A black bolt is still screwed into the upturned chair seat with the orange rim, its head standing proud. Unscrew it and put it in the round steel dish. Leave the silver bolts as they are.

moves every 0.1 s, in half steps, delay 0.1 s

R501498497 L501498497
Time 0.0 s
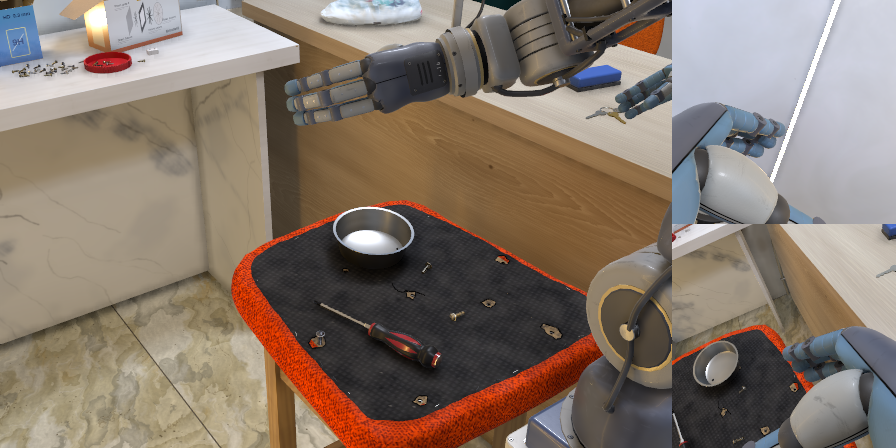C531 R603610520415548480497534594080t513490603i518589604m503590605r489590602e631519453 L495572438417534545551511585081t513510603i518411604m503411605r489410602e584519380

hold
Li501500500r500509501
Lm501500500r500536496
Li502500500m502500500r502554473
Lr502544457
Lr502521462
Lr501504480
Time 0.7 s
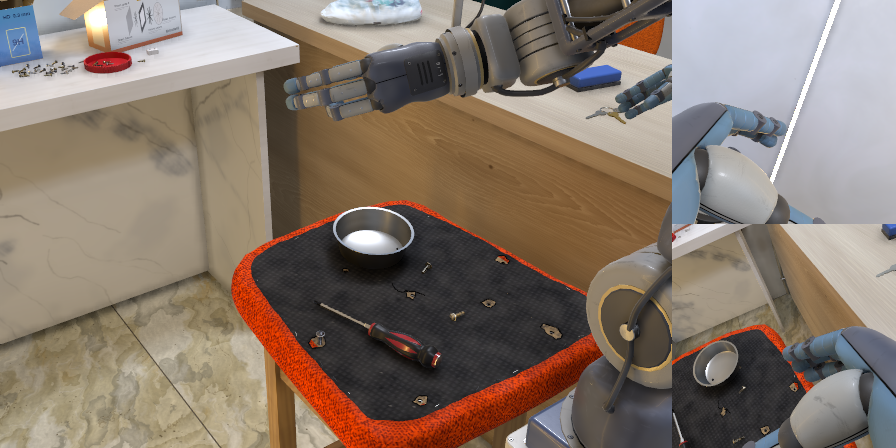C531 R603610520415548480497534594080t513490603i518589604m503590605r489590602e631519453 L495572438417534545551511585081t513510603i520411604m505411605r491463579e584519380

Lr501501493
Lr500500496
L492508508490504502500r500499497
L480522524474510504500
L464540543453520507500
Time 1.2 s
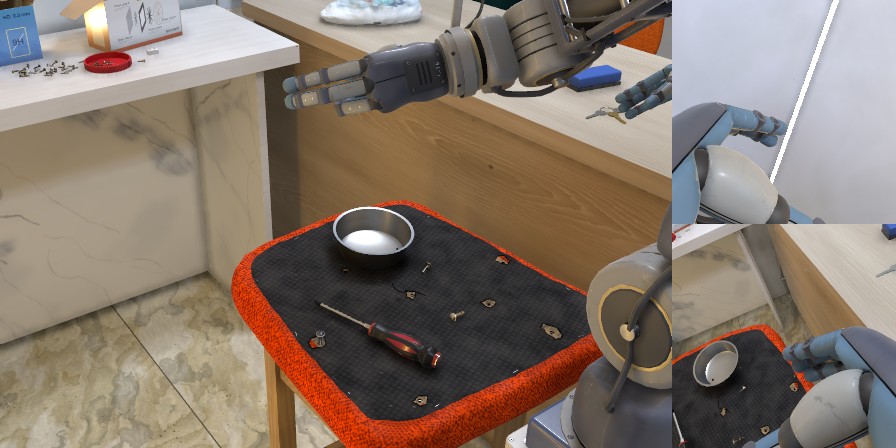C531 R603610520415548480497534594080t513490603i518589604m503590605r489590602e631519453 L494573439418535545552514584081t513511603i520411604m505411605r492467557e583519382

L453556559437528509500
L452566566430536510500
L459574567430540510500
L469578565432544509500
L477582564434548508500
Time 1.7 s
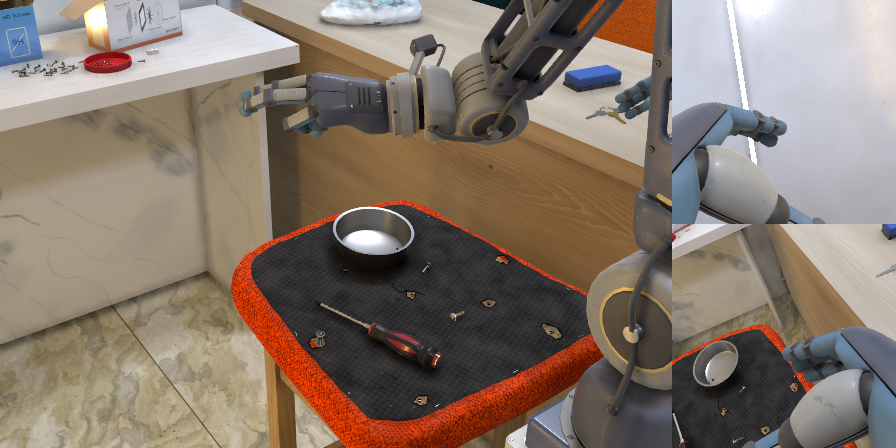C531 R603610520415548480497534594080t513490603i518589604m503590605r489590602e631519453 L483589455426554541568557546081t513511603i520411604m505411605r492466556e565518405

L484584561438552508500
L492586560440554506500
L499588559441556505500
L505590559443560504500
L512594554447562503500
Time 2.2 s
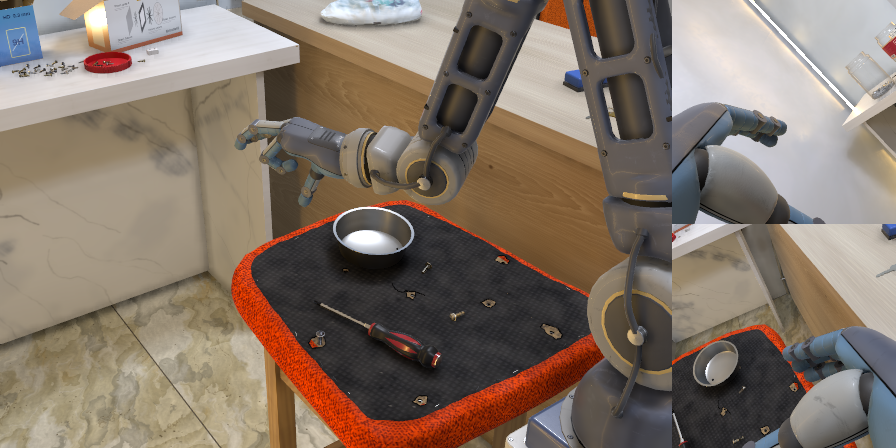C531 R603610520415548480497534594080t513490603i518589604m503590605r489590602e631519453 L479614472441573535567568471081t513511603i520411604m505411605r492466556e548525422

L516594550449564502500
L519594546452566500500
L522594543456568499500
L525596539459572495500
L528598536461574495500
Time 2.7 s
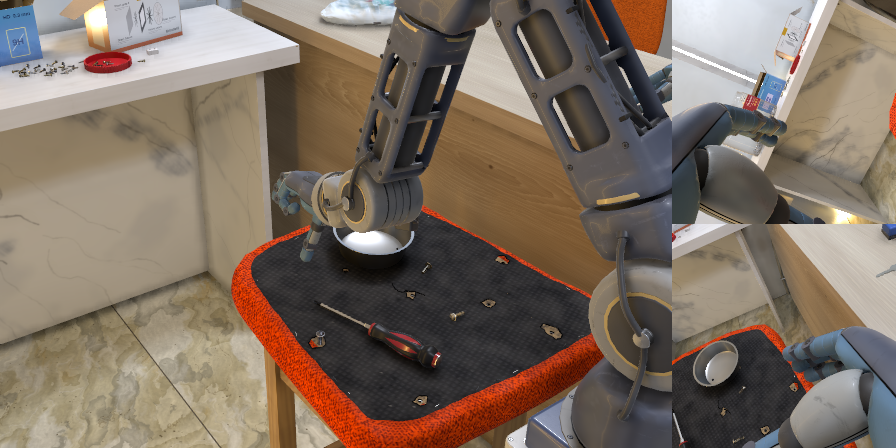C531 R603610520415548480497534594080t513490603i518589604m503590605r489590602e631519453 L484642486459587527529540413081t513511603i520411604m505411605r492466556e533535432

L523596529465570495500
L519590525471566493500
L515582520475564493500e445568523
L509568516480562493500e474568552
L506558510481562491500e494568568
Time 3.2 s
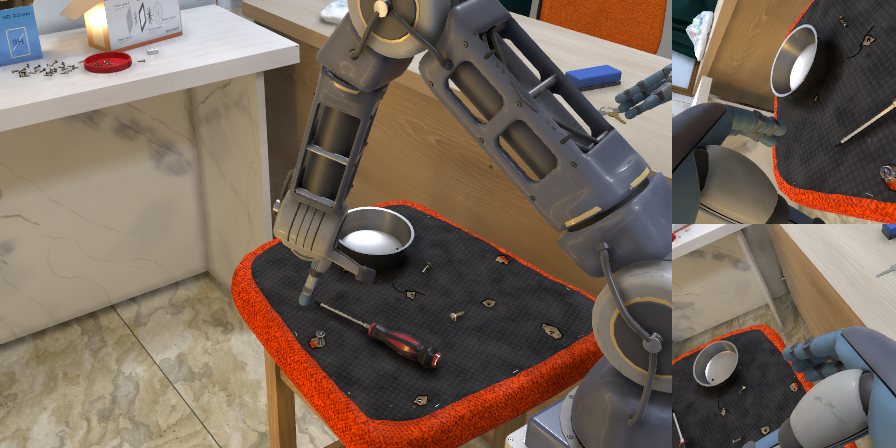C531 R603610520415548480497534594080t513490603i518589604m503590605r489590602e631519453 L490668494479596518468510406081t513511603i520411604m505411605r492466556e515552438

L504546505481558491500
L501536502486548493500
L502520499491532495500
hold
L502498499
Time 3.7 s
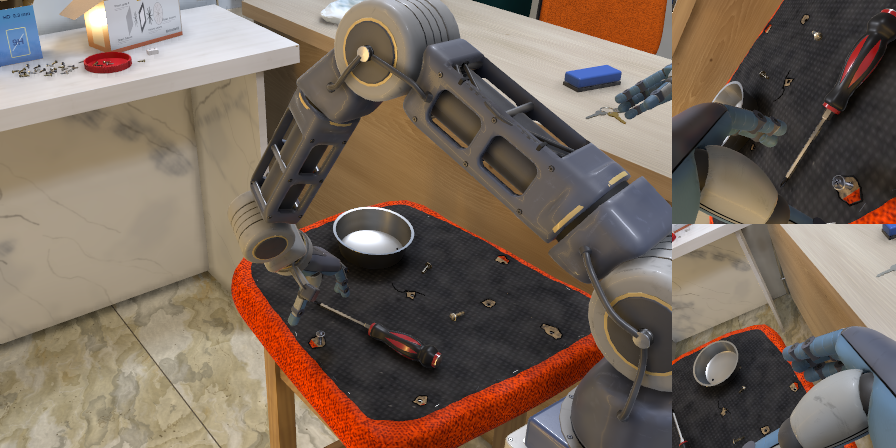C531 R603610520415548480497534594080t513490603i518589604m503590605r489590602e631519453 L490680495493599510429502430081t513511603i520411604m505411605r492466556e513568451

hold
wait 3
L501496497
hold
hold
L503504501498548505500t500498501i500502501m500502500
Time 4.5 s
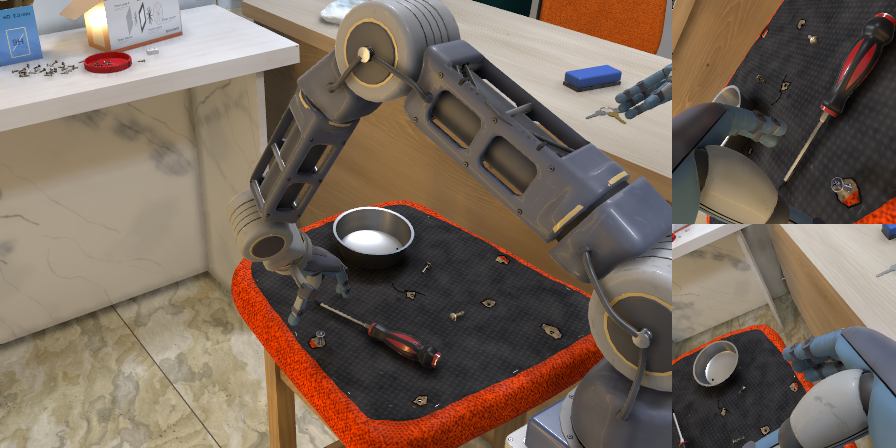C531 R603610520415548480497534594080t513490603i518589604m503590605r489590602e631519453 L490680495493599510429502430081t513511603i520411604m505411605r492466556e514568451

L502510504495594509500t500488501i500515501m500512500
L502514504492610512500i500514501
L501514502492610512500t500487500i500511500m500512500
L501514502492610512500t500489500i500509499m500512500e542560560
L501514502492610512500t500487500i500511500m500512500e573562576
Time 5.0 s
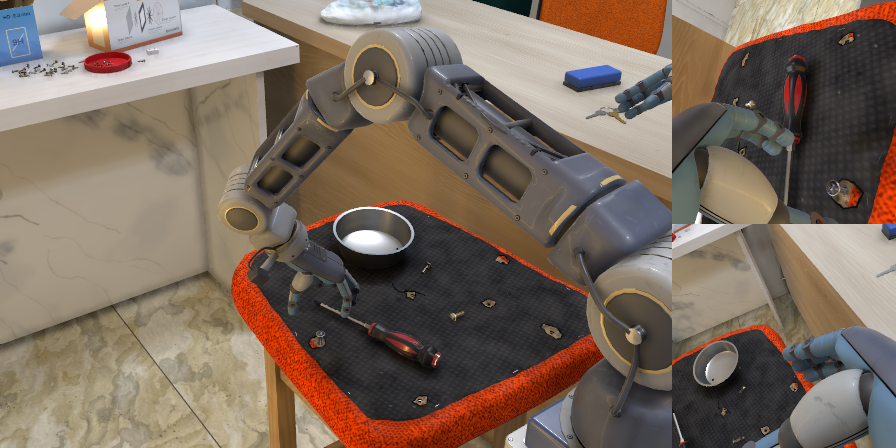C531 R603610520415548480497534594080t513490603i518589604m503590605r489590602e631519453 L491683496493599510400493500062t513498604i520425606m505422605r492466556e517579461

L503512503492610512500t500486500i500511500m500512500e597562581
L502512504492610512500t500492500m500509500e607556570
L502512506492610512500t500493499i500503499m500504499r500500499e614554561
L502514504494610511500t500498500i500504500m500504500e620546550
L502514504494610511500t500497500m500503500e626542538
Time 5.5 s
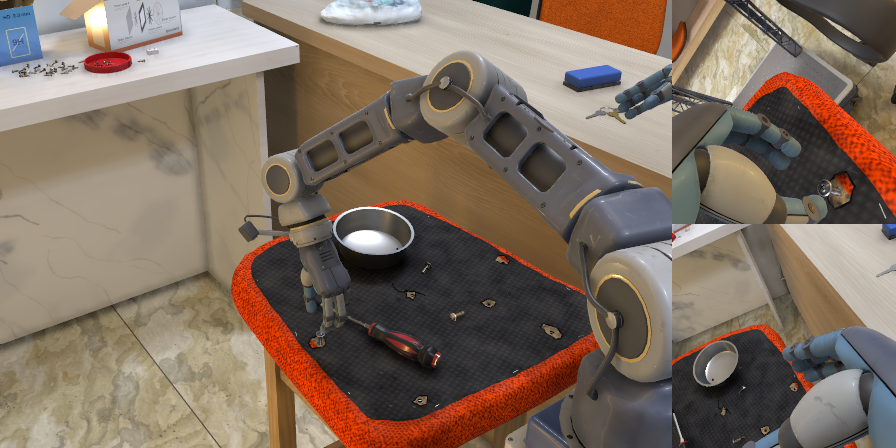C531 R603610520415548480497534594080t513490603i518589604m503590605r489590602e631519453 L491687497493599510452488587032t513483604i520438605m505438605r492466556e542595480

L501512502492610512500t500494499i500503499m500504499e626534526
L501512502492610512500t501482495i499509498m500509497r500500498e623528514
L499512503494610511500t500496500i500503500m500502500r500500501e602512505
L502512504494608511500t501491498i500506499m500505499r500500499e588502498
L501514502494602511500t499509503i501496501m500496502r500500501
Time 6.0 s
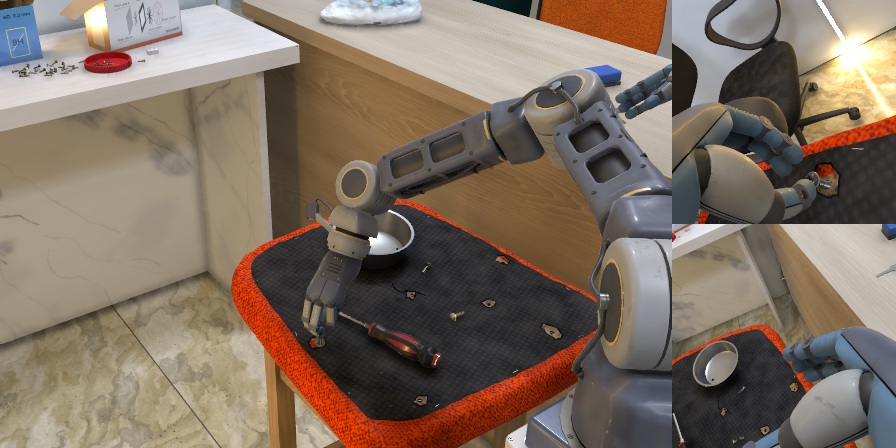C531 R603610520415548480497534594080t513490603i518589604m503590605r489590602e631519453 L491691499494599510553495585012t513470602i519446604m505446603r492466554e574602486

L498520501495566509500
L499528503
L499526503
L499514503500500500500
L500506500
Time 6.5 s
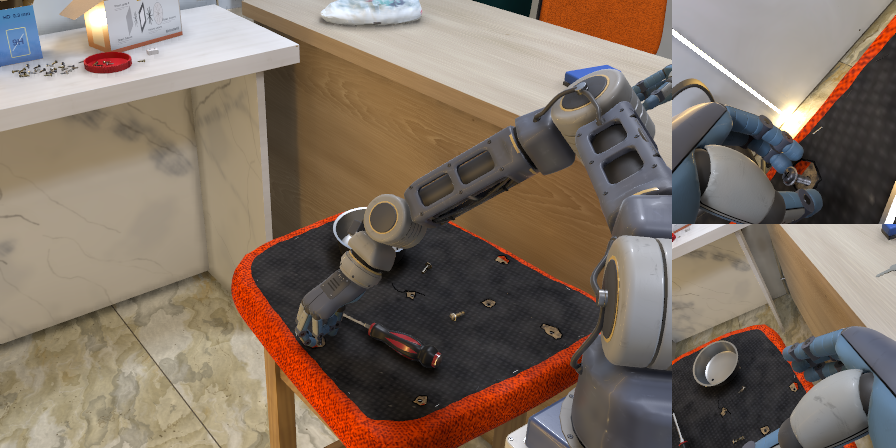C531 R603610520415548480497534594080t513490603i518589604m503590605r489590602e631519453 L491697500493599510587501549024t512479605i520442605m505442605r492466555e580603486

hold
hold
L501492493
L502486488t501501499
L502490490
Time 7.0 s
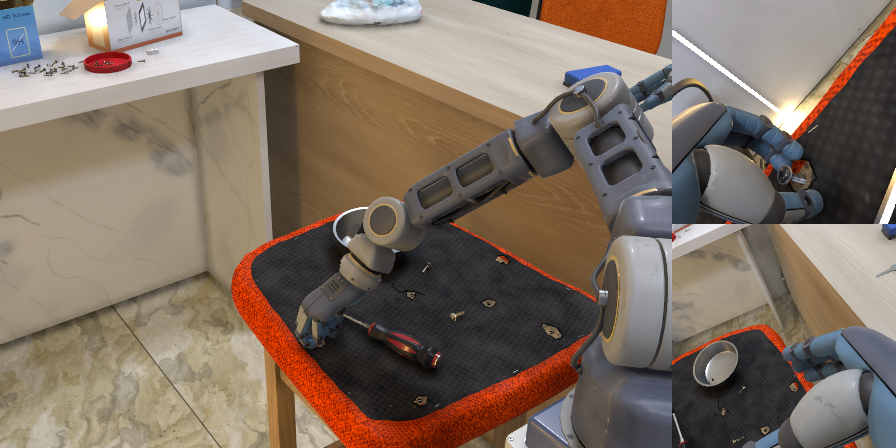C531 R603610520415548480497534594080t513490603i518589604m503590605r489590602e631519453 L491697499493599510587501549024t512479605i520442605m505442605r492466555e580603486

Lt500501500
hold
hold
Lt500495500i500504500m500505500
Lt500494500
Lt500494500i500505500m500505500
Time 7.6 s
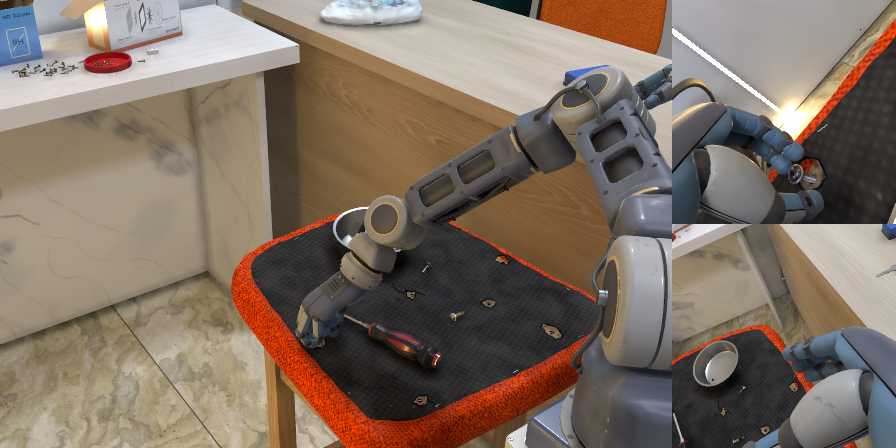C531 R603610520415548480497534594080t513490603i518589604m503590605r489590602e631519453 L491696498493599510587501549022t513478605i520444605m505444605r492466555e581602486

Lt500495500i500505500m500505500
Lt500495500i500505500m500505500
Lt500495500i500505500m500506500
Lt500495500i500505500m500506500
Lt500495500i500505500m500506500
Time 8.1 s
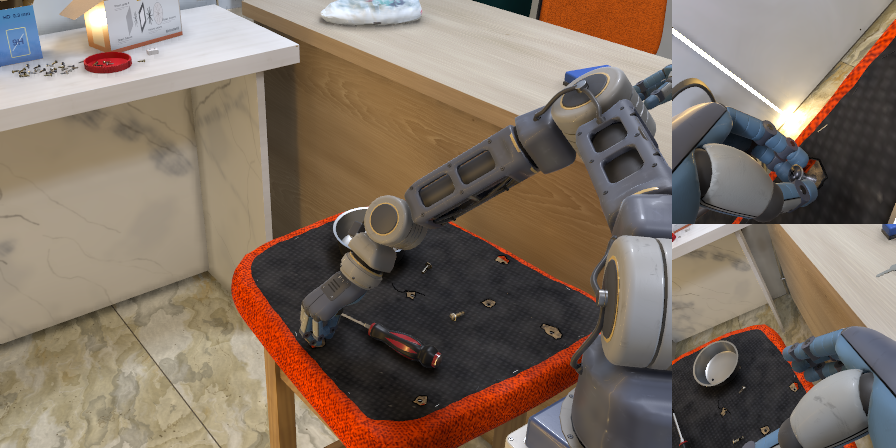C531 R603610520415548480497534594080t513490603i518589604m503590605r489590602e631519453 L491696498493599510587501549006t513471605i520451605m505452606r492466555e581602486

Lt500500499m500505500
Lt500495498i499502499m500501499
Lt501490496i498503498m500502497r500500498
Lt502487496i498505498m500503497
Lr500500497
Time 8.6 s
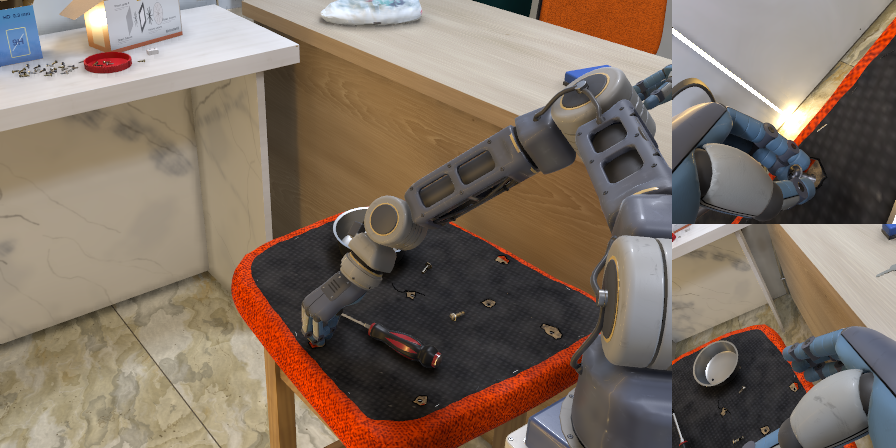C531 R603610520415548480497534594080t513490603i518589604m503590605r489590602e631519453 L491696498493599510587501549001t512468604i520453605m505456604r492466554e581602486

L499494498
L499494498504476498500i499506498r500500498
L499494498506434493500r500500498
L499494498507406491500r500500498
L499494498506394489500t502491497i499505498m499502499r500500498
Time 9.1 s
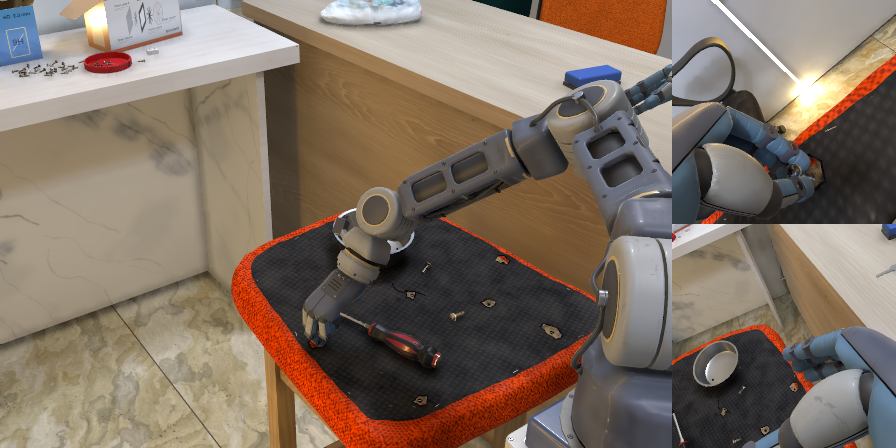C531 R603610520415548480497534594080t513490603i518589604m503590605r489590602e631519453 L491696499493599510567497574000t512468604i520453605m506456604r492466551e580606486

L498494496506390489500t502490497m499503499r500500498
L498494496508390488500r500499498
L500494494508390488500t503489496m500502499
L500494494508390488500r500499499
L500494496508390488500
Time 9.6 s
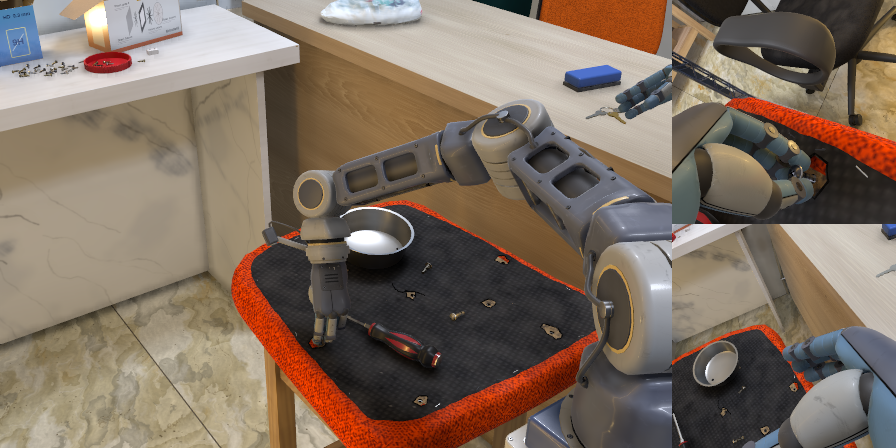C531 R603610520415548480497534594080t513490603i518589604m503590605r489590602e631519453 L491696499493599510470488595000t511468604i520454605m505457604r492465548e556612485

L500494496507388486500
L500494496507388486500t505489496r500499499
L498494496508390488500
L501494497508390488500
L502494499510390487500
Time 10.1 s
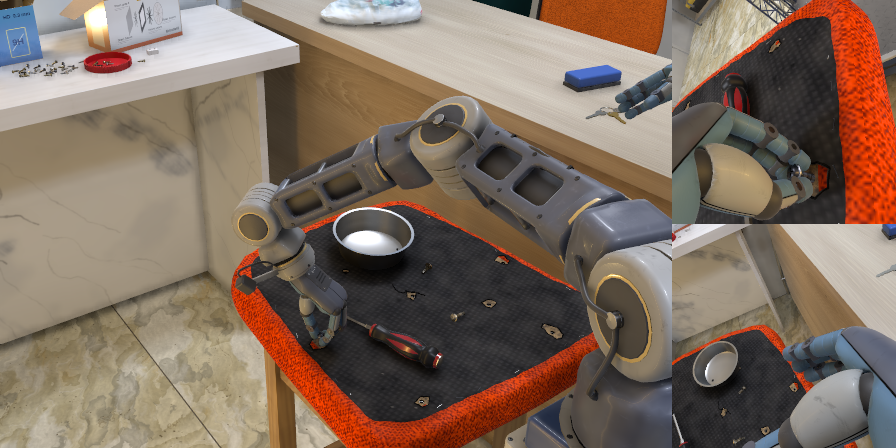C531 R603610520415548480497534594080t513490603i518589604m503590605r489590602e631519453 L490696498493599509403491521000t511468604i520454605m505456604r492464547e536608479

L504492498510390487500e491458493
L504492498508390488500
L503494501508388488500
L503492501509388490500
L504492500509390490500e523452503
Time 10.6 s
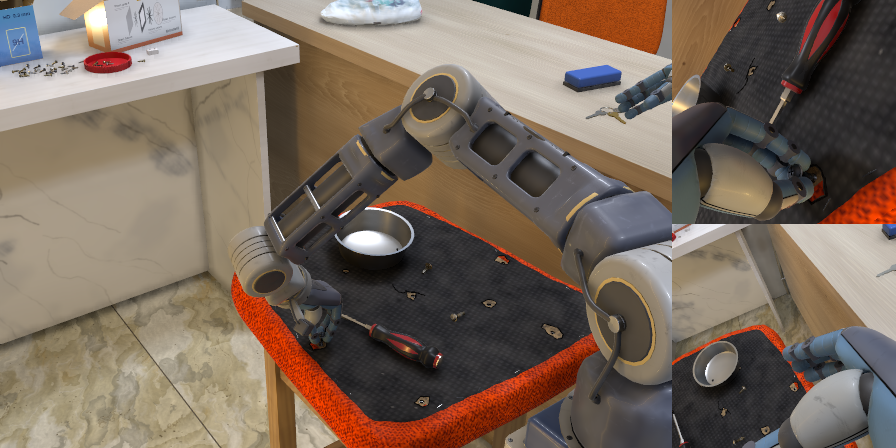C531 R603610520415548480497534594080t513490603i518589604m503590605r489590602e631520453 L490696498493599510433503426000t512468604i520453605m505457604r492464547e533597476

L505492502509390490500i498506498m500501500e530454505
L503492503508390488500e535456505
L503492503508390488500e545464509
L505494502509390490500t505488496m500502498e557466513
L505494502509390490500
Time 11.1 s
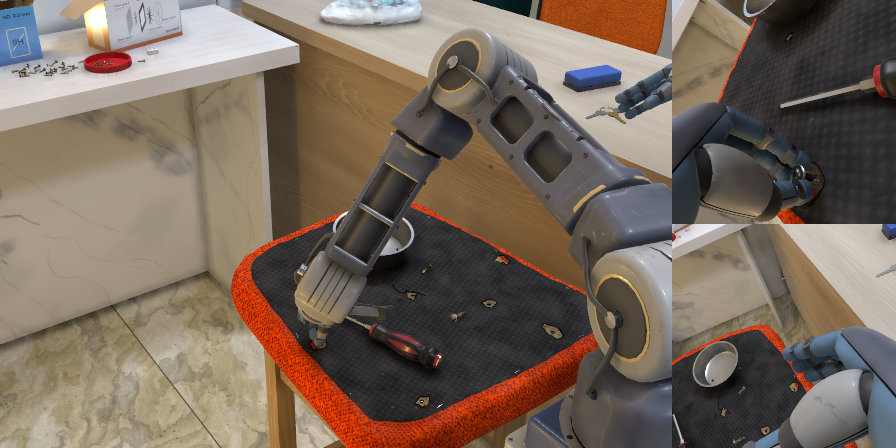C531 R603610520415548480497534594080t513490603i518589604m503590605r489590602e631519453 L490696498493599510530511405001t510469604i520454605m505458604r492464547e541586478

L505492502508390488500e577482518
L503492503506390489500
L502492504507388491500
L503494503507388491500t508487496
L506494504507410491500
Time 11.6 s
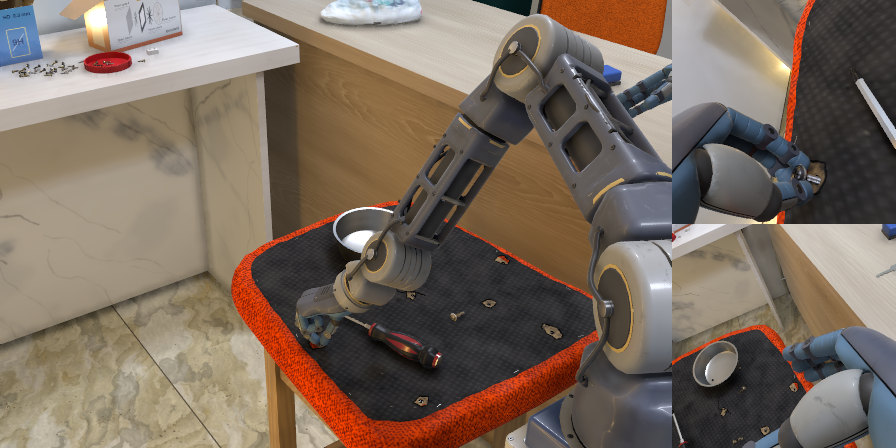C531 R603610520415548480497534594080t513490603i518589604m503590605r489590602e631519453 L490696497493599509597509479000t510469604i520454605m505459603r492464547e560584482

L508492508505454496500
hold
L502492504t506488496i499506497
hold
hold
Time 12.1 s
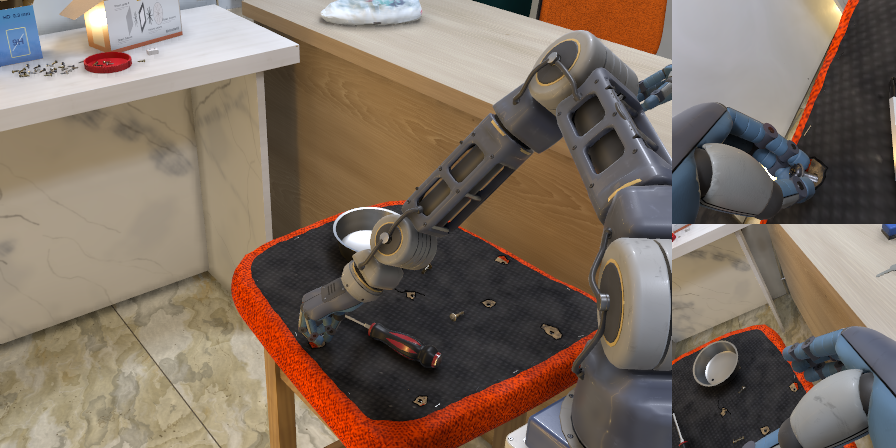C531 R603610520415548480497534594080t513490603i518589604m503590605r489590602e631519453 L491696498493599510599506510000t512468604i520453605m505458603r492464547e572590484

Lt503494498i499504499m500501500
Lt500499500i500501500m500501500
Lt500502500i500498500m500498500
Lt500504500i500496500m500496500
Lt501508500i500491500m500489500r500501502
Lt501510500i499490500m500485501r500501504
Lt501507500i500494500m500486501r500502505
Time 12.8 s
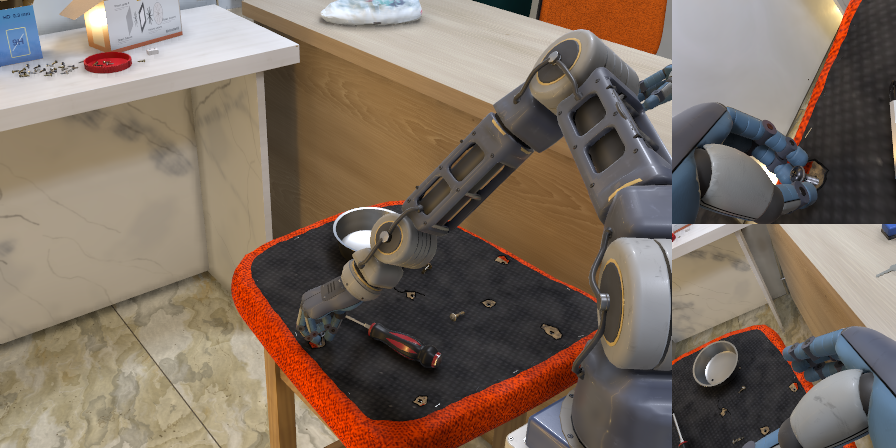C531 R603610520415548480497534594080t513490603i518589604m503590605r489590602e631519453 L490696498493599510599506509011t512473605i520448605m505452604r492464547e572590484

Lt500503500m500493501r500502505
L501500497m500499501r500501504
Lt500499500m500502500r500500503
L499498498498520501500
L498498496496564506500r500500501e436460488
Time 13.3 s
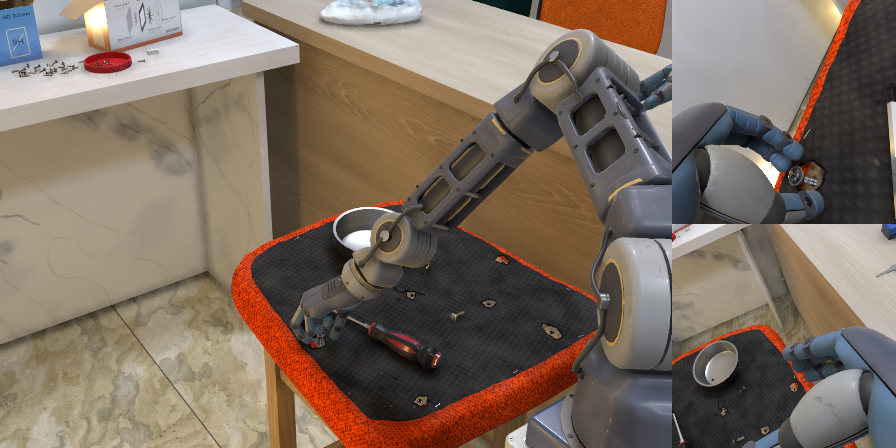C531 R603610520415548480497534594080t513490603i518589604m503590605r489590602e631519453 L491696498493599510599506509026t512480605i520442605m505441605r492466554e572590484

L498498496494596511500
L504498500493608509500
L503498501493610509500
L502498499493610509500e415504479
L501498497493610509500
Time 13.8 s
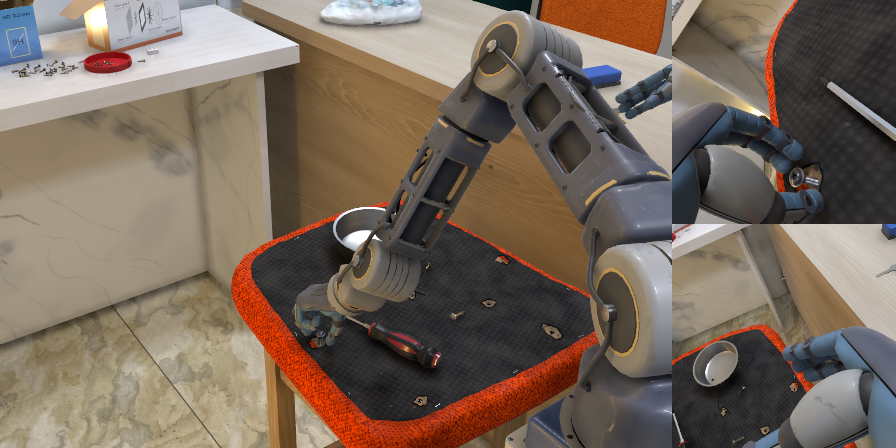C531 R603610520415548480497534594080t513490603i518589604m503590605r489590602e631519453 L490695499493599509573512432024t513479605i520442605m505442605r492466555e551582480

L501498497493610509500e437522483
L498500496493610509500
L500500496493610509500e458538492
L499498498494610511500
L501498497492610512500
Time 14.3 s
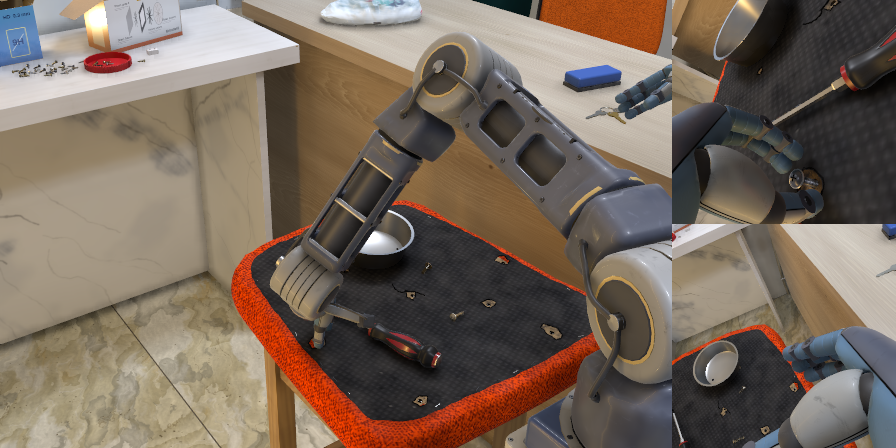C531 R603610520415548480497534594080t513490603i518589604m503590605r489590602e631519453 L491695499493599510477508403024t513479605i520442605m505442605r492466555e535588476

L500498496492608512500e488548503
L501500497491608510500
L502500499491608510500
L499498498494608511500
L501498497494608511500
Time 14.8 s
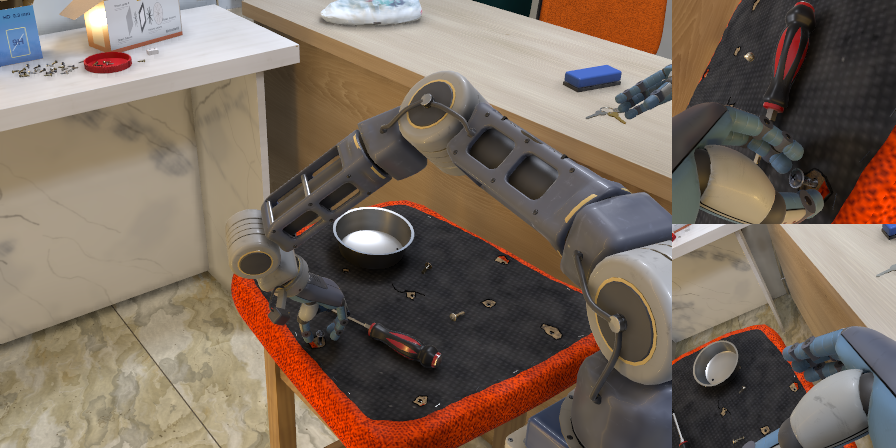C531 R603610520415548480497534594080t513490603i518589604m503590605r489590602e631520453 L491696498493599510404496471024t513479605i520442605m505442605r492466555e532600476

L501498497492608512500
L502498499492608512500
L502498499492608512500e556530524
L502500499492608512500
L502498499494608511500
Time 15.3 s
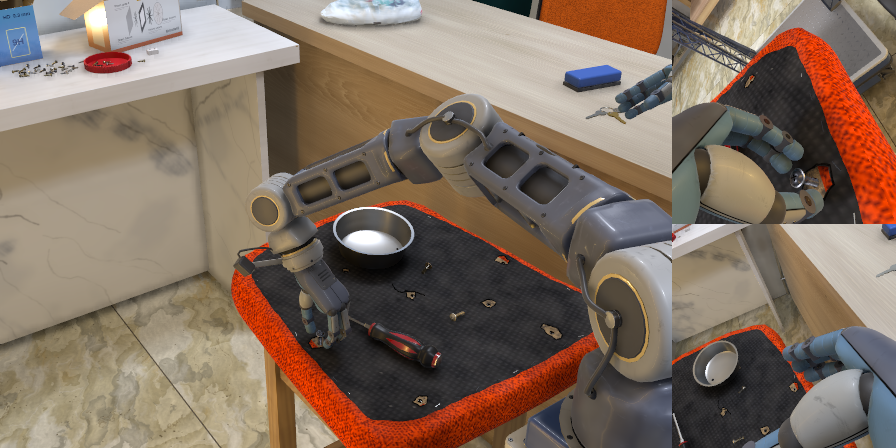C531 R603610520415548480497534594080t513490603i518589604m503590605r489590602e631520453 L491696498493599510428488568024t513479605i520442605m505442605r492466555e541609481

L500498500494608511500
L500498500492608512500
L501498497492608512500
L501498497492608512500
L502498499492608512500
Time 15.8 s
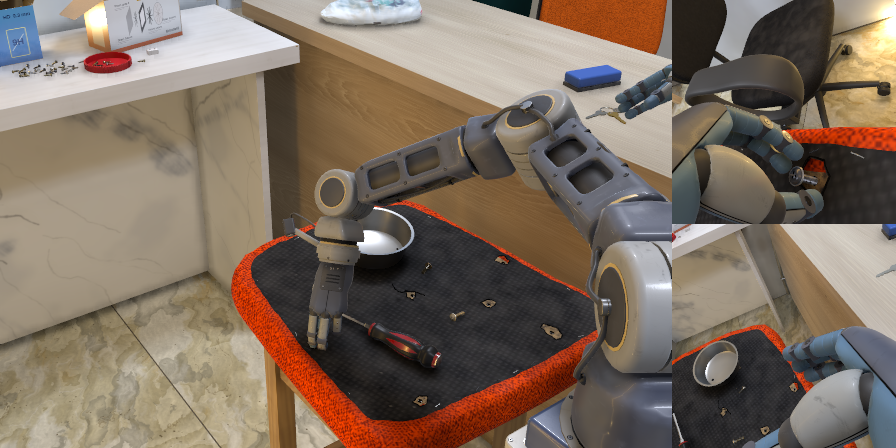C531 R603610520415548480497534594080t513490603i518589604m503590605r489590602e631520453 L491696498493599510523492597024t513479605i520442605m505442605r492466555e566609486

L502498499494608511500
L501498497495588509500
L502498499496544506500
L500498500499512503500
hold
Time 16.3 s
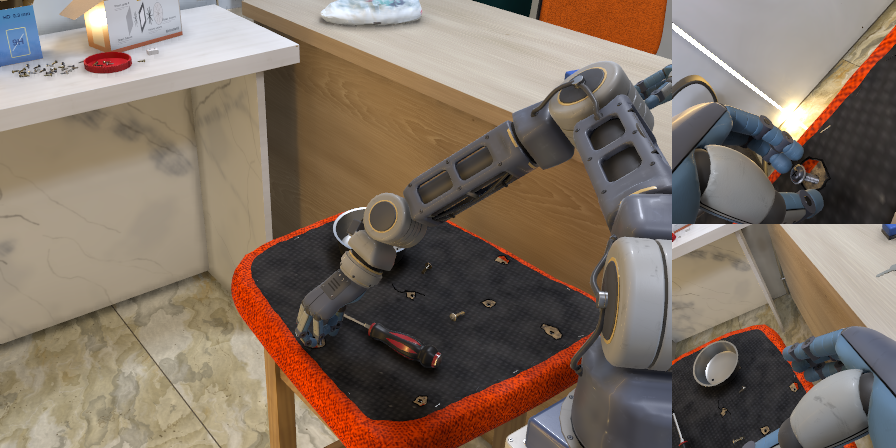C531 R603610520415548480497534594080t513490603i518589604m503590605r489590602e631520453 L491696498493599510587501550024t513479605i520442605m505442605r492466555e580600486

hold
Lt500494500i500506500m500505500
hold
Li500506500
Lt500495500i500506500m500505500
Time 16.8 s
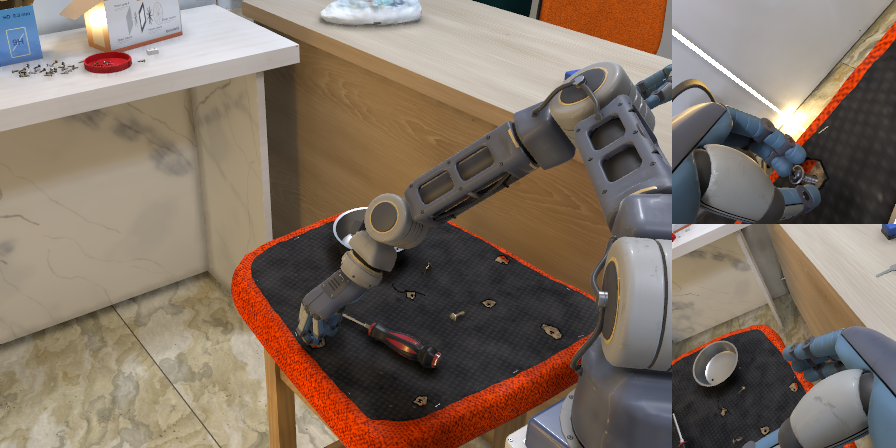C531 R603610520415548480497534594080t513490603i518589604m503590605r489590602e631520453 L491695498493599510587501549015t513474605i520447606m505446605r492466555e580600486

Lt500495500i500506500m500505500
Lt500495500i500506500m500505500
Lm500505500
Lt500500499i499501499m500505500
Lt500494498i499504498m500501499
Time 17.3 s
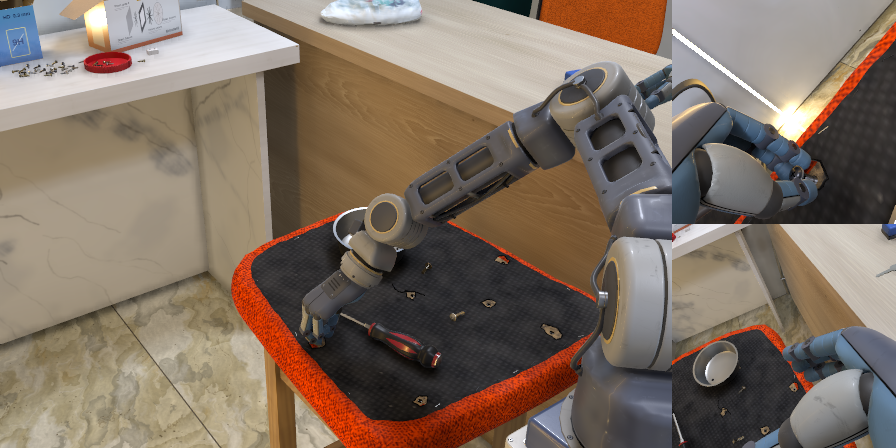C531 R603610520415548480497534594080t513490603i518589604m503590605r489590602e631520453 L491696498493599510587501549006t513471605i521452606m505452606r492466555e580600486

Lt501490497i498506498m500502498r500500499
Lt501486495i498508497m499503497r500500497
Lt502487496m499504498
hold
Lr500500498
L498496496501478497500t502489496r500500498
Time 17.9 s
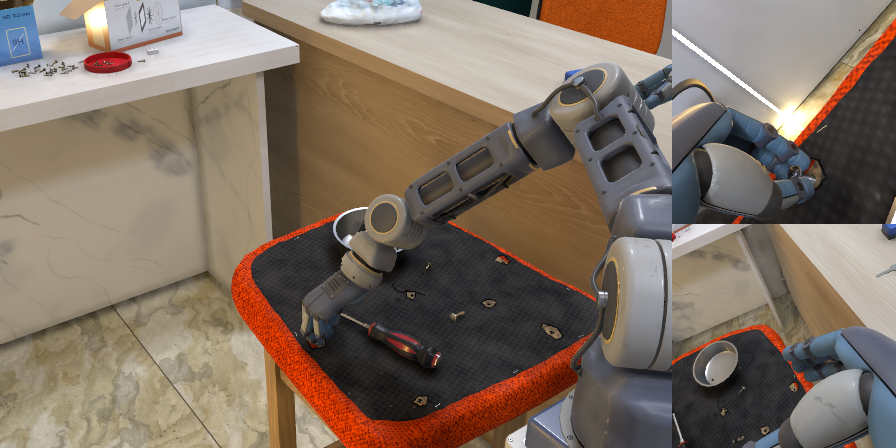C531 R603610520415548480497534594080t513490603i518589604m503590605r489590602e631520453 L491696499493599510587501549002t512468604i520453605m505453604r492466552e580600486

L498496496506436493500
L498494496507404491500r500500498
L498494496506392489500
L500496496506388489500
L500494496508388488500r500499498
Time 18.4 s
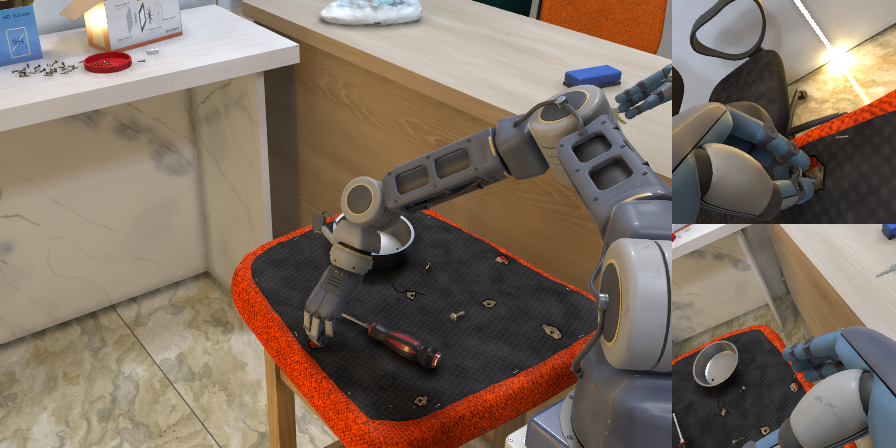C531 R603610520415548480497534594080t513490603i518589604m503590605r489590602e631520453 L491696499493599510542493591002t511468604i520454605m505454604r492466550e572609486

L500494496508390488500
L500494496508390488500
L500494496508388488500
L500494496507388486500t505489496r500499499
L501494497507390486500
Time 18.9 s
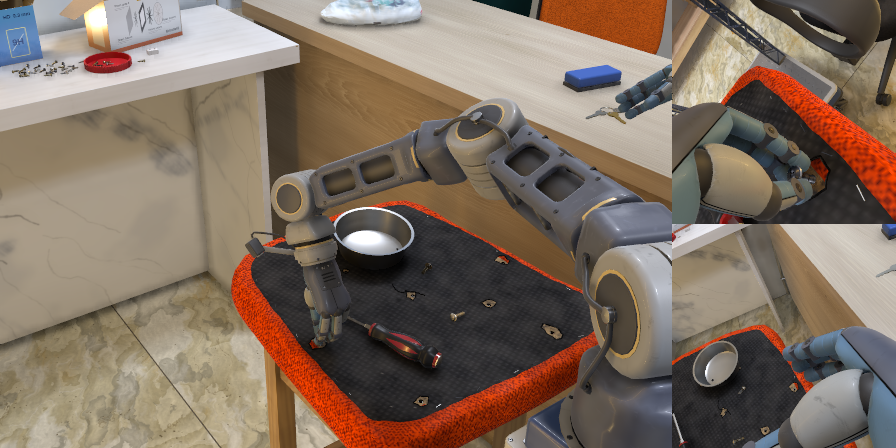C531 R603610520415548480497534594080t513490603i518589604m503590605r489590602e631520453 L491696498492599510442487581001t510468604i520454605m505454604r492465548e545611482

L501494497508390488500
L501494497508390488500
L502492499508390488500
L502492499510388487500
L504494498510388487500e498454494
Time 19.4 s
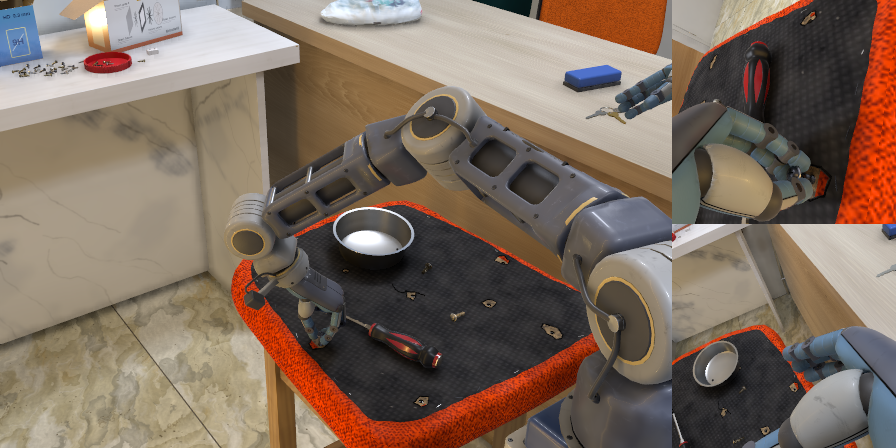C531 R603610520415548480497534594080t513490603i518589604m503590605r489590602e631520453 L490696498493599509401494491001t511468604i520454605m505454604r492464547e533603477

L503492501508390488500
L503492503508390488500
L503492501509390490500e520450500
L503492501509390490500e528454504
L503492503509390490500e535458505
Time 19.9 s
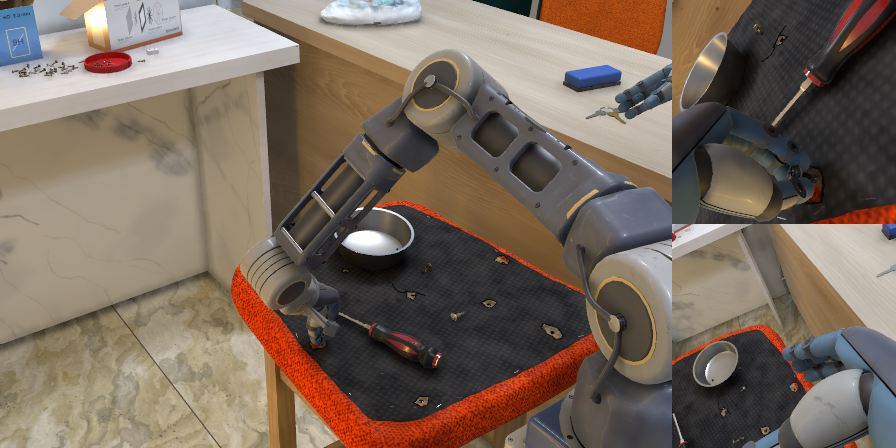C531 R603610520415548480497534594080t513490603i518589604m503590605r489590602e631519453 L490696498493599510458506409002t512468604i520454605m505455604r492464547e534591476

L503492503509390490500e545462509
L502492504508388488500e556470514
L502492504508388488500e565476516
L501492502509390490500t505488496m501500500e574484517
L499490503508390492500e586494518
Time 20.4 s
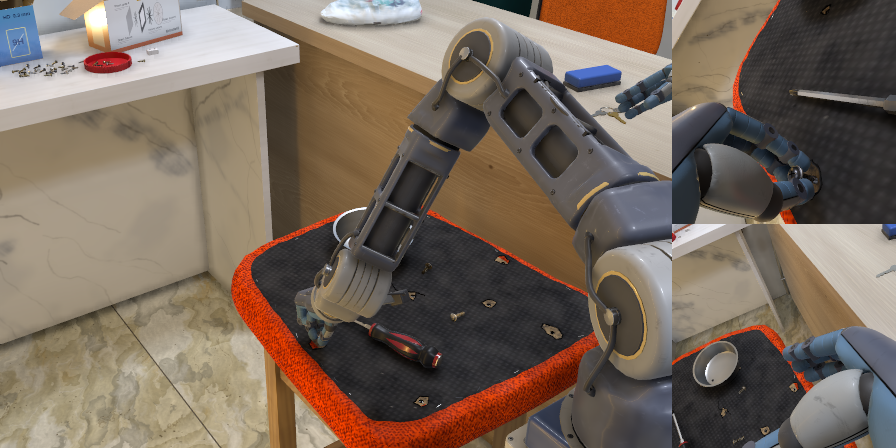C531 R603610520415548480497534594080t513490603i518589604m503590605r489590602e631519453 L491696498494599509558511419002t511469604i520454605m505455604r492464547e546583479

L503494497507388491500t500493498m500501499e595510521
L505496496508388488500i499504499
L506496500507410491500
L507498501502454495500
L504498500t501496499m500501500r499499500
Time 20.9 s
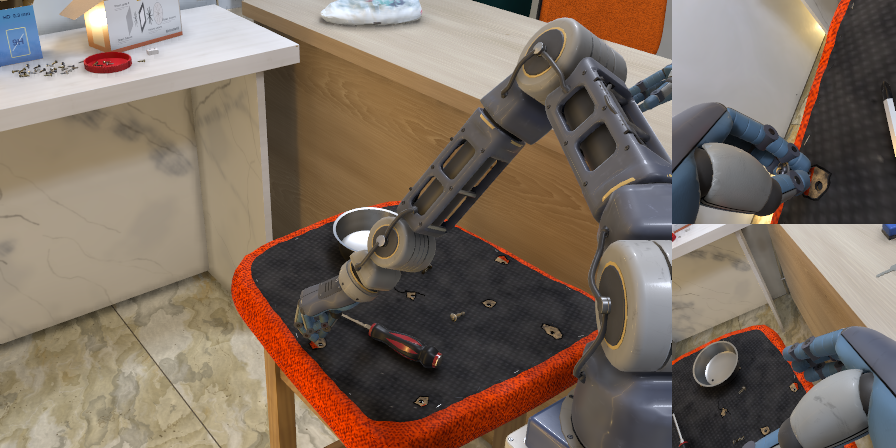C531 R603610520415548480497534594080t513490603i518589604m503590605r489590602e631519453 L490695498493599510600506504000t513463603i519456605m505455604r492464547e570587484

Lt500497499i500503499
hold
L502490499
L504474500i499503499
L510456509501504502500
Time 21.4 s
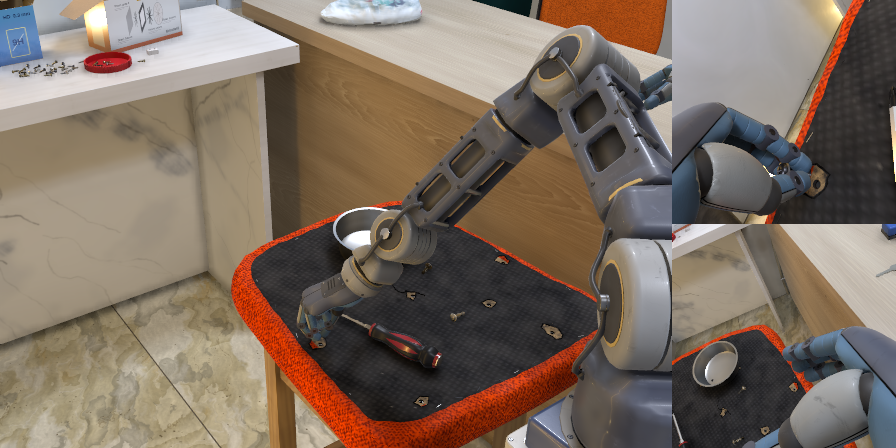C531 R603610520415548480497534594080t513490603i518589604m503590605r489590602e631519453 L491694498493599510599506509000t513463603i520456605m505454604r491463547e572588484

L519438529502512506500
L528434551503520507500
L534442570502526510500
L536454580502528510500
L539464588502528510500i499504499
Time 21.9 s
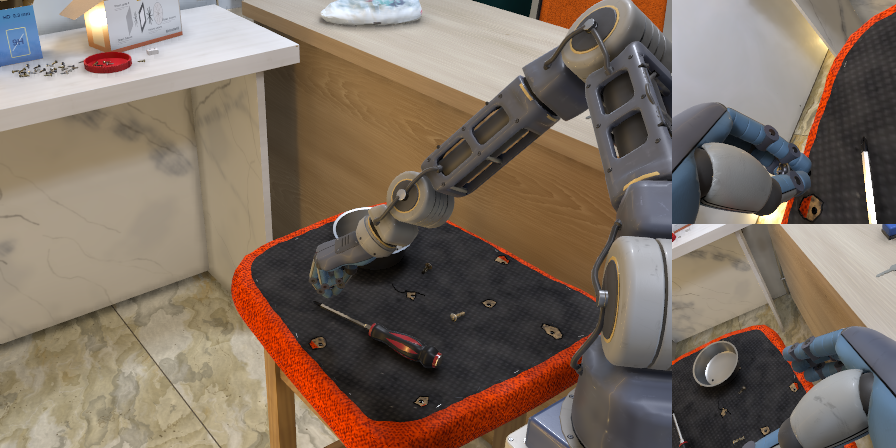C531 R603610520415548480497534594080t513490603i518589604m503590605r489590602e631519453 L496679509490599512599511496000t513463603i520456605m505454604r491463547e582579481

L538474590500528511500
L538482592501528513500
L538488592501528513500i499503499
L537492595501528513500
L536498591501528513500
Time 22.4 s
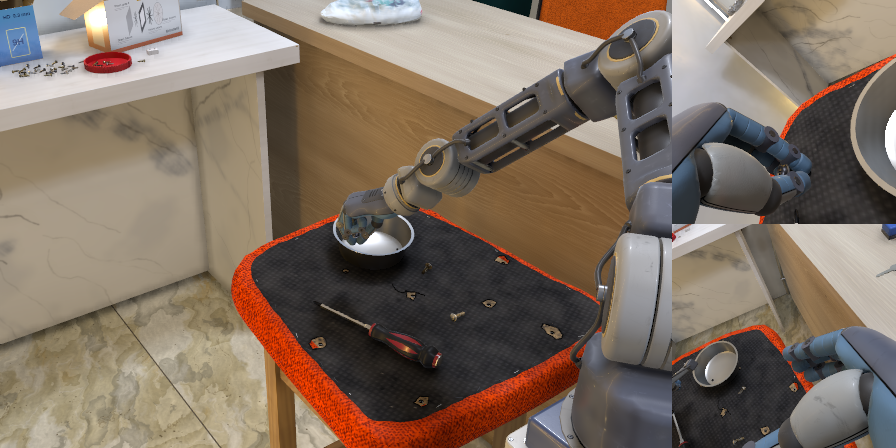C531 R603610520415548480497534594080t513490603i518589604m503590605r489590602e631519453 L506673535483597516593521470000t513464603i520457605m505454604r491463547e592584481

L531504585501528513500
L527508569500526511500
L517510547499520509500
L511508526500514506500t501495498
L504502509
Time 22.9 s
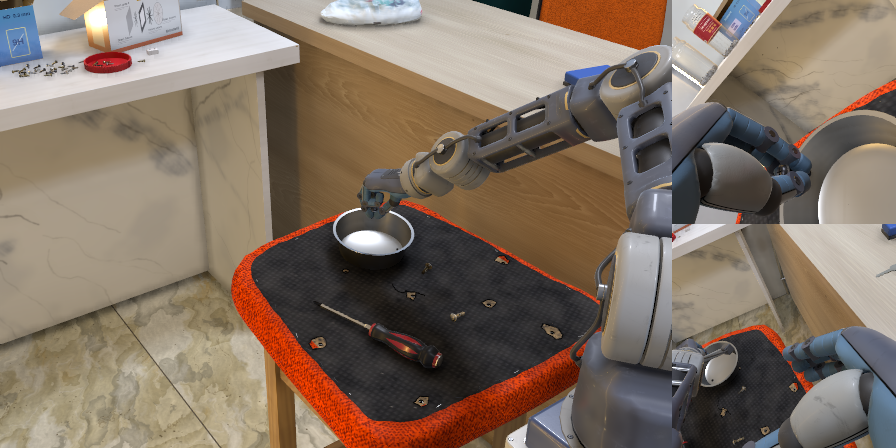C531 R603610520415548480497534594080t513490603i518589604m503590605r489590602e631519453 L514675556477595520580530449000t513464603i520457605m505454604r491463547e594595483

hold
hold
hold
Lm500502499
hold
Lt501495498i499504498
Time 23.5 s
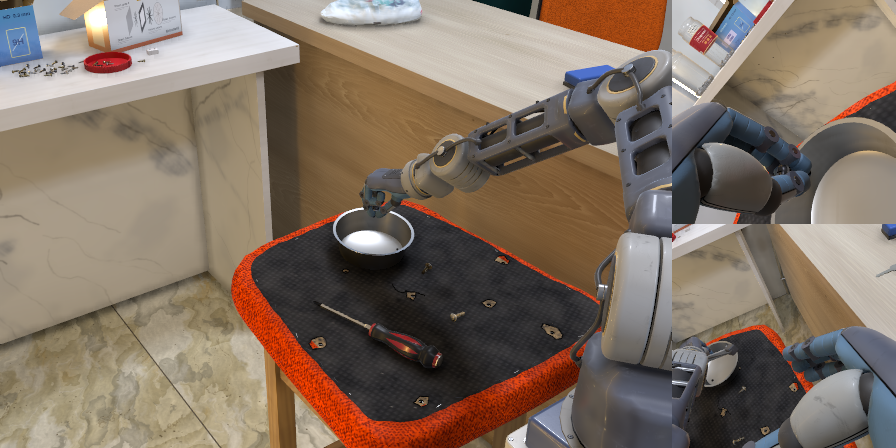C531 R603610520415548480497534594080t513490603i518589604m503590605r489590602e631519453 L515675557477595522578532446000t513463603i520457605m505455604r491463547e593596483

hold
hold
L493516499
L487534501
L488544503
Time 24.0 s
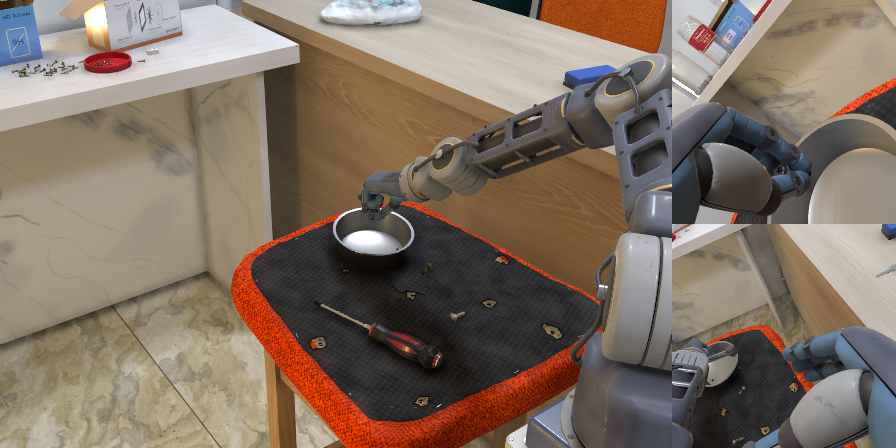C531 R603610520415548480497534594080t513490603i518589604m503590605r489590602e631519453 L513678557477595521578531446000t513463603i520457605m505455604r491463547e593597483

L491546504
L493542503
L494534502
L496524502
L497514499
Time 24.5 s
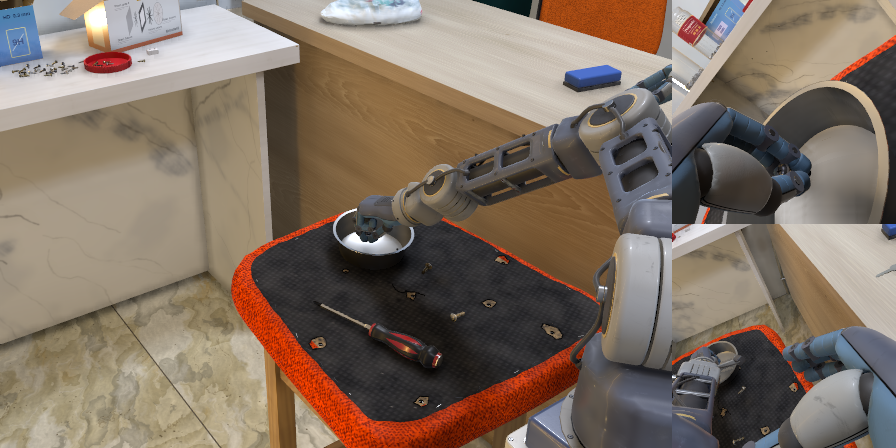C531 R603610520415548480497534594080t513490603i518589604m503590605r489590602e631519453 L511690559477595521578531446000t513463603i520457605m505455604r491463547e590609485

L499506498t501496499i499503499m500501500
hold
hold
hold
hold
hold
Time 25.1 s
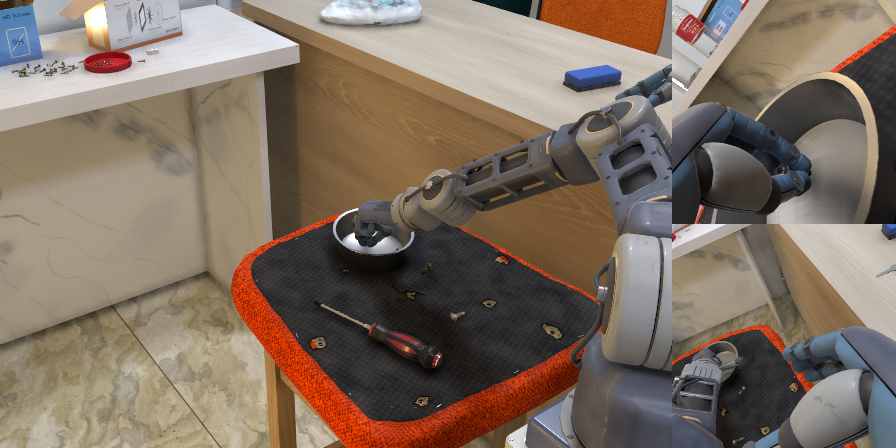C531 R603610520415548480497534594080t513490603i518589604m503590605r489590602e631519453 L511691559477595522578532446000t513463603i520456605m505455604r491463547e589611485

hold
L502496499
hold
L502498499
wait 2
Lt500505501m500497500
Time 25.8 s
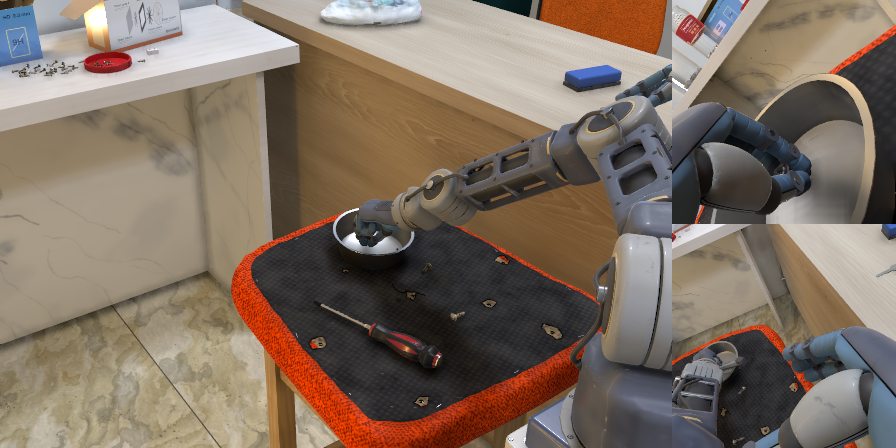C531 R603610520415548480497534594080t513490603i518589604m503590605r489590602e631519453 L511691559477595522578531446000t513463603i520456605m505455604r491463547e590611485

Lm501497500
Lt500505501
Lt500505500m501498499
Lt500505500m501498500
Lt499506500m501497500
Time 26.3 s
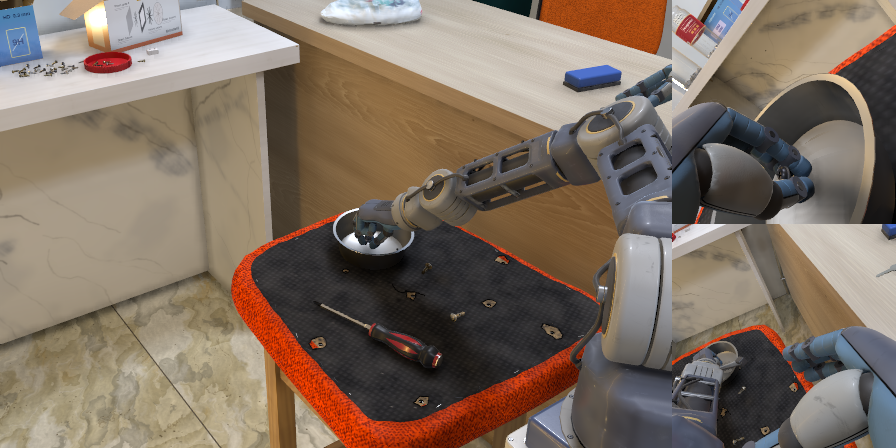C531 R603610520415548480497534594080t513490603i518589604m503590605r489590602e631519453 L511691559477595522578532446001t512469604i519459604m506451604r491463547e590611485

Lt499505500
Lm499497499
hold
Lm499497499
Lm499497500
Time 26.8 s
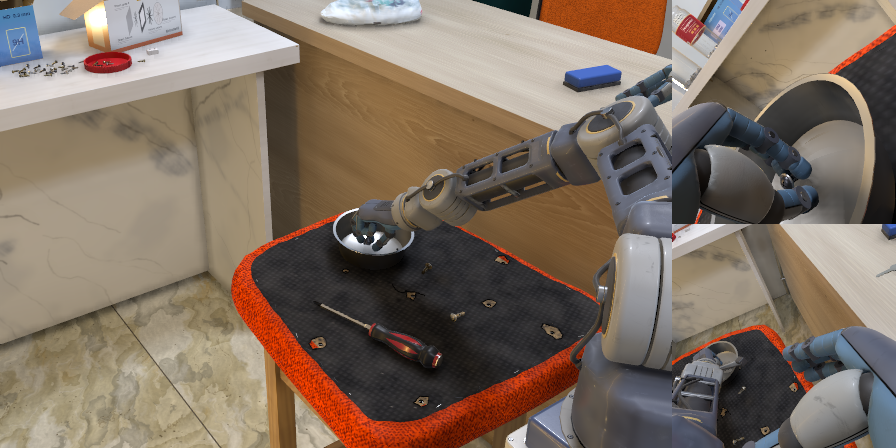C531 R603610520415548480497534594080t513490603i518589604m503590605r489590602e631519453 L511691559477595522578531446009t511475604i519460604m505447604r491463547e590611485

Lm499496501
Lm499495501
Lm499495501
Lm499496501
Lm499496501
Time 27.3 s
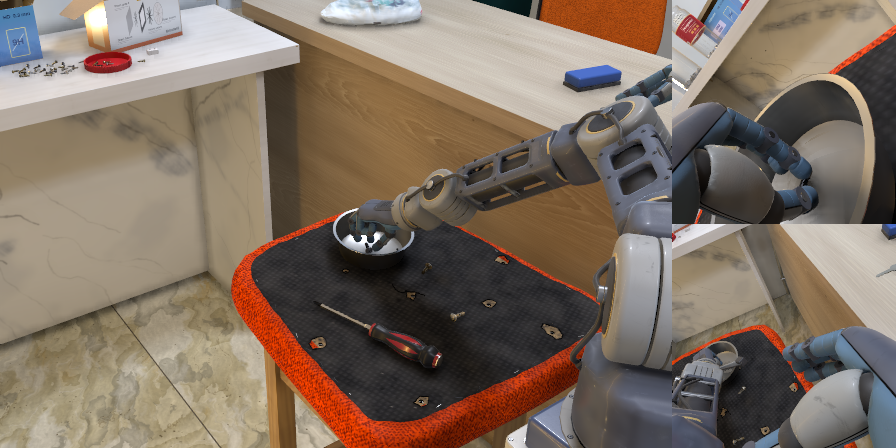C531 R603610520415548480497534594080t513490603i518589604m503590605r489590602e631519453 L511691559477595522578531446012t511475604i519460604m504441604r491463547e590611485

Lm500496500
Lm500496500
Lm500497500
hold
hold
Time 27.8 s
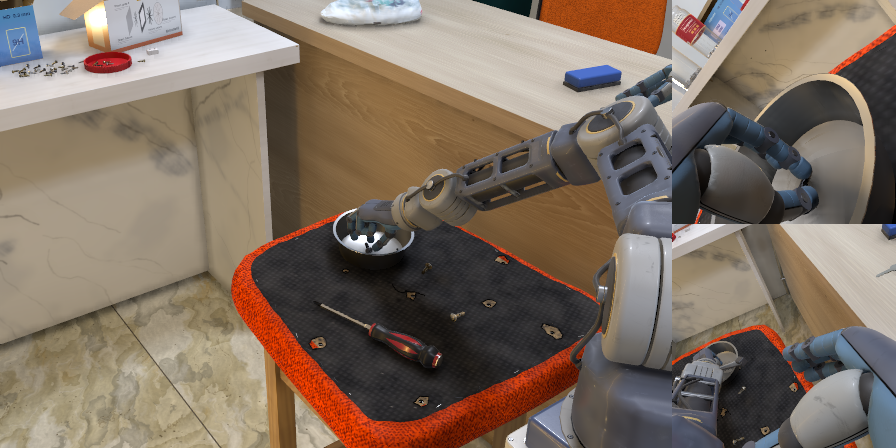C531 R603610520415548480497534594080t513490603i518589604m503590605r489590602e631519453 L511691559477595522578531446015t511476604i519460604m503435605r491463547e590611485

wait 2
L500482496t501508500i501488502m502503500r501503509
L502462495t501520500i503466501m502491500
L505444491t501530500i501466503m502479500r501502506
L507432486501500502500t501526500i500465499m500476500r500500502
L509428481506502508500t501517499i499478498e520434490
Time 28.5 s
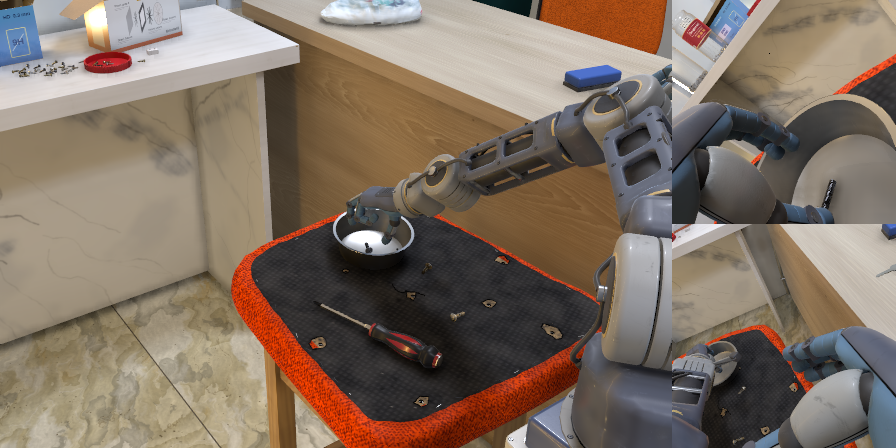C531 R603610520415548480497534594080t513490603i518589604m503590605r489590602e631519453 L512682558476595522578532447061t512498605i521428607m505422606r492467555e591604484

L510430478513506516500t500508498e527444487
L513428473518508523500
L516432470520508526500
L515436468520508528500t500501500
L516438465520508528500
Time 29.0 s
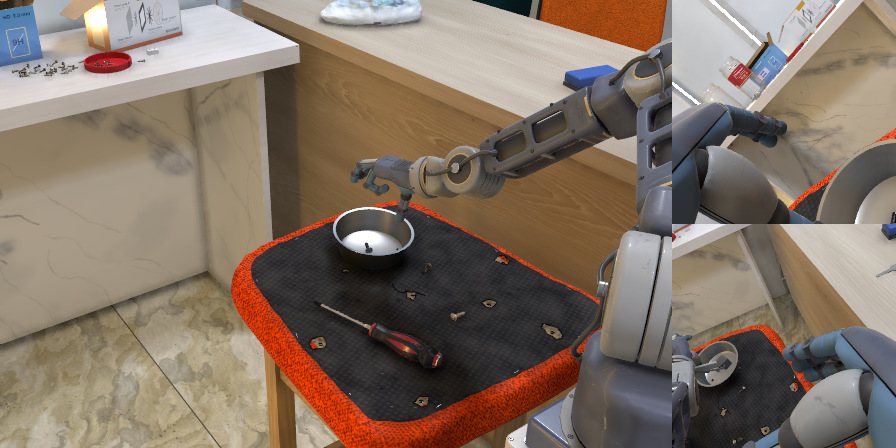C531 R603610520415548480497534594080t513490603i518589604m503590605r489590602e631519453 L515663552462585537567553448081t512510603i520411604m505411605r492466555e600590480

L517444463518508527500
L517456463518508527500e539504484
L511468469516506524500e528516490
L509480479511504517500
L504490490506502510500
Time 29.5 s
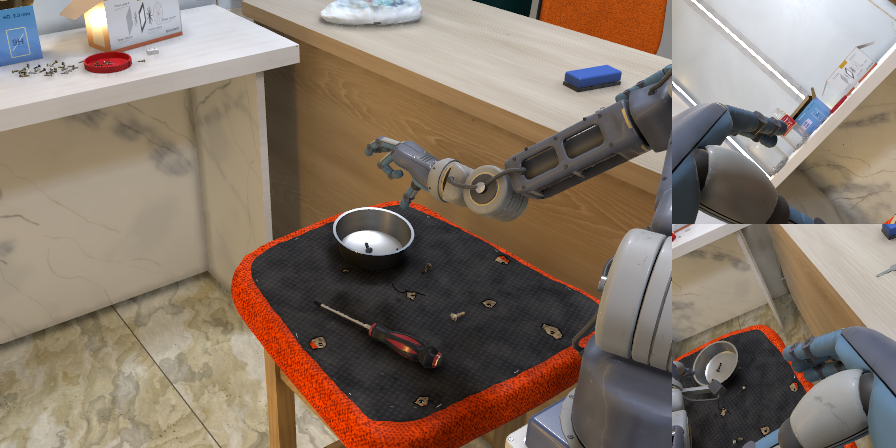C531 R603610520415548480497534594080t513490603i518589604m503590605r489590602e631519453 L518651543447567552548575454081t513511603i520411604m505411605r492466555e611591476

hold
hold
hold
hold
hold
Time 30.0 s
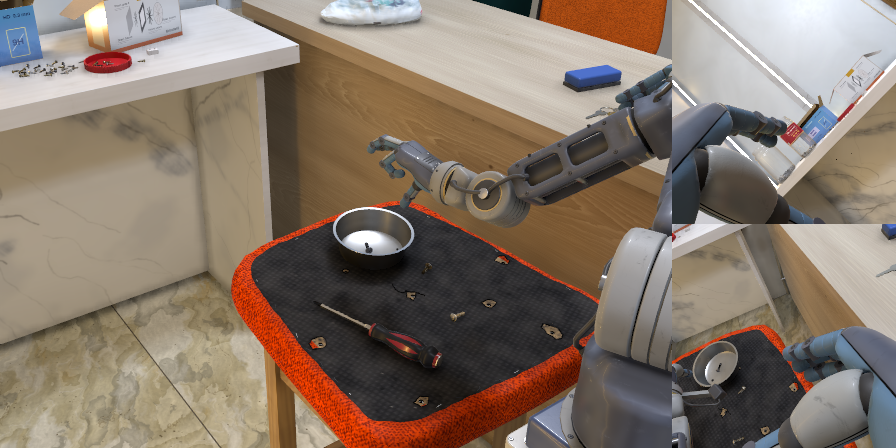C531 R603610520415548480497534594080t513490603i518589604m503590605r489590602e631519453 L519650543445564554546577455081t513511603i520411604m505411605r492466555e613593475

hold
hold
hold
hold
hold
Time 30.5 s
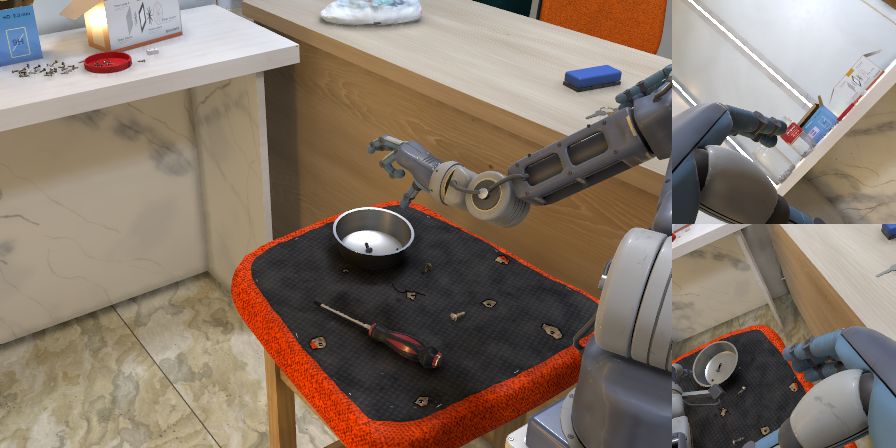C531 R603610520415548480497534594080t513490603i518589604m503590605r489590602e631519453 L519650543445564554546577455081t513511603i520411604m505411605r492466555e613593475

done
